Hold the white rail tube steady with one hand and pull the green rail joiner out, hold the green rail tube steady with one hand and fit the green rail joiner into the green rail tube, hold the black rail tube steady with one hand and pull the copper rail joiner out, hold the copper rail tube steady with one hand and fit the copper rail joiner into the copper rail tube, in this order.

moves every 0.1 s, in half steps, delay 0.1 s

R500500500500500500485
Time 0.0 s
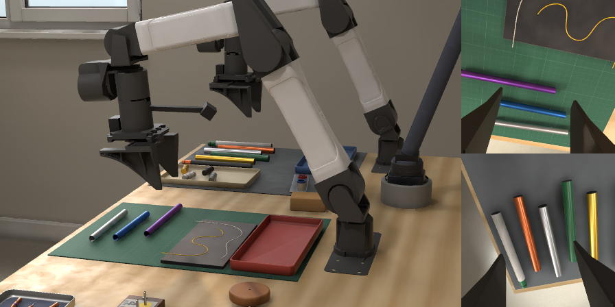C514 R513594721501600498470499405075 L470597581501600501471502404075

R496498508505498507500
R491496521509496518480
R477506536512494532500
R463520554510492545485
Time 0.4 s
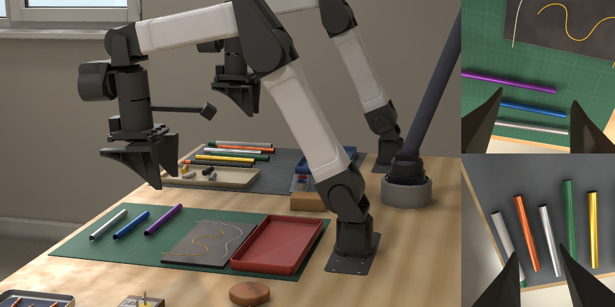C514 R513595722499600499471499404046 L470597581501600501471502404075

R446534578513492557500
R431550600515492563500
R427570602515492556500
R430586592
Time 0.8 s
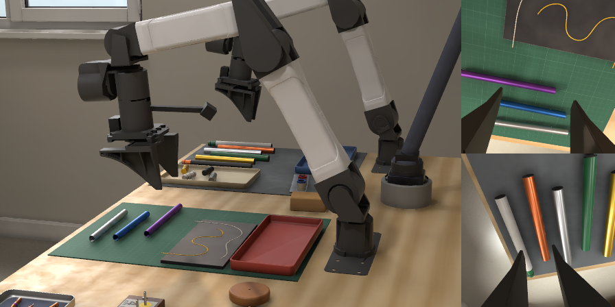C514 R510601730483599503471498404031 L470597581501600501471502404075

R441578571
R454564547
R470554528502494512500
hold
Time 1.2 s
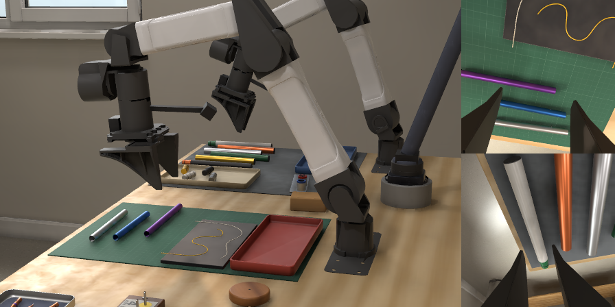C514 R504610740469595508473499404031 L470597581501600501471502404075

R492528507
hold
hold
R500530504500500500500
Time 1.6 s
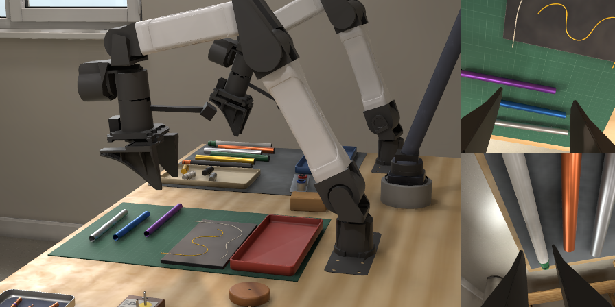C514 R502611741467594508474499403031 L470597581501600501471502404075

R498546505504504499500
R495560504506504500500
R497568503
R499566503
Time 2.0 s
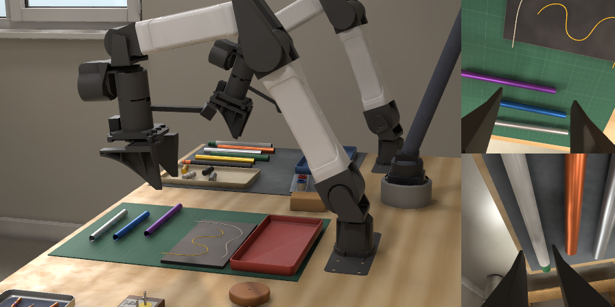C514 R502615741467594510474501403031 L470597581501600501471502404075

R501554502503504497500
R501540502
hold
hold
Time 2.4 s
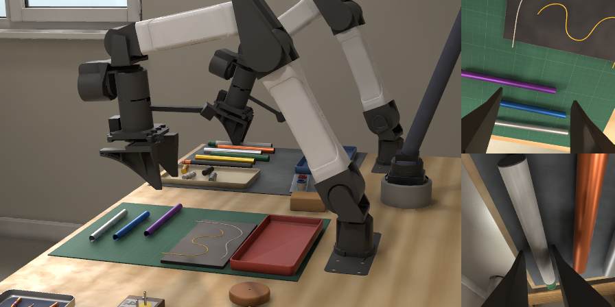C514 R502619741467594511473502404031 L470597581501600501471502404075

R501524497499502498469
hold
hold
hold
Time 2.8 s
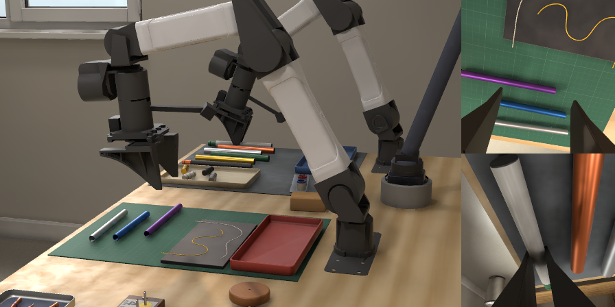C514 R502620741467594510473501404015 L470597581501600501471502404075

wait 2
R504484500503500497500 L493488511514514508500
R506448498502496499500 L489476521527526516494
R501424485500482504500 L489458534541542525500
R498404465495466508500 L494438547553556534490
R496394444491444516500 L501422566562564541500
R500392419487426522500 L510416584568572545494
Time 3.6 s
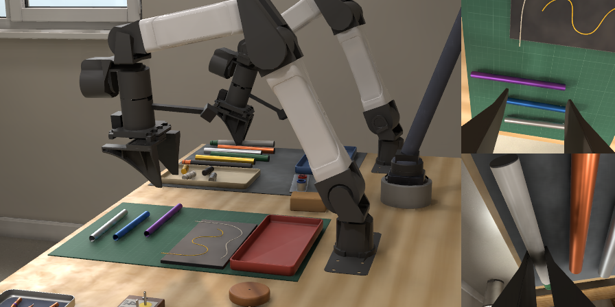C514 R504616739468595507478500402015 L469594584496599515457512410063

R501396393484412525500 L519422602569576547500
R505404370484404527500 L527432618569578547494
R506414350484398527500 L533438635569580547500
R512424336484396527500 L537440651571580548494
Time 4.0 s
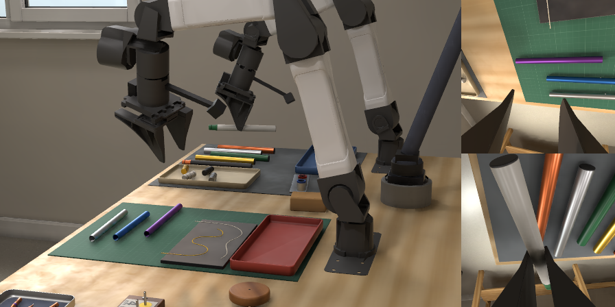C514 R503603728460591490512495401015 L473584595487589543431523432051

R516440325484394525500 L541440662572580550500
R520454324483396523500 L544442665574580549494
R515456328484396525500 L547446668575580551500
R510454336484396527500 L551454667574580549494
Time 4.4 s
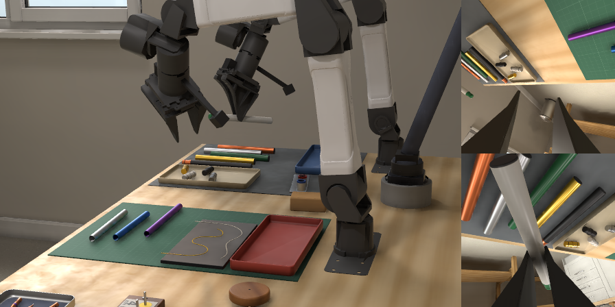C514 R503595706459585467555494417015 L480579614493572569409524466039

R507468352484400525500 L554476663570580544500
R506482372482406521500 L553498655566576540500
R499486400484418519500 L550510639559570533500
R491490424485432516500 L542520623551558528500
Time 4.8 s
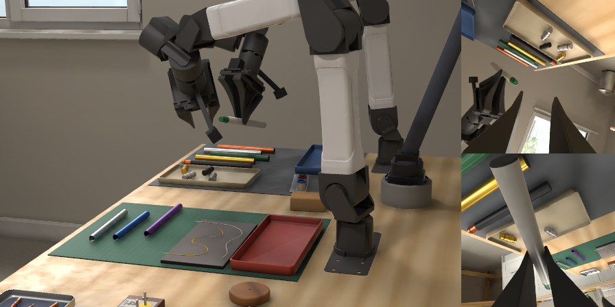C514 R504593688470581449583495444015 L487578632507553585401515499033

R489496448488448513500 L533532601537542518500
R491496465491462510500 L529536583523526511500
R493490475 L524528564
L519520551510510505500
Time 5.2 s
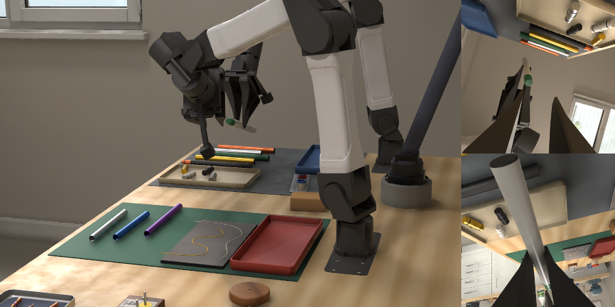C514 R504594680482577439595498469015 L493582648522539590403503523033

R493486486496490506500
R492486490 L507514519
hold
hold
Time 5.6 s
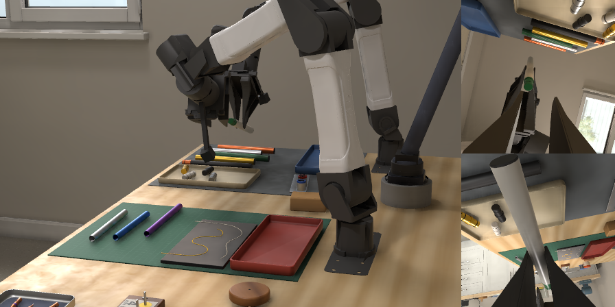C514 R504593680483577438596499472015 L494582652524536590403499526033

L506520504498502494500
R492488490495498504500
hold
hold
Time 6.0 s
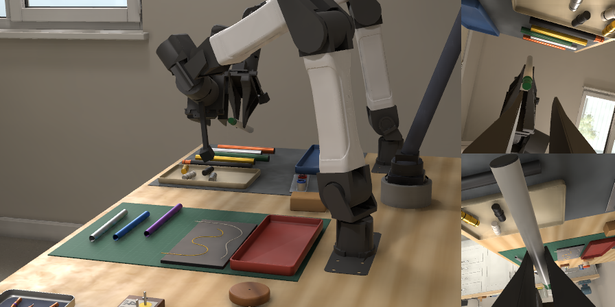C514 R503593680483577438596499472015 L494582652524535591403499526033

R493490494497498503500 L517520528502500493500
R492490496500500504500 L525518555508498493500
R493492498 L533512584511498496500
L535504600514498497500
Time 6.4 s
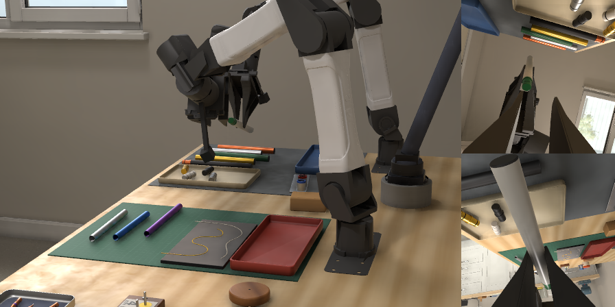C514 R503593680483577438596499472015 L496582655525534591404499527033

L526502593511498500500
L514502572509496501500
L498500548
L490496531
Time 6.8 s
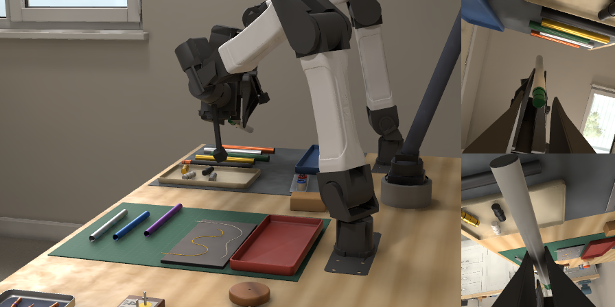C514 R503593680482577438596499472015 L503584666528530591404500529033

L487492518505496502500
L489490510
L492492507
hold
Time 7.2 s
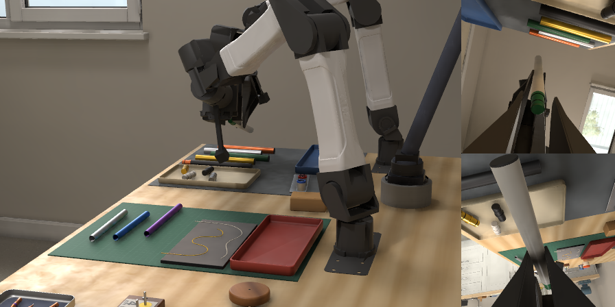C514 R503593680482577438596499472015 L502584667527529592404500528033

L495494508503500501500
hold
L495494508
L495494508503500501467
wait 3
R496494501501500502500 L491494505501498502500
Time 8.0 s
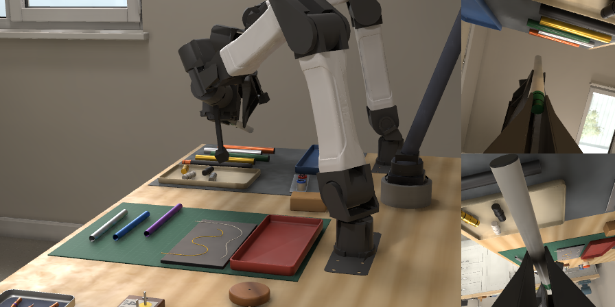C514 R504594681482578439596499471015 L501584667526529592404499527012

R509510529513506495500 L482494496499494503500
R523526562527512486500 L470494483497490503500
R536538585537516478500 L463494475494486502500
R550548605546518470500 L457494469494484502500
R560554621553520465500 L457488458
R564556626557520464500 L460484449496486500500
R548544600545516473500 L468480448498490501500
R529528562525512482500 L476476451501494502500
R514510508504502492500 L499474468
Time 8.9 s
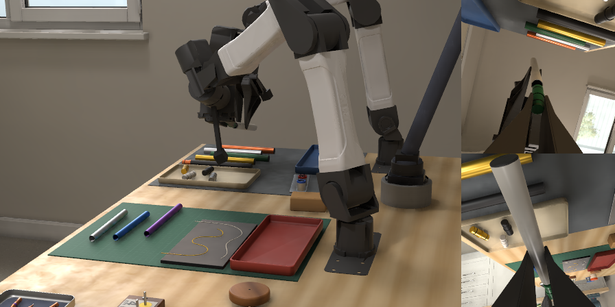C514 R507597691485587453593497464015 L497584663522531593403501522012

R501504480
hold
R501504485 L518494491
R500502489496502500500 L517492489
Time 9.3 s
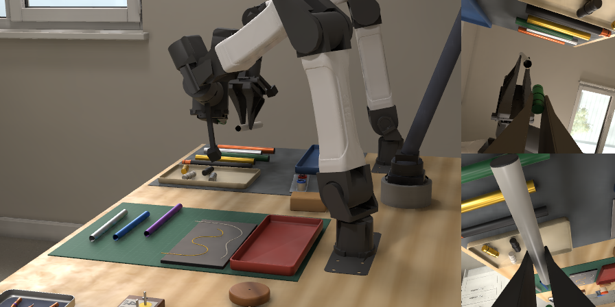C514 R508597692485588454593497464015 L496582661521531593402499522012

R495498508501518502500 L513488482
R490492529508540504500 L510484471
R490490548510564503500 L510480458
R492490569511584502500 L506474449
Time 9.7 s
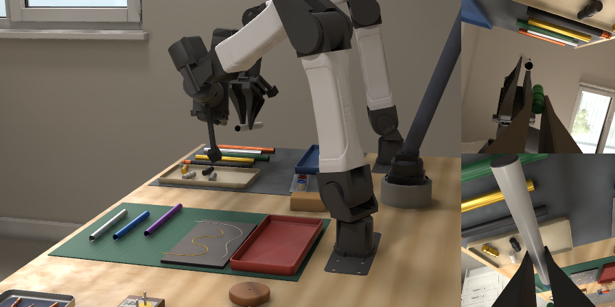C514 R507598692484588455591496459015 L496582660521531593402500522012

R490488593511600502500 L500470442
R485490610511610500500 L500470442
R475500627510614498500 L503474450
R465510637509616497500 L508480459502506499500
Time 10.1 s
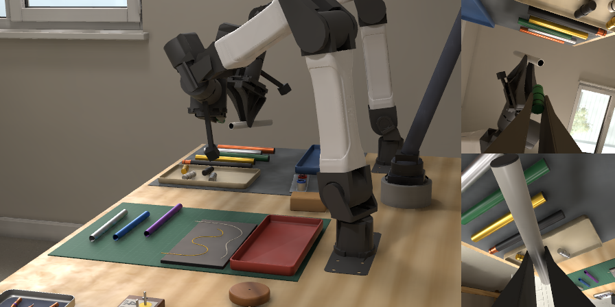C514 R507597703470590468568497427015 L494579654520531593402499521012

R464518644509618497500 L512486470502506499500
R463528646509618497500 L514488480
R457532644510614498500
R453530639511610502500
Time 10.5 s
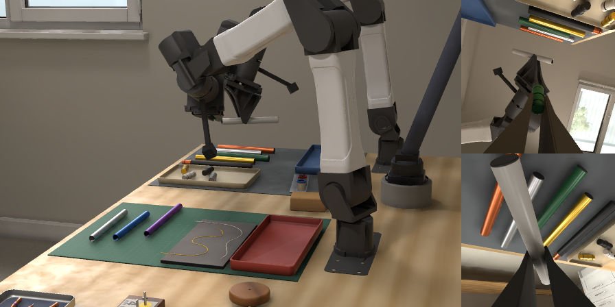C514 R505600721463592489525498403015 L493578651520531593402499521012

R452536629511596507500
R456550617509580507500
R469568584503554503500
R485580551498532501500
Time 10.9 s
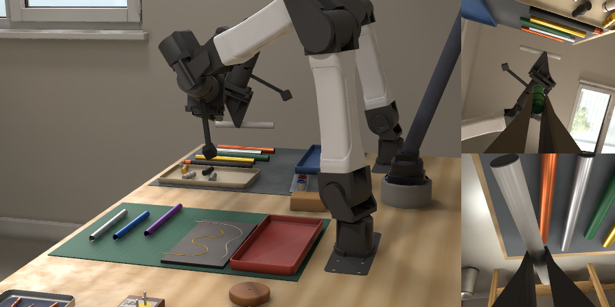C514 R502607737464593507484501401015 L493578651520531593402499522012

R492578524497516499500
R499572509497506499500
R504566500
R506556500497504497500
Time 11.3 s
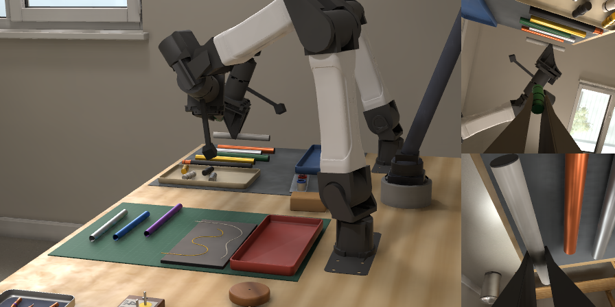C514 R501616741466593509476501403015 L493578651520531593402499522012

R503542501
hold
hold
hold
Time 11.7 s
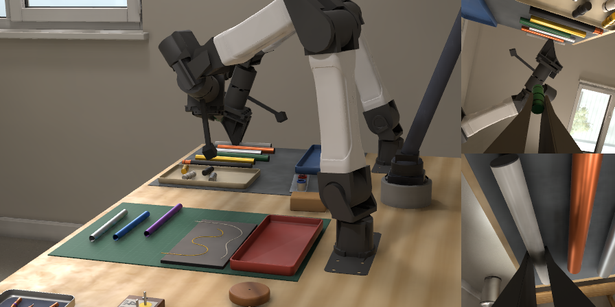C514 R502619741467594509475500403015 L493578651520531593402499522012

R497506503501502502516
R495496504501500502500
R498498507502502499500
R501498508503502497500
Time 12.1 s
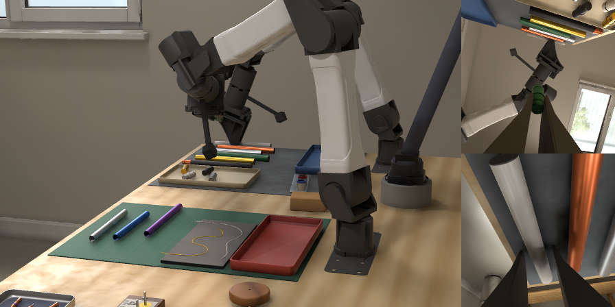C514 R501619741466594509475500403031 L493578651520531593402499522012

R501484508504502499500
R499468509504502500500
R498456507505502502500
R498444507
R498430507
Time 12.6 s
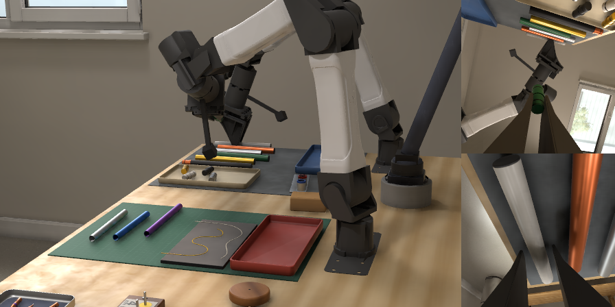C514 R502618741467594509475501403031 L493578651520531593402499522012

R500418504504504505500
R495412491504506505500
R494416472504508505500
R500438438503512501500
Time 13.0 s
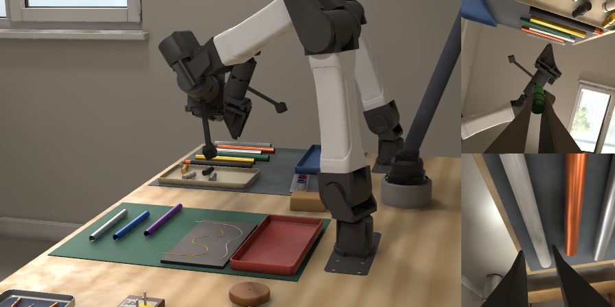C514 R501611741466593511474502403031 L493578651520531593402499522012

R505462400501512497500
R496476375501512502500
R490490369502514506500
R494504381500518504500
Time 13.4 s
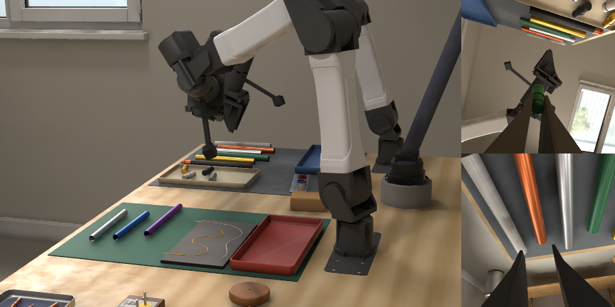C514 R499607726466593511474502404031 L493578651520531593402499522012

R494514402
R494528432501518502500
R498540456501516497500
R502536476
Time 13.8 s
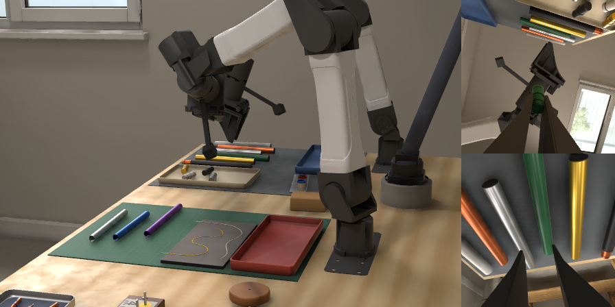C514 R499610712467594511470501405031 L493578651520531593402499522012

R501530491
hold
hold
R500540496497504497500
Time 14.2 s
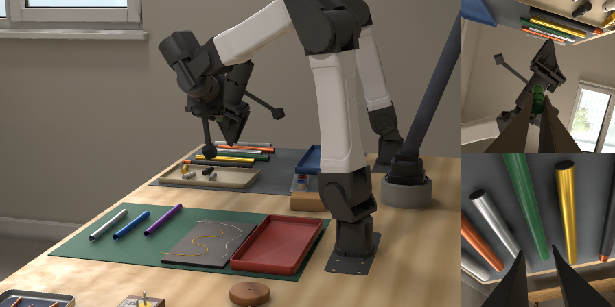C514 R499611711467594513467501406031 L493578651520531593402499522012

R499556492493504498500
R501570491
R504574492
R504564494
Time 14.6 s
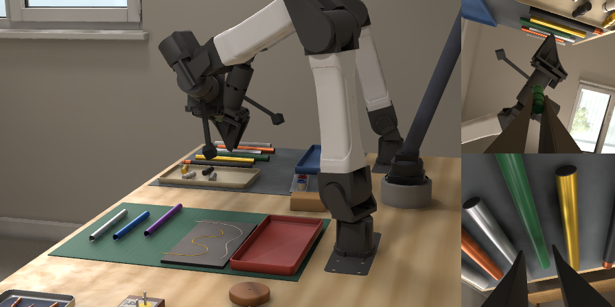C514 R499617711469594512466500406031 L493578651520531593402499522012

R500548496496502500500
R499534496
hold
R498526494496502500469
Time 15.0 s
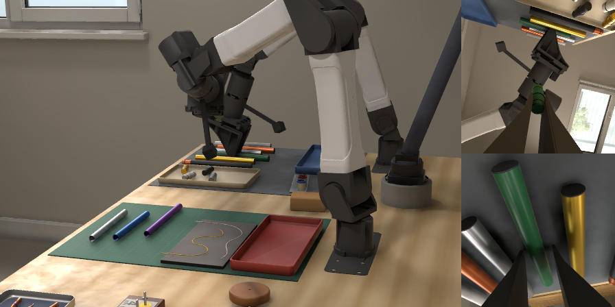C514 R500620711469594511466500406031 L493578650520531593402499522012

hold
hold
R500526494
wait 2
R500486494496498501500 L507490495503502501500
R500446494499494503500 L500492500
R497422486496480506500
R495400476493462509500
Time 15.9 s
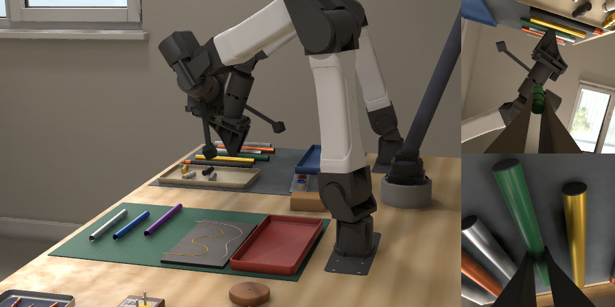C514 R500619711469594512466500406015 L493578650520531593402499522012

R490380467490440519500
R490376457488420526500
R498386443487404528500
R508398431489394528500
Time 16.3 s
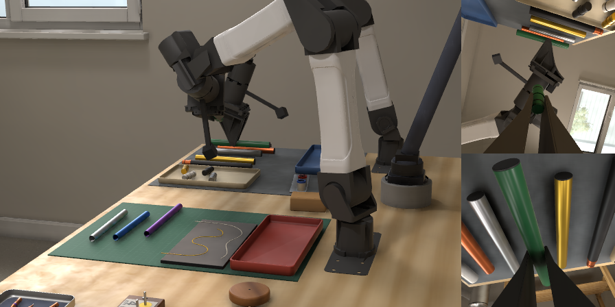C514 R499609708464593504482497402015 L493578650520531593402499522012

R513412420489390528500 L498490501
R515420413490386529500 L499492503
R513428410488386530500 L504502505501502497500
R515436409488386530500 L508512510499502496500
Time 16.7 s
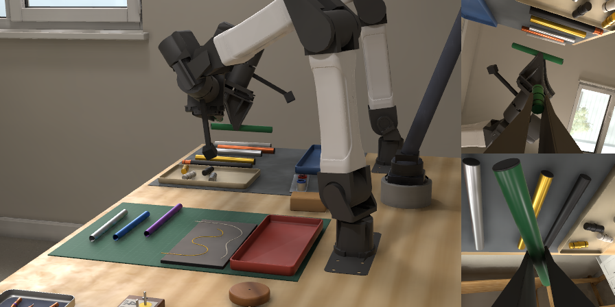C514 R501598699458588479530492405015 L493578651520531593402499522012

R513454410485386529500 L512516515
R513470410484388525500 L513518519
R510478413483392523500 L517518522499502496500
R507482421485398523500 L518518525499504496500
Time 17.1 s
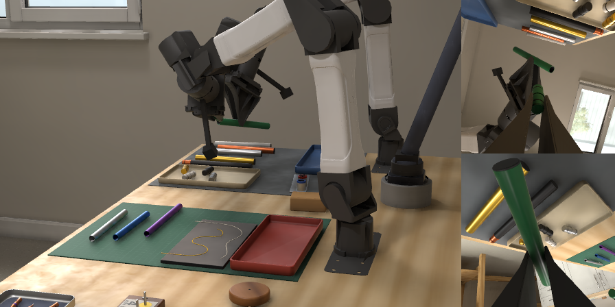C514 R503594689465583457571493430015 L495579652522531593403500523012

R500486432486412520500 L520518525499504496500
R498492443487426518500 L518518525499504496500
R497492458490444512500 L515516522
R496492467491460510500 L510514520
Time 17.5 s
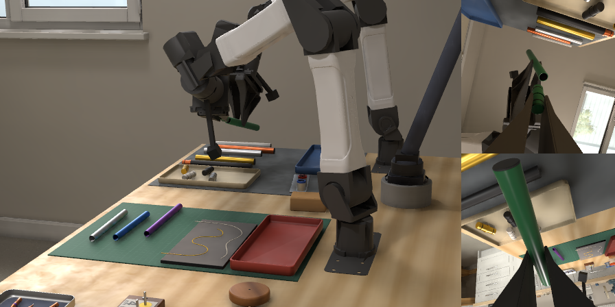C514 R503593681478578442592497460015 L498580654525531592403501526012

R495492476492472507500
R497492482
R498492488495490504500
R497490493497494503500
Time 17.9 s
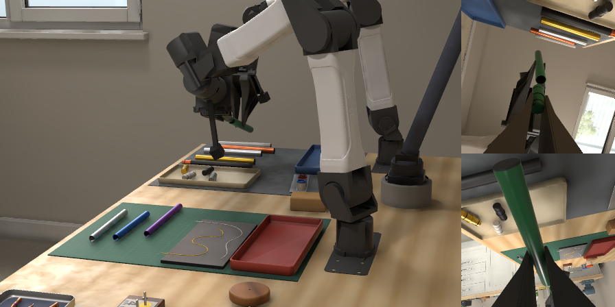C514 R503593679482577438596499471015 L499580655526531592404501526012

R496490495
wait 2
R496492495499498503500 L500510517495498498500
R495492498499500503500 L500506528492498496500
L503506537490498497500
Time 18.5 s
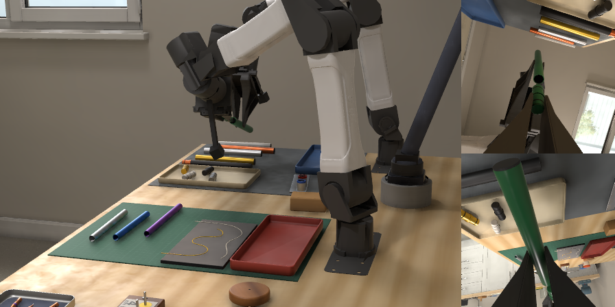C514 R503593679482577438596500472015 L499580655525531592404501526012

L505502543491500499500
L505498541491500499500
L504498535493500498500
hold
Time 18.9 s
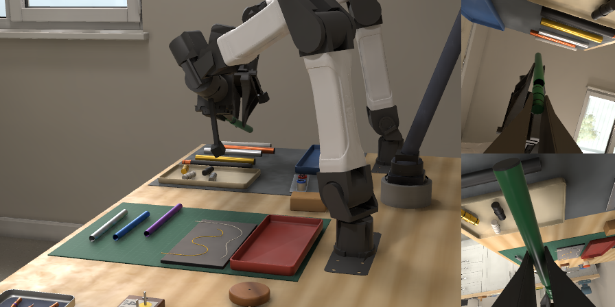C514 R503593679482577438596500472015 L500580661527533591404502528012

L499504515495498498500
L498502507497498499500
L500496504498500501500
L500494504500500500500
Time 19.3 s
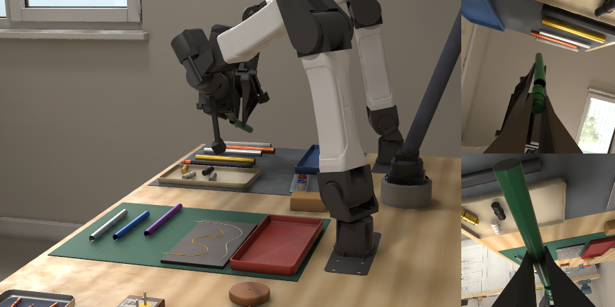C514 R503593679482577438596500472015 L501580662527534590404502528012

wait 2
L499494503496490489500
L496494501492482478500
L496494500491480476500
hold
L496492501
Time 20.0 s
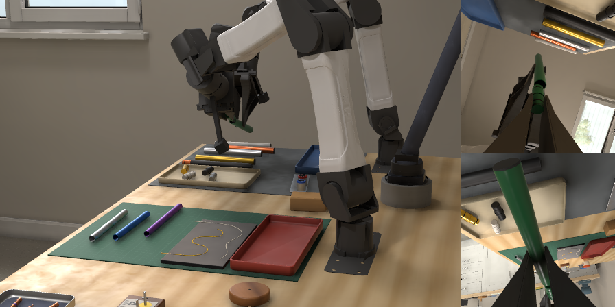C514 R503593679482577438596500472015 L501580662525535590403510523012

L499492503500494494500
hold
hold
R496488489495498504500 L500490504503500501500
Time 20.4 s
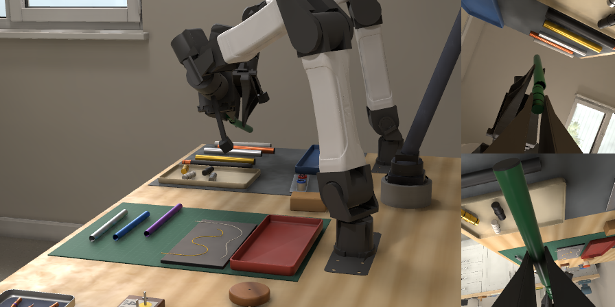C514 R503593679482577438596500472015 L501580662524535590403514521012

R497484482489498504500
R500482477484496504500 L501490502503502503500
R498480473482496504500
R500482477484496504500
hold
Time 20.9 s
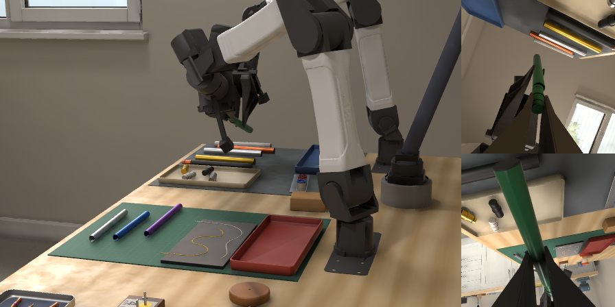C514 R503592678483575436596499473015 L501580662524535590403514521012

R498486484
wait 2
R488464457480490514500 L516498530505508502500
R479442431468484523500 L529506555508514499500
R473418403456476531500 L538512569508516499500
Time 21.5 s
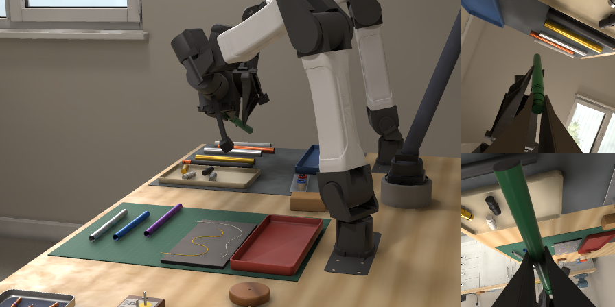C514 R503592677483574435596498473015 L501580662525535590403514521012

R469394381446470539500 L546518577508518499500
R470370357434462546500 L555520573509520501500
R471346331421454553500 L567520571510522503500
R474332320414450555500 L571520570510524503500
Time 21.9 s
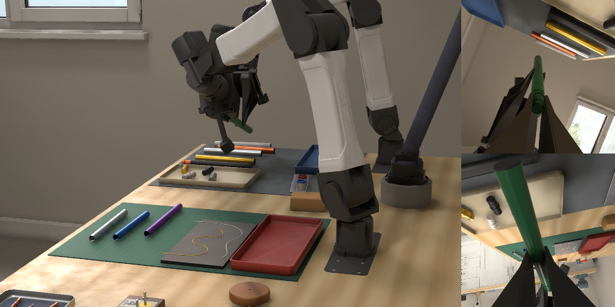C514 R503591677483573434596499474015 L502582666527534590404515523012

R477328317412448556500
R475348336423454550500 L560514559508520504500
R474374362435464543500 L547510551508516504500
R474400390447472537500 L533506543508512504500
R478424417459480528500 L521498535506508504500
R481448443473486521500 L514482520508508505500
R487472471485492512500 L508464505509506507500
R497490497497498503500 L499458496509502507500
R504506518507504497500 L490456489509500507500
R502502512506502498500 L495460493
R498496501501500502500 L501464497509504507500
R497494497 L507464502
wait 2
R497494497499500503500 L504464500509504507521
L504464500
hold
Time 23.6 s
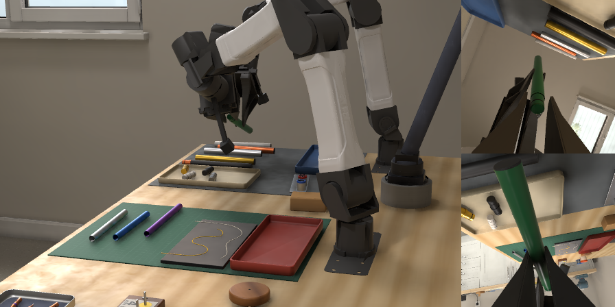C514 R503592678483574435596499473015 L501581665526534590404515522033

hold
R495494498 L507472489506506504500
R494496500501504502500 L508482469503506501500
R491498505503512501500 L506482449499508498500
R490496512506524500500 L503476428
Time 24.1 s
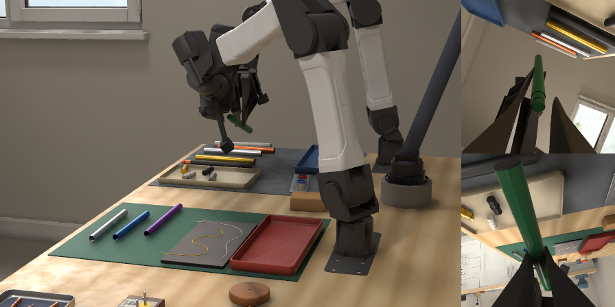C514 R503592678482574435596499473015 L501581665526534590404514523033

R488496524507540497500 L497474416
R489496534511558494500 L495472412501504497500
R493494545511572490500 L495466423502504499500
R492490554513586489500 L495458440505504502500
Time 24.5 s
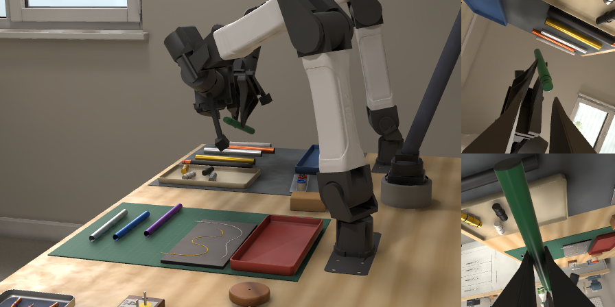C514 R503594680479577439593496462015 L498577657526534590404514522033

R489492562512594487500 L498458460506504504500
R488498571512602487500
R484514578513606482500 L506470487
R484532583515608477500
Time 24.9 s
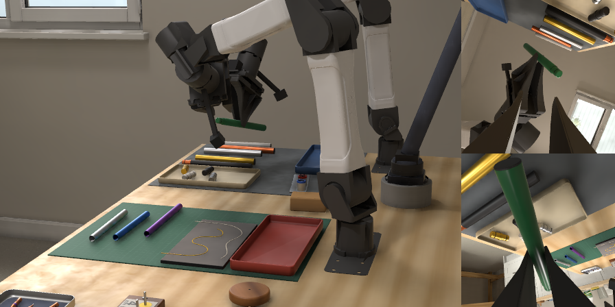C514 R503594687465583456570492429015 L496574650525534591403513522033

R478536585515608477500
R468528587515608482500
R472530585515608482500
R481534582515608477500
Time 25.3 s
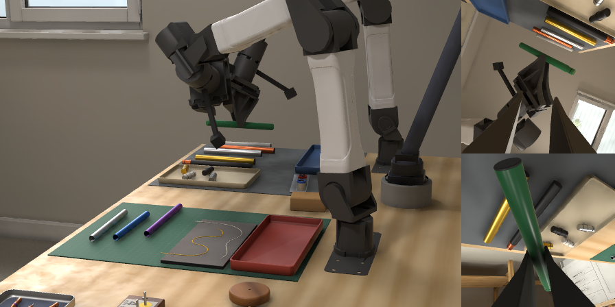C514 R502598696460589478532491406015 L496575650525534591403513522033

R479530576515604482500
R471528571514598486500
R471542564513586489500
R476566556511570490500
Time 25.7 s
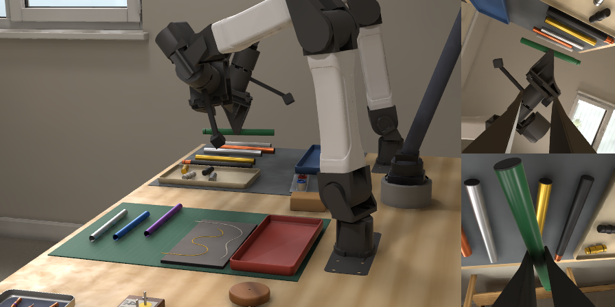C514 R501603704464593497495495400015 L496575650525534590403513522033

R481578547510552492500
R482572539508532499500
R483566530508518504500
R492564520505510502500
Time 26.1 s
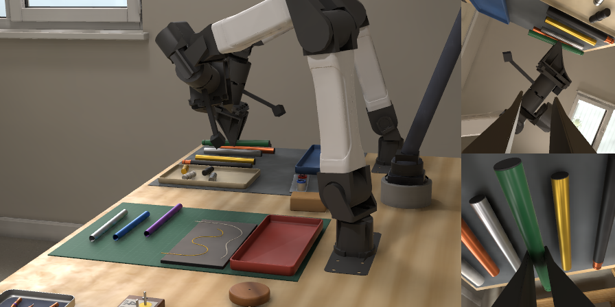C514 R499613711472595510468501405015 L496575650525534591403513522033

R497560514504506500500
R498556511
R500544511502504499500
hold
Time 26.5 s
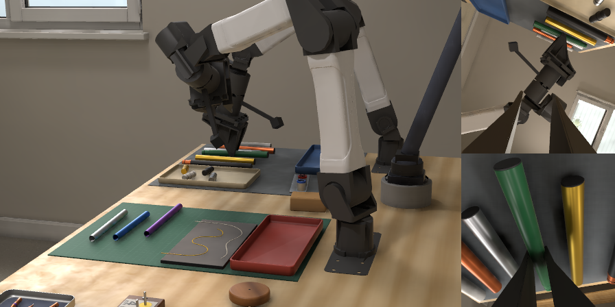C514 R500619712473595511467502406015 L496575650525534591403513522033

R497528510
hold
hold
R498512505501502502516
R496500501
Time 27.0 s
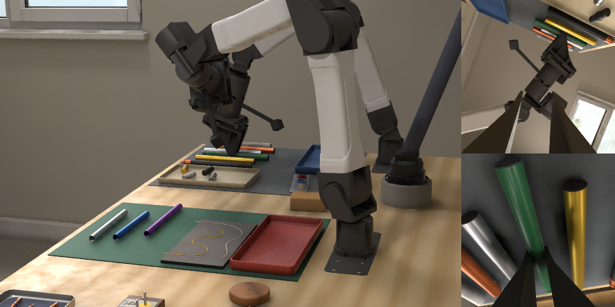C514 R499620712472595511467502406029 L496575650525534591403513522033

R494492500501502502500
R491486499499504503500
R494478500
R498468501
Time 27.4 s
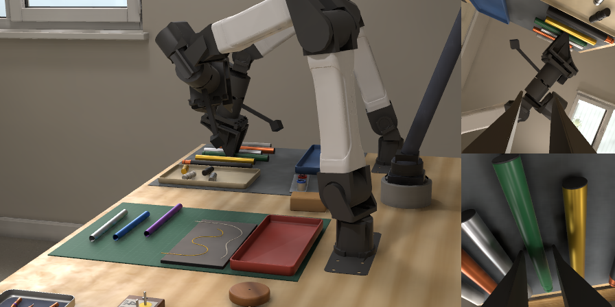C514 R499619711471595511467501406031 L496575650525534591403513522033

R500456500
R499446498
R499430498
R495420498502504506500
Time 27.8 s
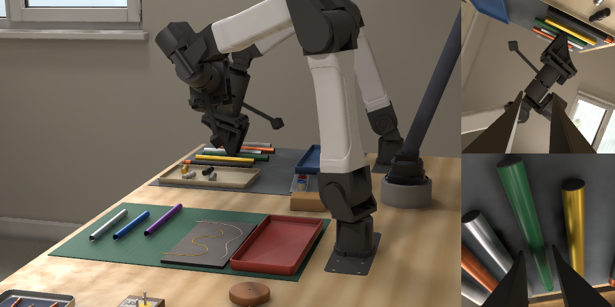C514 R500617711473596511467502406031 L496575650525534591403513522033

R490428489503504503500
R481446473504504499500
R469464445504502499500
R453480415504500500500
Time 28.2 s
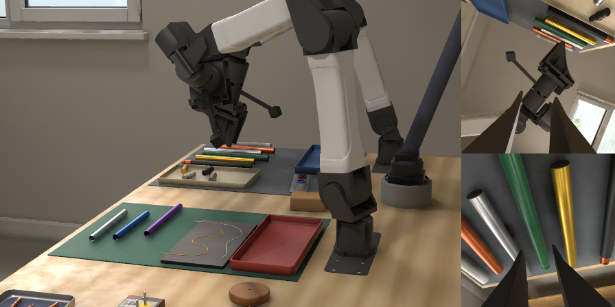C514 R497609709471595512466502406031 L496575650525534591403513522033

R436500398502498506500
R431522395501500508500
R454540421501500504500
R477548449503502501500
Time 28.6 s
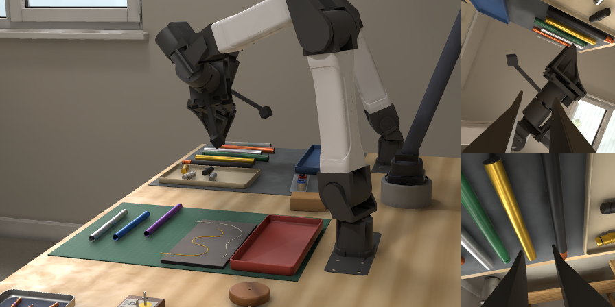C514 R490609694469594511470501404031 L496575650525534591403513522033

R485540476503504501500
R488526492503504501500
R494522500
hold
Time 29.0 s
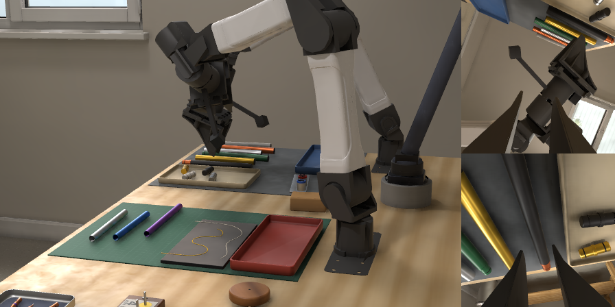C514 R488612691468594511470501405031 L496574650525534591403513522033

hold
R497538497499498498500
R497554493497496499500
R498566494
R504574494
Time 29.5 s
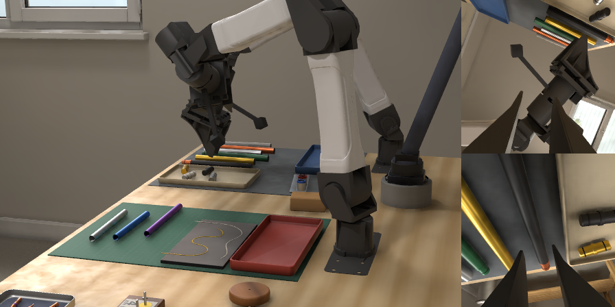C514 R487614691467594511470500405031 L496574650525534591403513522033

R504564494
R504550494497496497500
R502536495
hold
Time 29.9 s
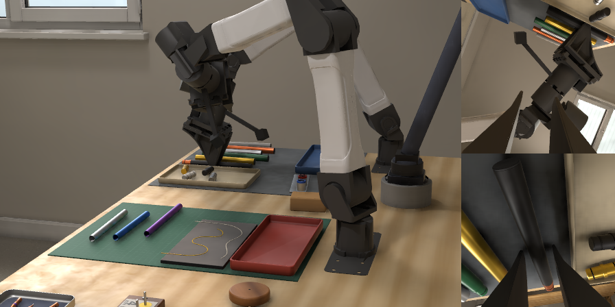C514 R488619691468594510471501404031 L496574650525534591403513522033

hold
R500528496497496499469
hold
hold
hold
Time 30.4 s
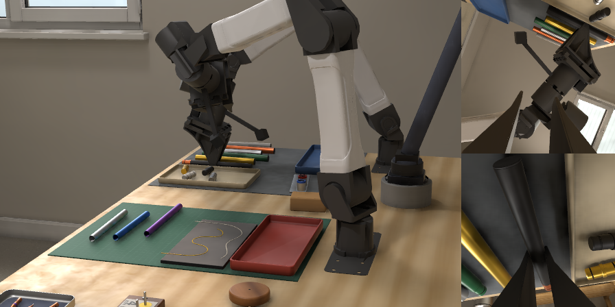C514 R488619691468594510471500404015 L496574650525534591403513522033

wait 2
R500486496498496501500 L502482499505502502500
R498448494499492503500 L501492502503502503500
R496422489496480506500 L499492503
R494400485493462509500 L499492503
R496388482488442519500
R502384482486422526500
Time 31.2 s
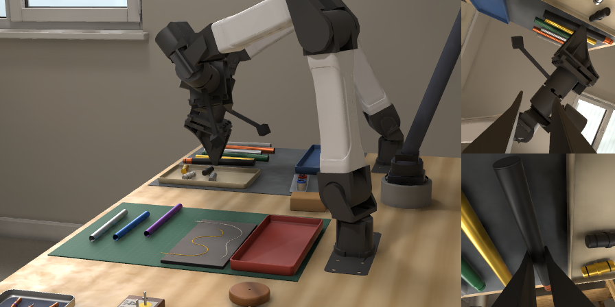C514 R489614690468594506480499402015 L496575650525534591403513522033

R515386482486408531500
R530400484486400531500
R555424486488394524500 L497490503
R568444481486392520500 L496488506504500505500
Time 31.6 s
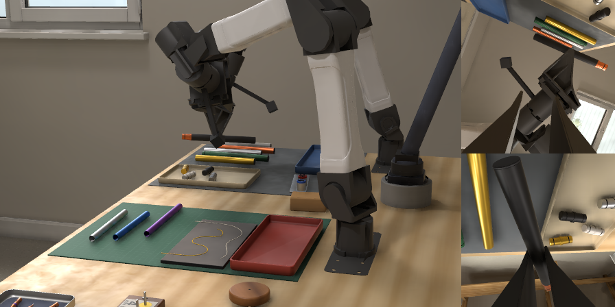C514 R491600688457589486518493402015 L496575650525534591403513522033

R570454476486390520500 L495492510505500509500
R570460470486390520500 L495498515507500512500
R565462467485390523500 L493510522510502515500
R555464465484392525500 L495524527509504518500
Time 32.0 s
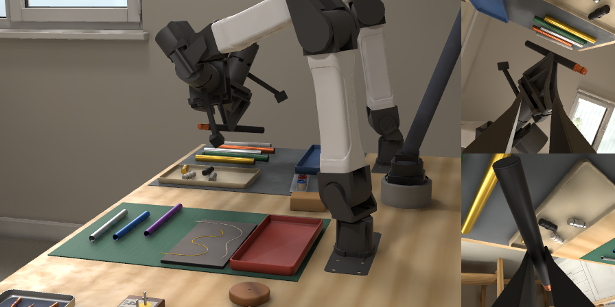C514 R499595686462585464559492420015 L496574651525533591403511523033

R540472464482398526500 L500532530509504518500
R525480465483404523500 L503534531509506518500
R513484467483418523500 L503536531508504516500
R503484469484430521500 L504538528507504514500
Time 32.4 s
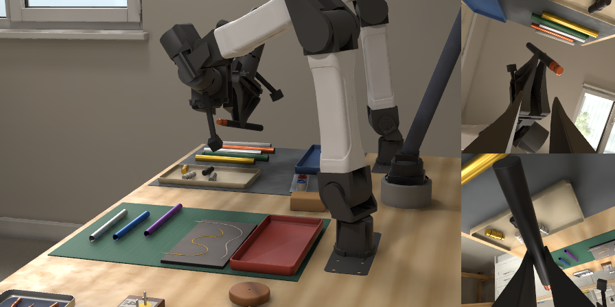C514 R503594683473581448585495447015 L497576653526531592403505526033

R493486470487446518500 L502536523
R492488473490460512500 L503532518
R494488477
R493488481 L497520510500500506500
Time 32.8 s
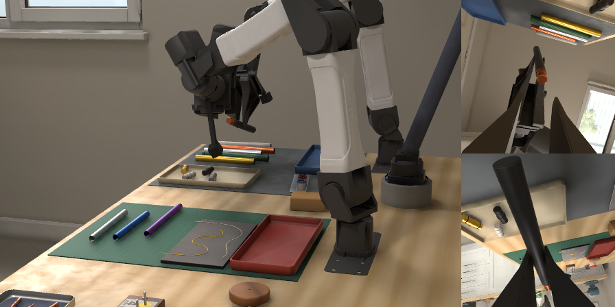C514 R504593680481577440595499469015 L499579656526529592404501527033

R494486489
R493486494496494506500
hold
R492488495
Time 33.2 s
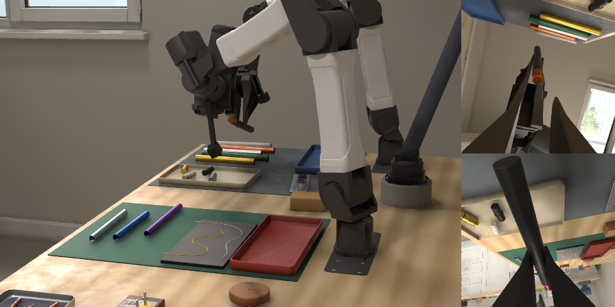C514 R504593680483577439596500472015 L498578656526529592404499528033

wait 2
R494490496497498503500 L500512530501498502500
R495490498500500504500 L502508552
L509512571503498501500
L510514579
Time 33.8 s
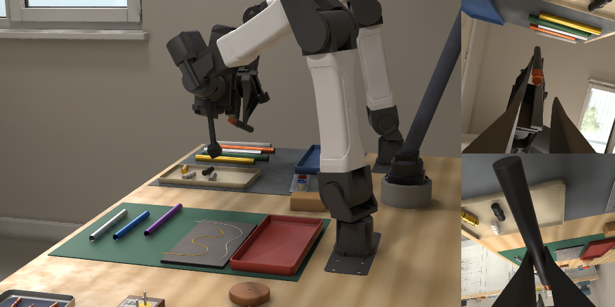C514 R504593680483577439596500472015 L499580658527529592404499528033

L507508570503498503500
L501500555
L495496538
L491492527
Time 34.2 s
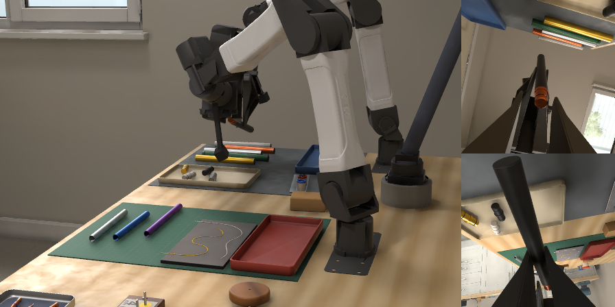C514 R504593680483577439596500472015 L503583666528530591405500530033

L490492519503496503500
L492492512503498501500
hold
hold
L493494509503500501467
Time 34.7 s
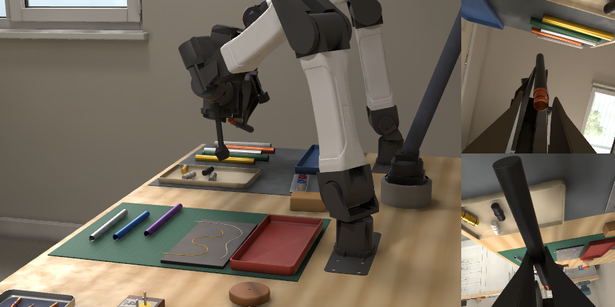C514 R504593680483577439596500472015 L503582667528529592404499529033

hold
hold
hold
R495494504501500504500 L495494508
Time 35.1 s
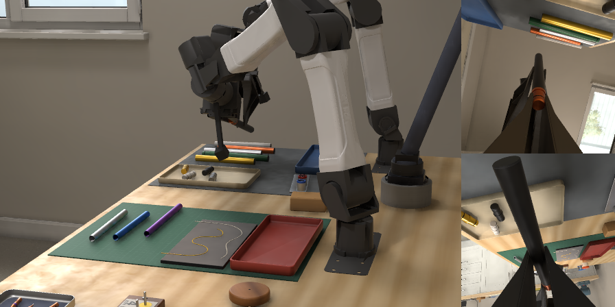C514 R504593680483577439596500472015 L502582667527529592404499528012

R505508530513506495500 L483496500500498500500
R518526560527510486500 L471496491499496498500
R531538584537514480500 L462494484497494499500
R544548607547518472500 L456492478497492499500
R553552621552520468500 L457486465496490500500
R558554628555520465500 L458480451497488499500
R544544601543516473500 L469478450498490501500
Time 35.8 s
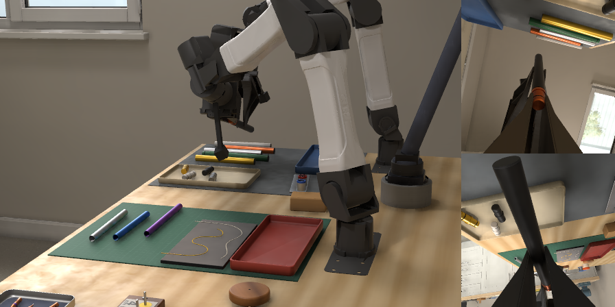C514 R504594682483579441596499471015 L501582666527530592404499528012

R525526561526510484500 L479474455501494502500
R512510504504500494500 L503470473
R502504478496494500500
L520488490503508501500
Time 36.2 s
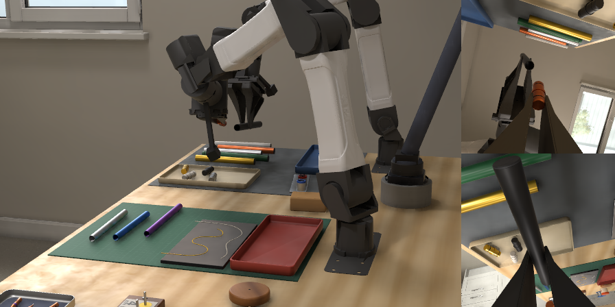C514 R507597692485588455593498464015 L496580661522530593403499523012

hold
hold
R493498505501516502500 L515492482
R486492520505536502500 L510488471
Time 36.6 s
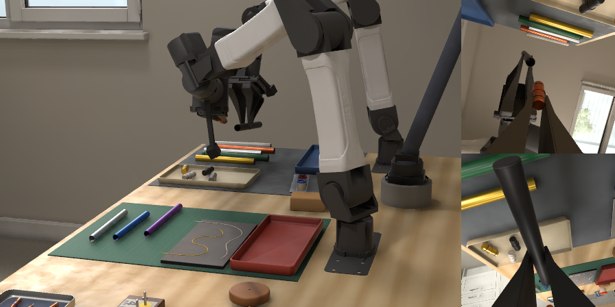C514 R507597691485588454594497465015 L496580661522530593403499523012

R483492528507558502500 L508484459
R482492532509576501500 L505478449
R479492525509588501500 L500472442
R473490519508598499500 L498470443503504501500
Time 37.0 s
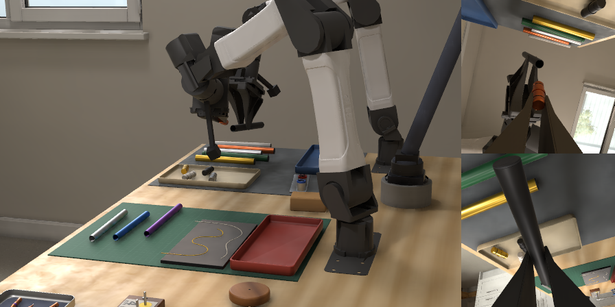C514 R506597693479589459585496448015 L495580657523531592403500524012

R455496512506604500500 L503474450504504500500
R439504508506608498500 L508480459
R434512499506608498500 L512486470
R431520493505610496500 L516488479502506499500
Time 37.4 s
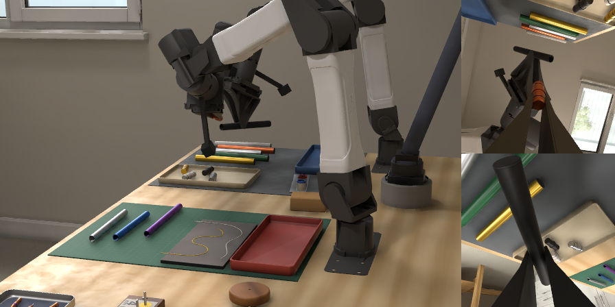C514 R502597695467591474557497418015 L493577652521530593403498523012

R427524493505612496500
R426522491506612498500 L515490488
R432524489506608500500
R436530488506600500500
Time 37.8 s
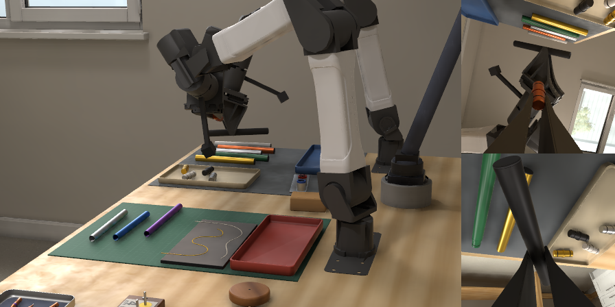C514 R496602694465593492516497401015 L493577651522531593403499523012

R434546484505584502500
R432560485504568505500
R449572489504548505500
R468576495503532503500
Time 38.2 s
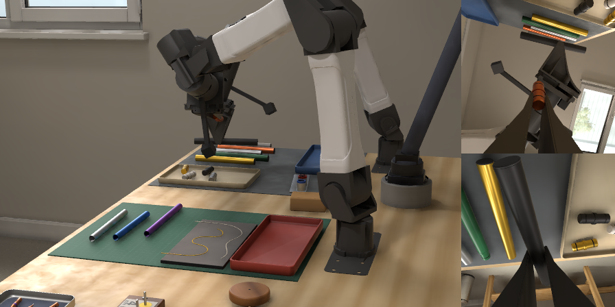C514 R489608691467594506481500402015 L493577651522531593403499523012

R484572497503518503500
R496568500503510501500
R506566498
R506558498502504495500
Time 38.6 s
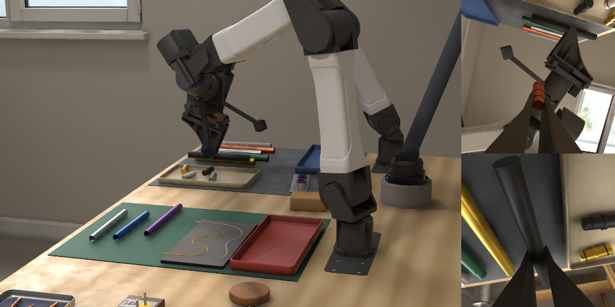C514 R487616691467594510472500404015 L493577651522531593403499523012

R501544497
hold
hold
R497510497501502502516
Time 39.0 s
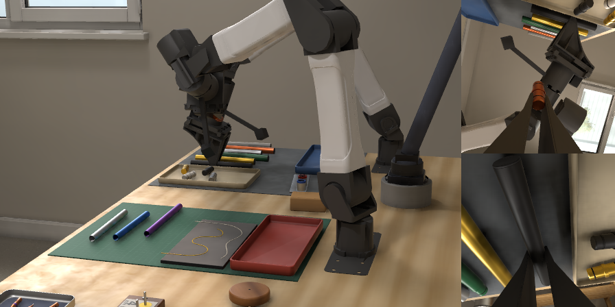C514 R488619691468594510471501404015 L493577651522531593403499523012

R495498498499500503500
R495494498
R497492499
R497480497499500503500
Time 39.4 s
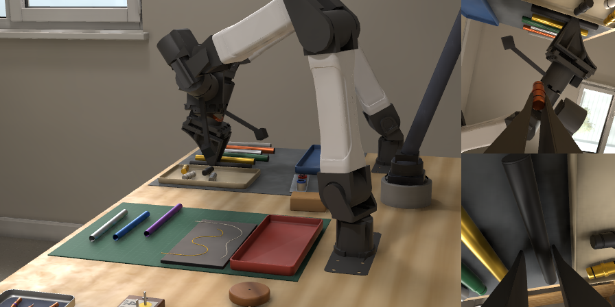C514 R488619691468594510471501404031 L493577651522531593403499523012

R497466497500500504500
R497456497
R499442496
R497426497
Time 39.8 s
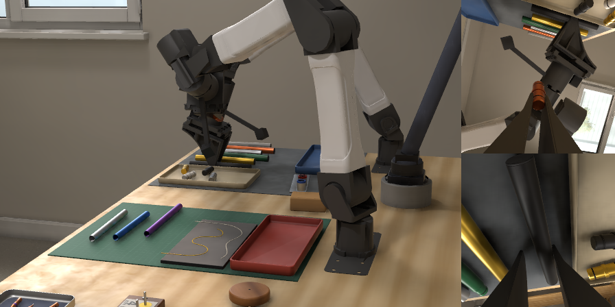C514 R488619691469594510471501404031 L493577651522531593403499523012

R497414499500498504500
R507420508497496503500
R518434525496494501500
R527450556497494503500
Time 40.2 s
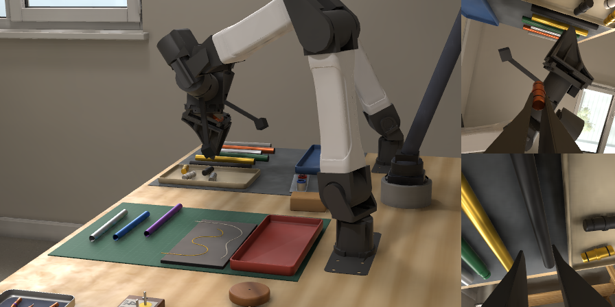C514 R488612692468594510471501404031 L493577651522531593403499523012

R532460591496496508500
R540472624499498509500
R550484639
R549492638501494508500
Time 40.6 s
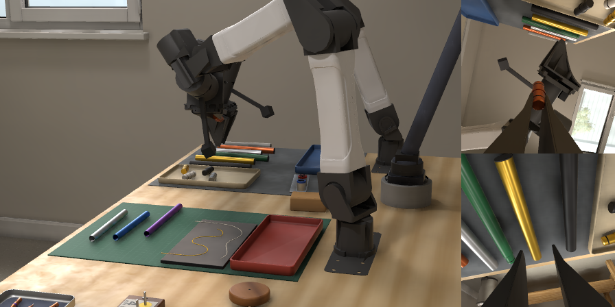C514 R493608704467594509470499405031 L493577651522531593403499523012

R545498626
R540502609501490508500
R535508589503490507500
R527520562501492504500
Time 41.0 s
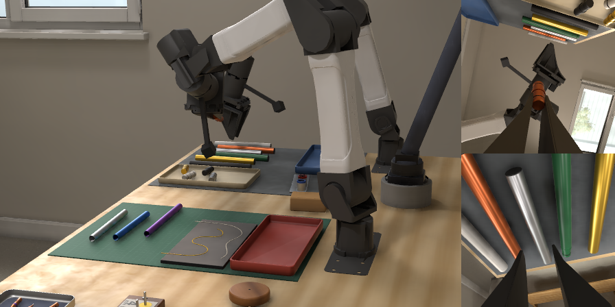C514 R501609725468594511468500405031 L493577651522531593403499523012

R521532539499492498500
R513530519
R505522507497494499500
hold
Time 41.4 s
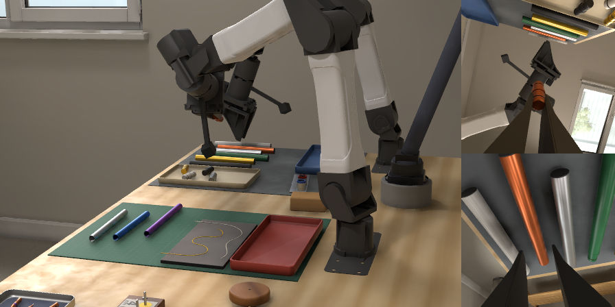C514 R504612729468594511469500405031 L493577651522531593403499523012

hold
R499534503498496501500
R498548505
R498560505
R500566504498498501500
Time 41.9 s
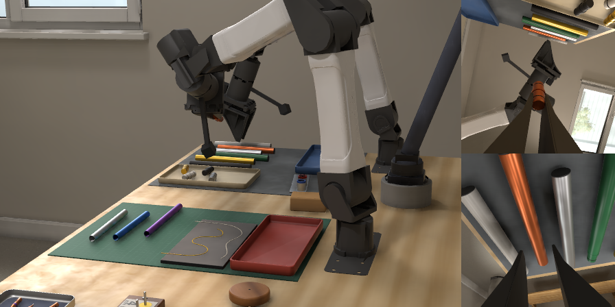C514 R504613729467594510471500404031 L493577651522531593403499523012

R501558504497498499500
R501546504
R501532502
hold
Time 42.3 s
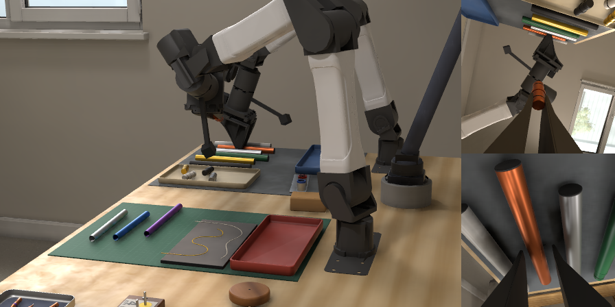C514 R504620729468594510471500404031 L493577651522531593403499523012

R501522502498498501469
hold
hold
hold
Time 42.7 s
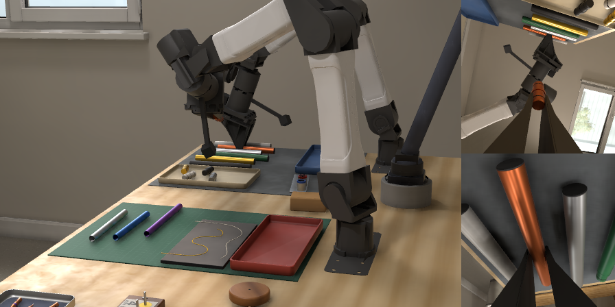C514 R504620730468594510471500404015 L493577651522531593403499523012

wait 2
R499484498 L506490498503502501500
R496448495499494503500 L501492502
R493424486496480506500
R489402470493464509500
R483384455492442518500
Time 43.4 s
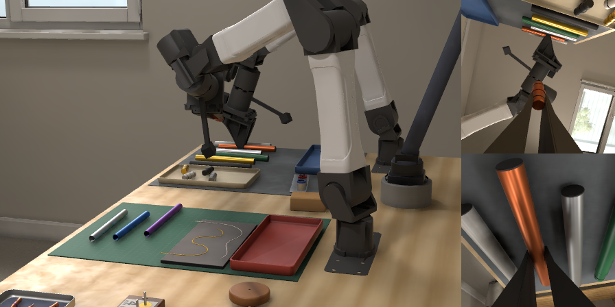C514 R504616729469595507475499403015 L494578651522531593403499523012

R487380437490424525500
R494386415489410528500
R500398396489400528500
R502410378489396528500 L499490503
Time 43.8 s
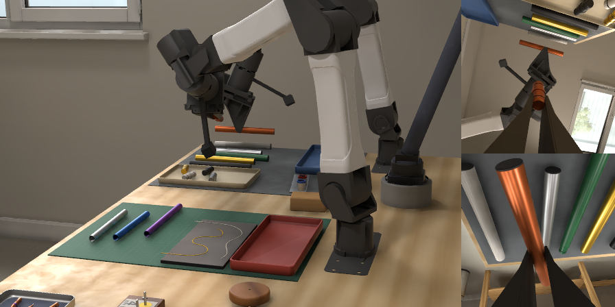C514 R503604723460592496500495400015 L493578651522531593403499523012

R500420368489394528500 L500492504
R500426361489392528500 L502496510
R501434359487392528500 L506502515502502499500
R503452360486392526500 L509510518501502497500
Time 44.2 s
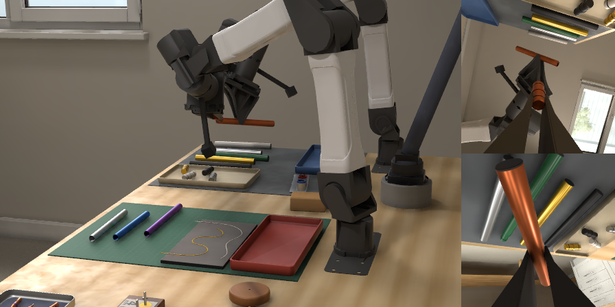C514 R503597706459587473544493411015 L494578651522531593403499524012

R505470364485394523500 L512518521499502496500
R505478376485398523500 L516522526
R504478390485404523500 L519524529499504496500
R497484412486416520500 L519524527499504496500
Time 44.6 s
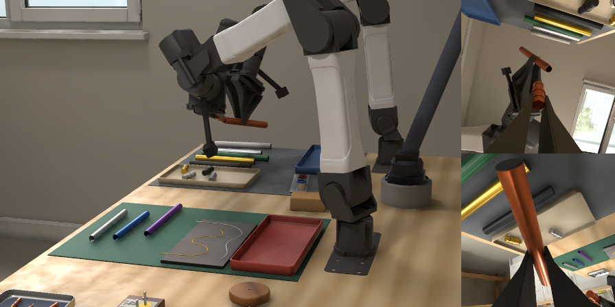C514 R504593687471581450583495444015 L496578653524530592403500526012

R493490434488430515500 L517522523
R493492452490448512500 L513520519499502498500
R492492467493462509500 L510520515
L506518511499500498500
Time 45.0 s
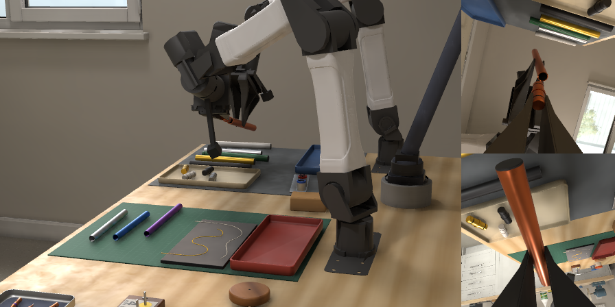C514 R503593680480578441595499467015 L499579656527530592404501528012

hold
R496492489
R495494493497494503500 L500518506
hold
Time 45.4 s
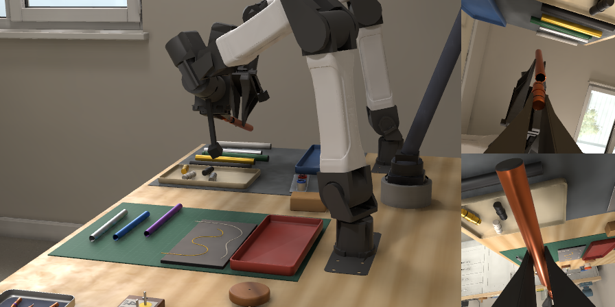C514 R503592680482578440596500472015 L499579656527530592404500528012

hold
R494492496499498503500 L501514515495498498500
R495490498 L502508523
R495490498500500504500 L503506531492498496500
L503502537
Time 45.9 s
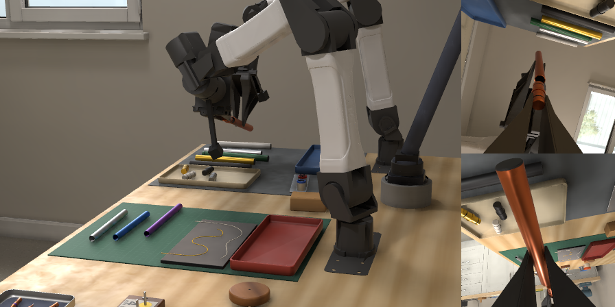C514 R503592680482578440596501472015 L499580657527530591404501528012

L501496536496500500500
L499496532
hold
L499502515
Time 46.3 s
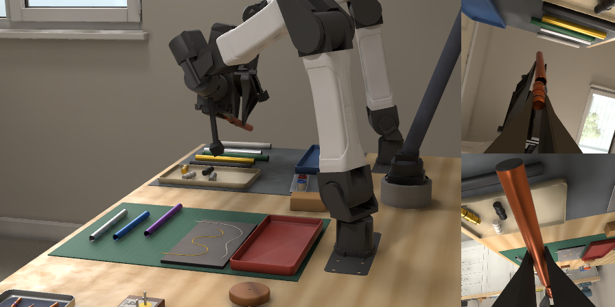C514 R503592680482578440596501472015 L500579661528531591404501529012

L497500510497498499500
L498494507
L498492507500500500500
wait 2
L502488506505508509500
L504484505510514515500
L506484504511514517500
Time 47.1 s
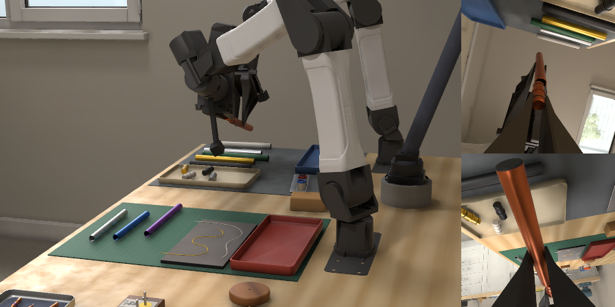C514 R503592680482578440596501472015 L500580661528532591404500529012

L506484504510514515500
L506486504508510510500
L505488502
hold
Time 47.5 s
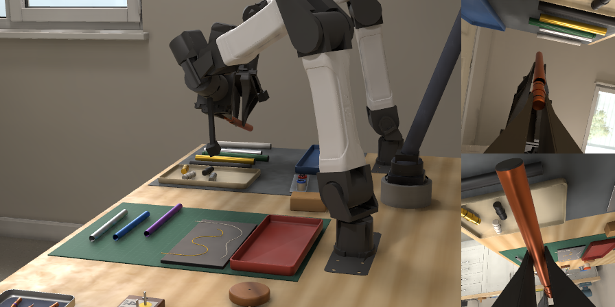C514 R503592680482578440596501472015 L500579661529531591405494532012

hold
L507488502506508504500
L507486502507510506500
hold
hold
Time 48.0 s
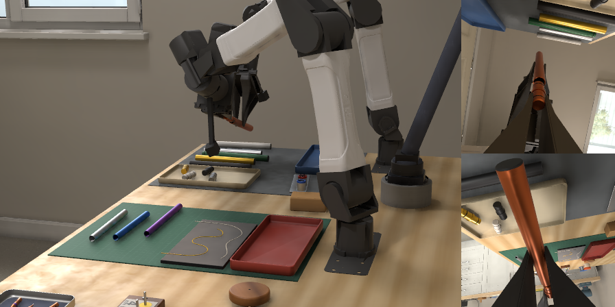C514 R503592680482578440596501472015 L500579661529531591406492533012

L505488502505506502500
hold
L503490503503504501500
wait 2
R496488489493498505500 L503490503501502497500
R495484481487496505500 L503490501500500496500
R497480475482496504500
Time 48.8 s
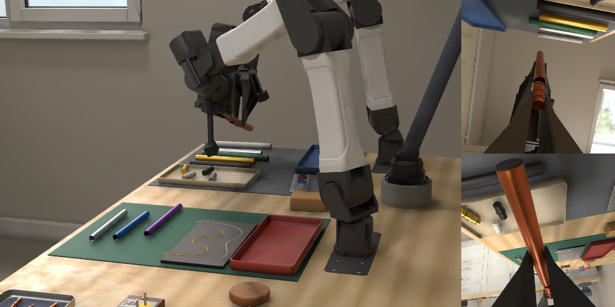C514 R503592680482578440596501472015 L500579661529531591406491533012

R496478472481496505500
R497480475484496504500
hold
L501490502501500497500
hold
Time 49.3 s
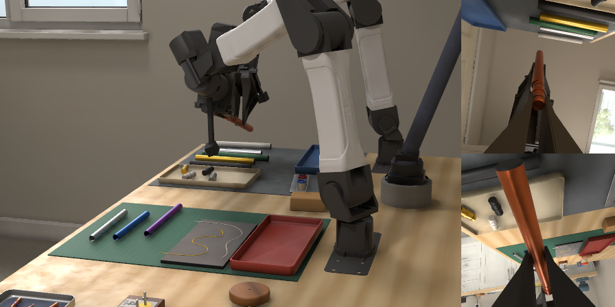C514 R503592678482575437596500473015 L500579661529531591406493533012

hold
R485460454478490515500 L520512525499500498500
R475438426466484523500 L536528546500502500500
R469414400454476532500 L548524561503506501500
R467390378444468540500 L556518571506512504500
R468368356434462546500 L567516571507520502500
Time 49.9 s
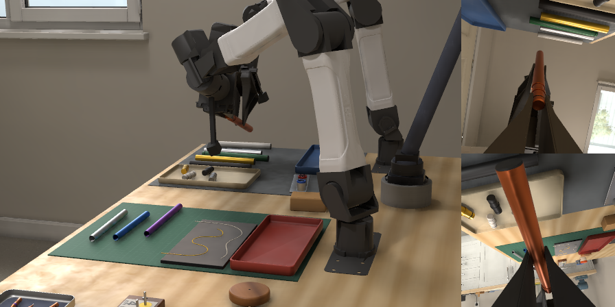C514 R503591677483574435596500474015 L502580664528531591406493532012

R468344333421454553500 L578518571509526501500
R470332321416450557500 L580518571509528501500
R471328319413448558500 L578516565509528501500
R470348338423454552500 L565514559509524501500
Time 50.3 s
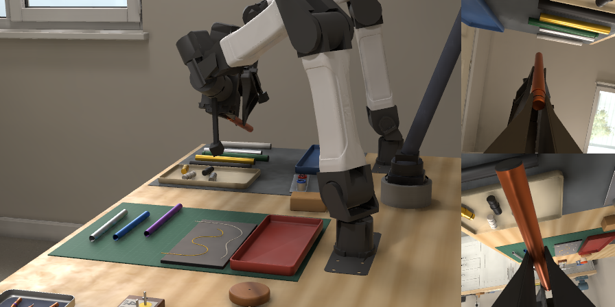C514 R503591678482575436596499473015 L501580665527531591405493531012

R468374362436464545500 L551510551508520504500
R469398388448472538500 L538506544508514504500
R472422414462480529500 L524500536507510506500
R478444442474486522500 L515482522509508507500
R487466471486492514500 L507466506510506509500
R497484499498498505500 L492460496510502509500
R506500521508504499500 L484458491508498510500
R504498516506502500500 L487460494
R498492505501500504500 L496462500510502509500
R498490501
L501462504
R497490499
hold
L501462502510504509521
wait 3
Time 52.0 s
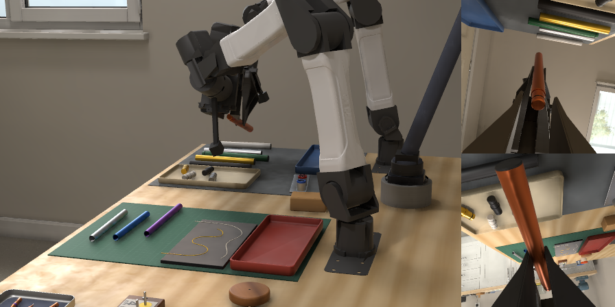C514 R503591678482575436596499473015 L501580665527531591405492531033

L502464499509504507500
R496492501501502502500 L506474481503506503500
R495492504501508502500 L510482458499508498500
R492492514504520500500 L509480437499508496500
R490494525506536498500 L502474420
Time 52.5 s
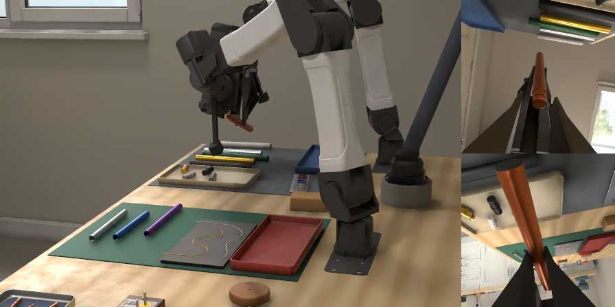C514 R503592678482575437596499471015 L501579663528532591406492532033

R491494540509556495500 L496470414
R494494553512572491500 L495466417502504499500
R496494574513588489500 L492460433504504500500
R494496594515600488500 L493454452506504504500
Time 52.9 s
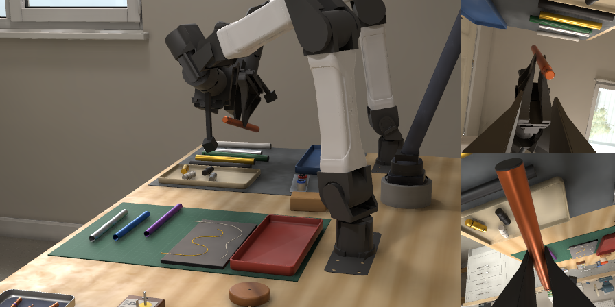C514 R504593683474579445587494450015 L497575653527531591405492531033

R490504610515606488500 L499458468
R490512623516610486500 L504464483506506504500
R489528630515612482500
R486538635515614477500
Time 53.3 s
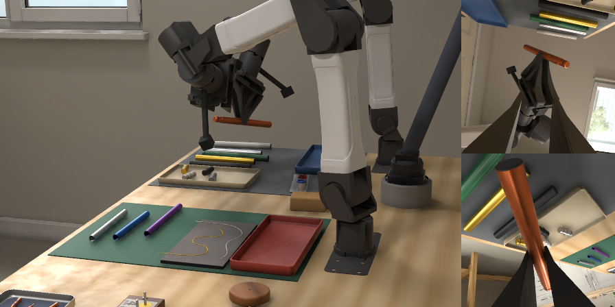C514 R504595695462585463561492421015 L496573649527531591405492531033

R481536639515614482500
R475536639515614484500
R471540635515608488500
R468538625516602492500
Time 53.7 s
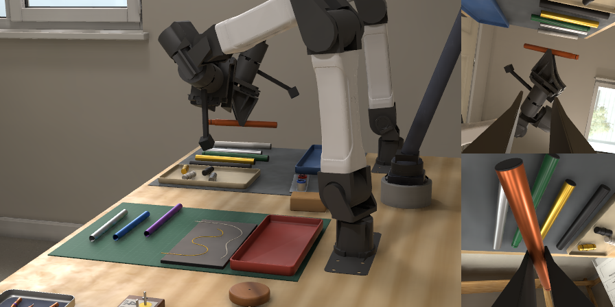C514 R504601715461592490511494401015 L496573649527531591405492531033

R473552612515586494500
R482570596512570493500
R488578571507546495500
R489576545502526499500
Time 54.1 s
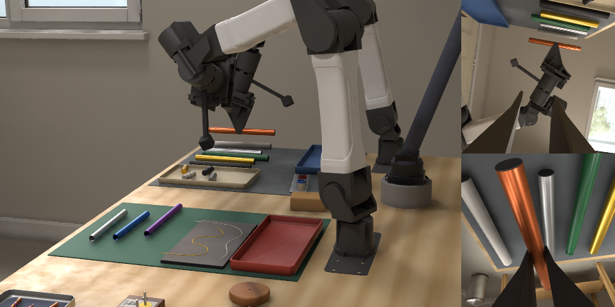C514 R503608726466594506479499402015 L496573649527531591405492531033

R493570522500512500500
R500566506498504501500
R501556502498502501500
R499548503498502501500
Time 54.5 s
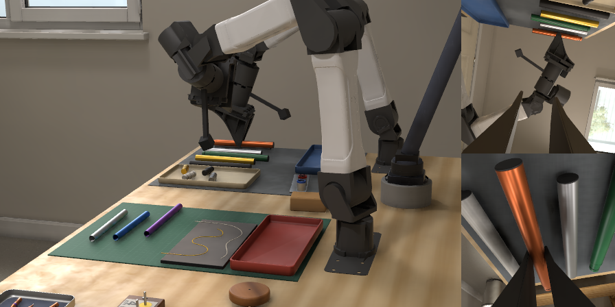C514 R504617730468594509473500404015 L496573649527531591405492531033

R497534503
hold
hold
R496508501501502502516
R498496501501500502500
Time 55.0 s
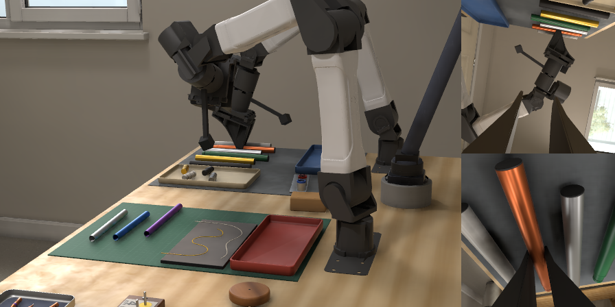C514 R504619729469595508473499404015 L496573649527531591405492531033

R497490503503500501500
R500484504
R498476505504502500500
R498468505505502502500
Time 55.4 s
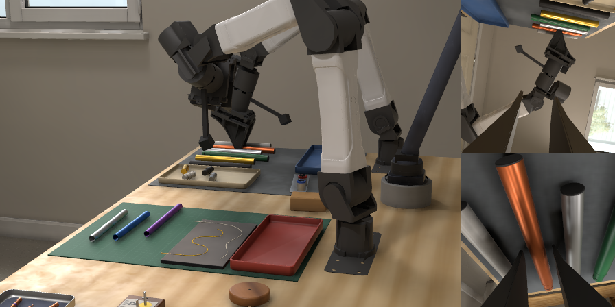C514 R504619729468595509473500404031 L496573649527531591405492531033

R498460505
R498448507
R500424506504500505500
R506398504504498505514
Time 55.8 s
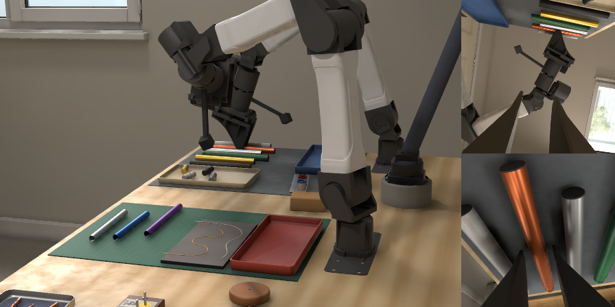C514 R505618729470595509473500404031 L496573649527531591405492531033

R515376501
R528368496504498505500
R537380495
R539404496503500501500
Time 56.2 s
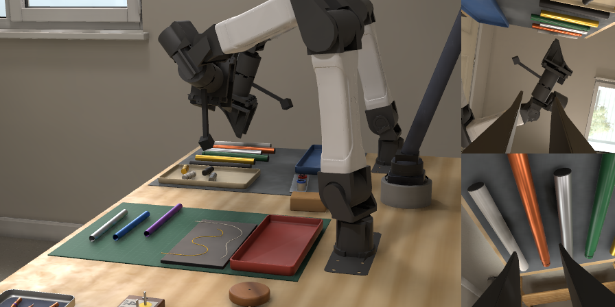C514 R505607729468594510473501404045 L496573649527531591405492531033

R533436498
hold
hold
hold
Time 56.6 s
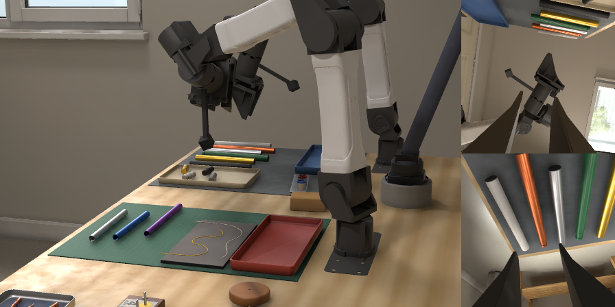C514 R509597728467594510473501404045 L496573649527531591405492531033

hold
hold
hold
R501478508
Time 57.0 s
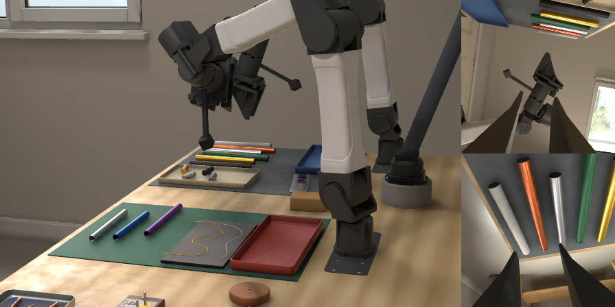C514 R510597728469594510473501404045 L496573649527531591405492531033

hold
hold
hold
hold
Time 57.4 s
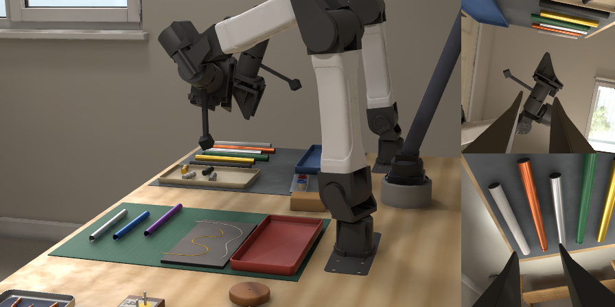C514 R510597728469594509473501404045 L496573649527531591405492531033

hold
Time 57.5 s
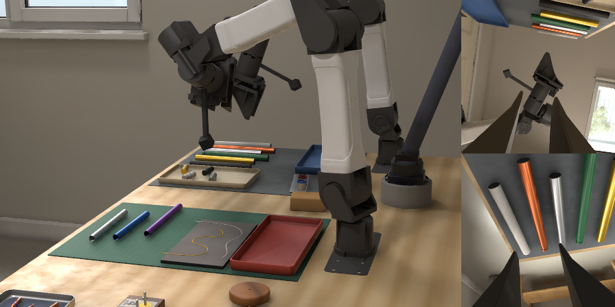C514 R510597728469594509473501404045 L496573649527531591405492531033

hold
hold
hold
hold
hold
hold
hold
hold
hold
hold
hold
hold
hold
hold
L505470496
hold
hold
hold
hold
hold
hold
hold
hold
hold
hold
hold
hold
hold
hold
hold
hold
hold
hold
hold
hold
hold
hold
hold
hold
hold
hold
hold
hold
hold
hold
hold
hold
hold
hold
hold
hold
hold
hold
hold
hold
hold
hold
hold
hold
hold
hold
hold
hold
hold
L505472496
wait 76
done
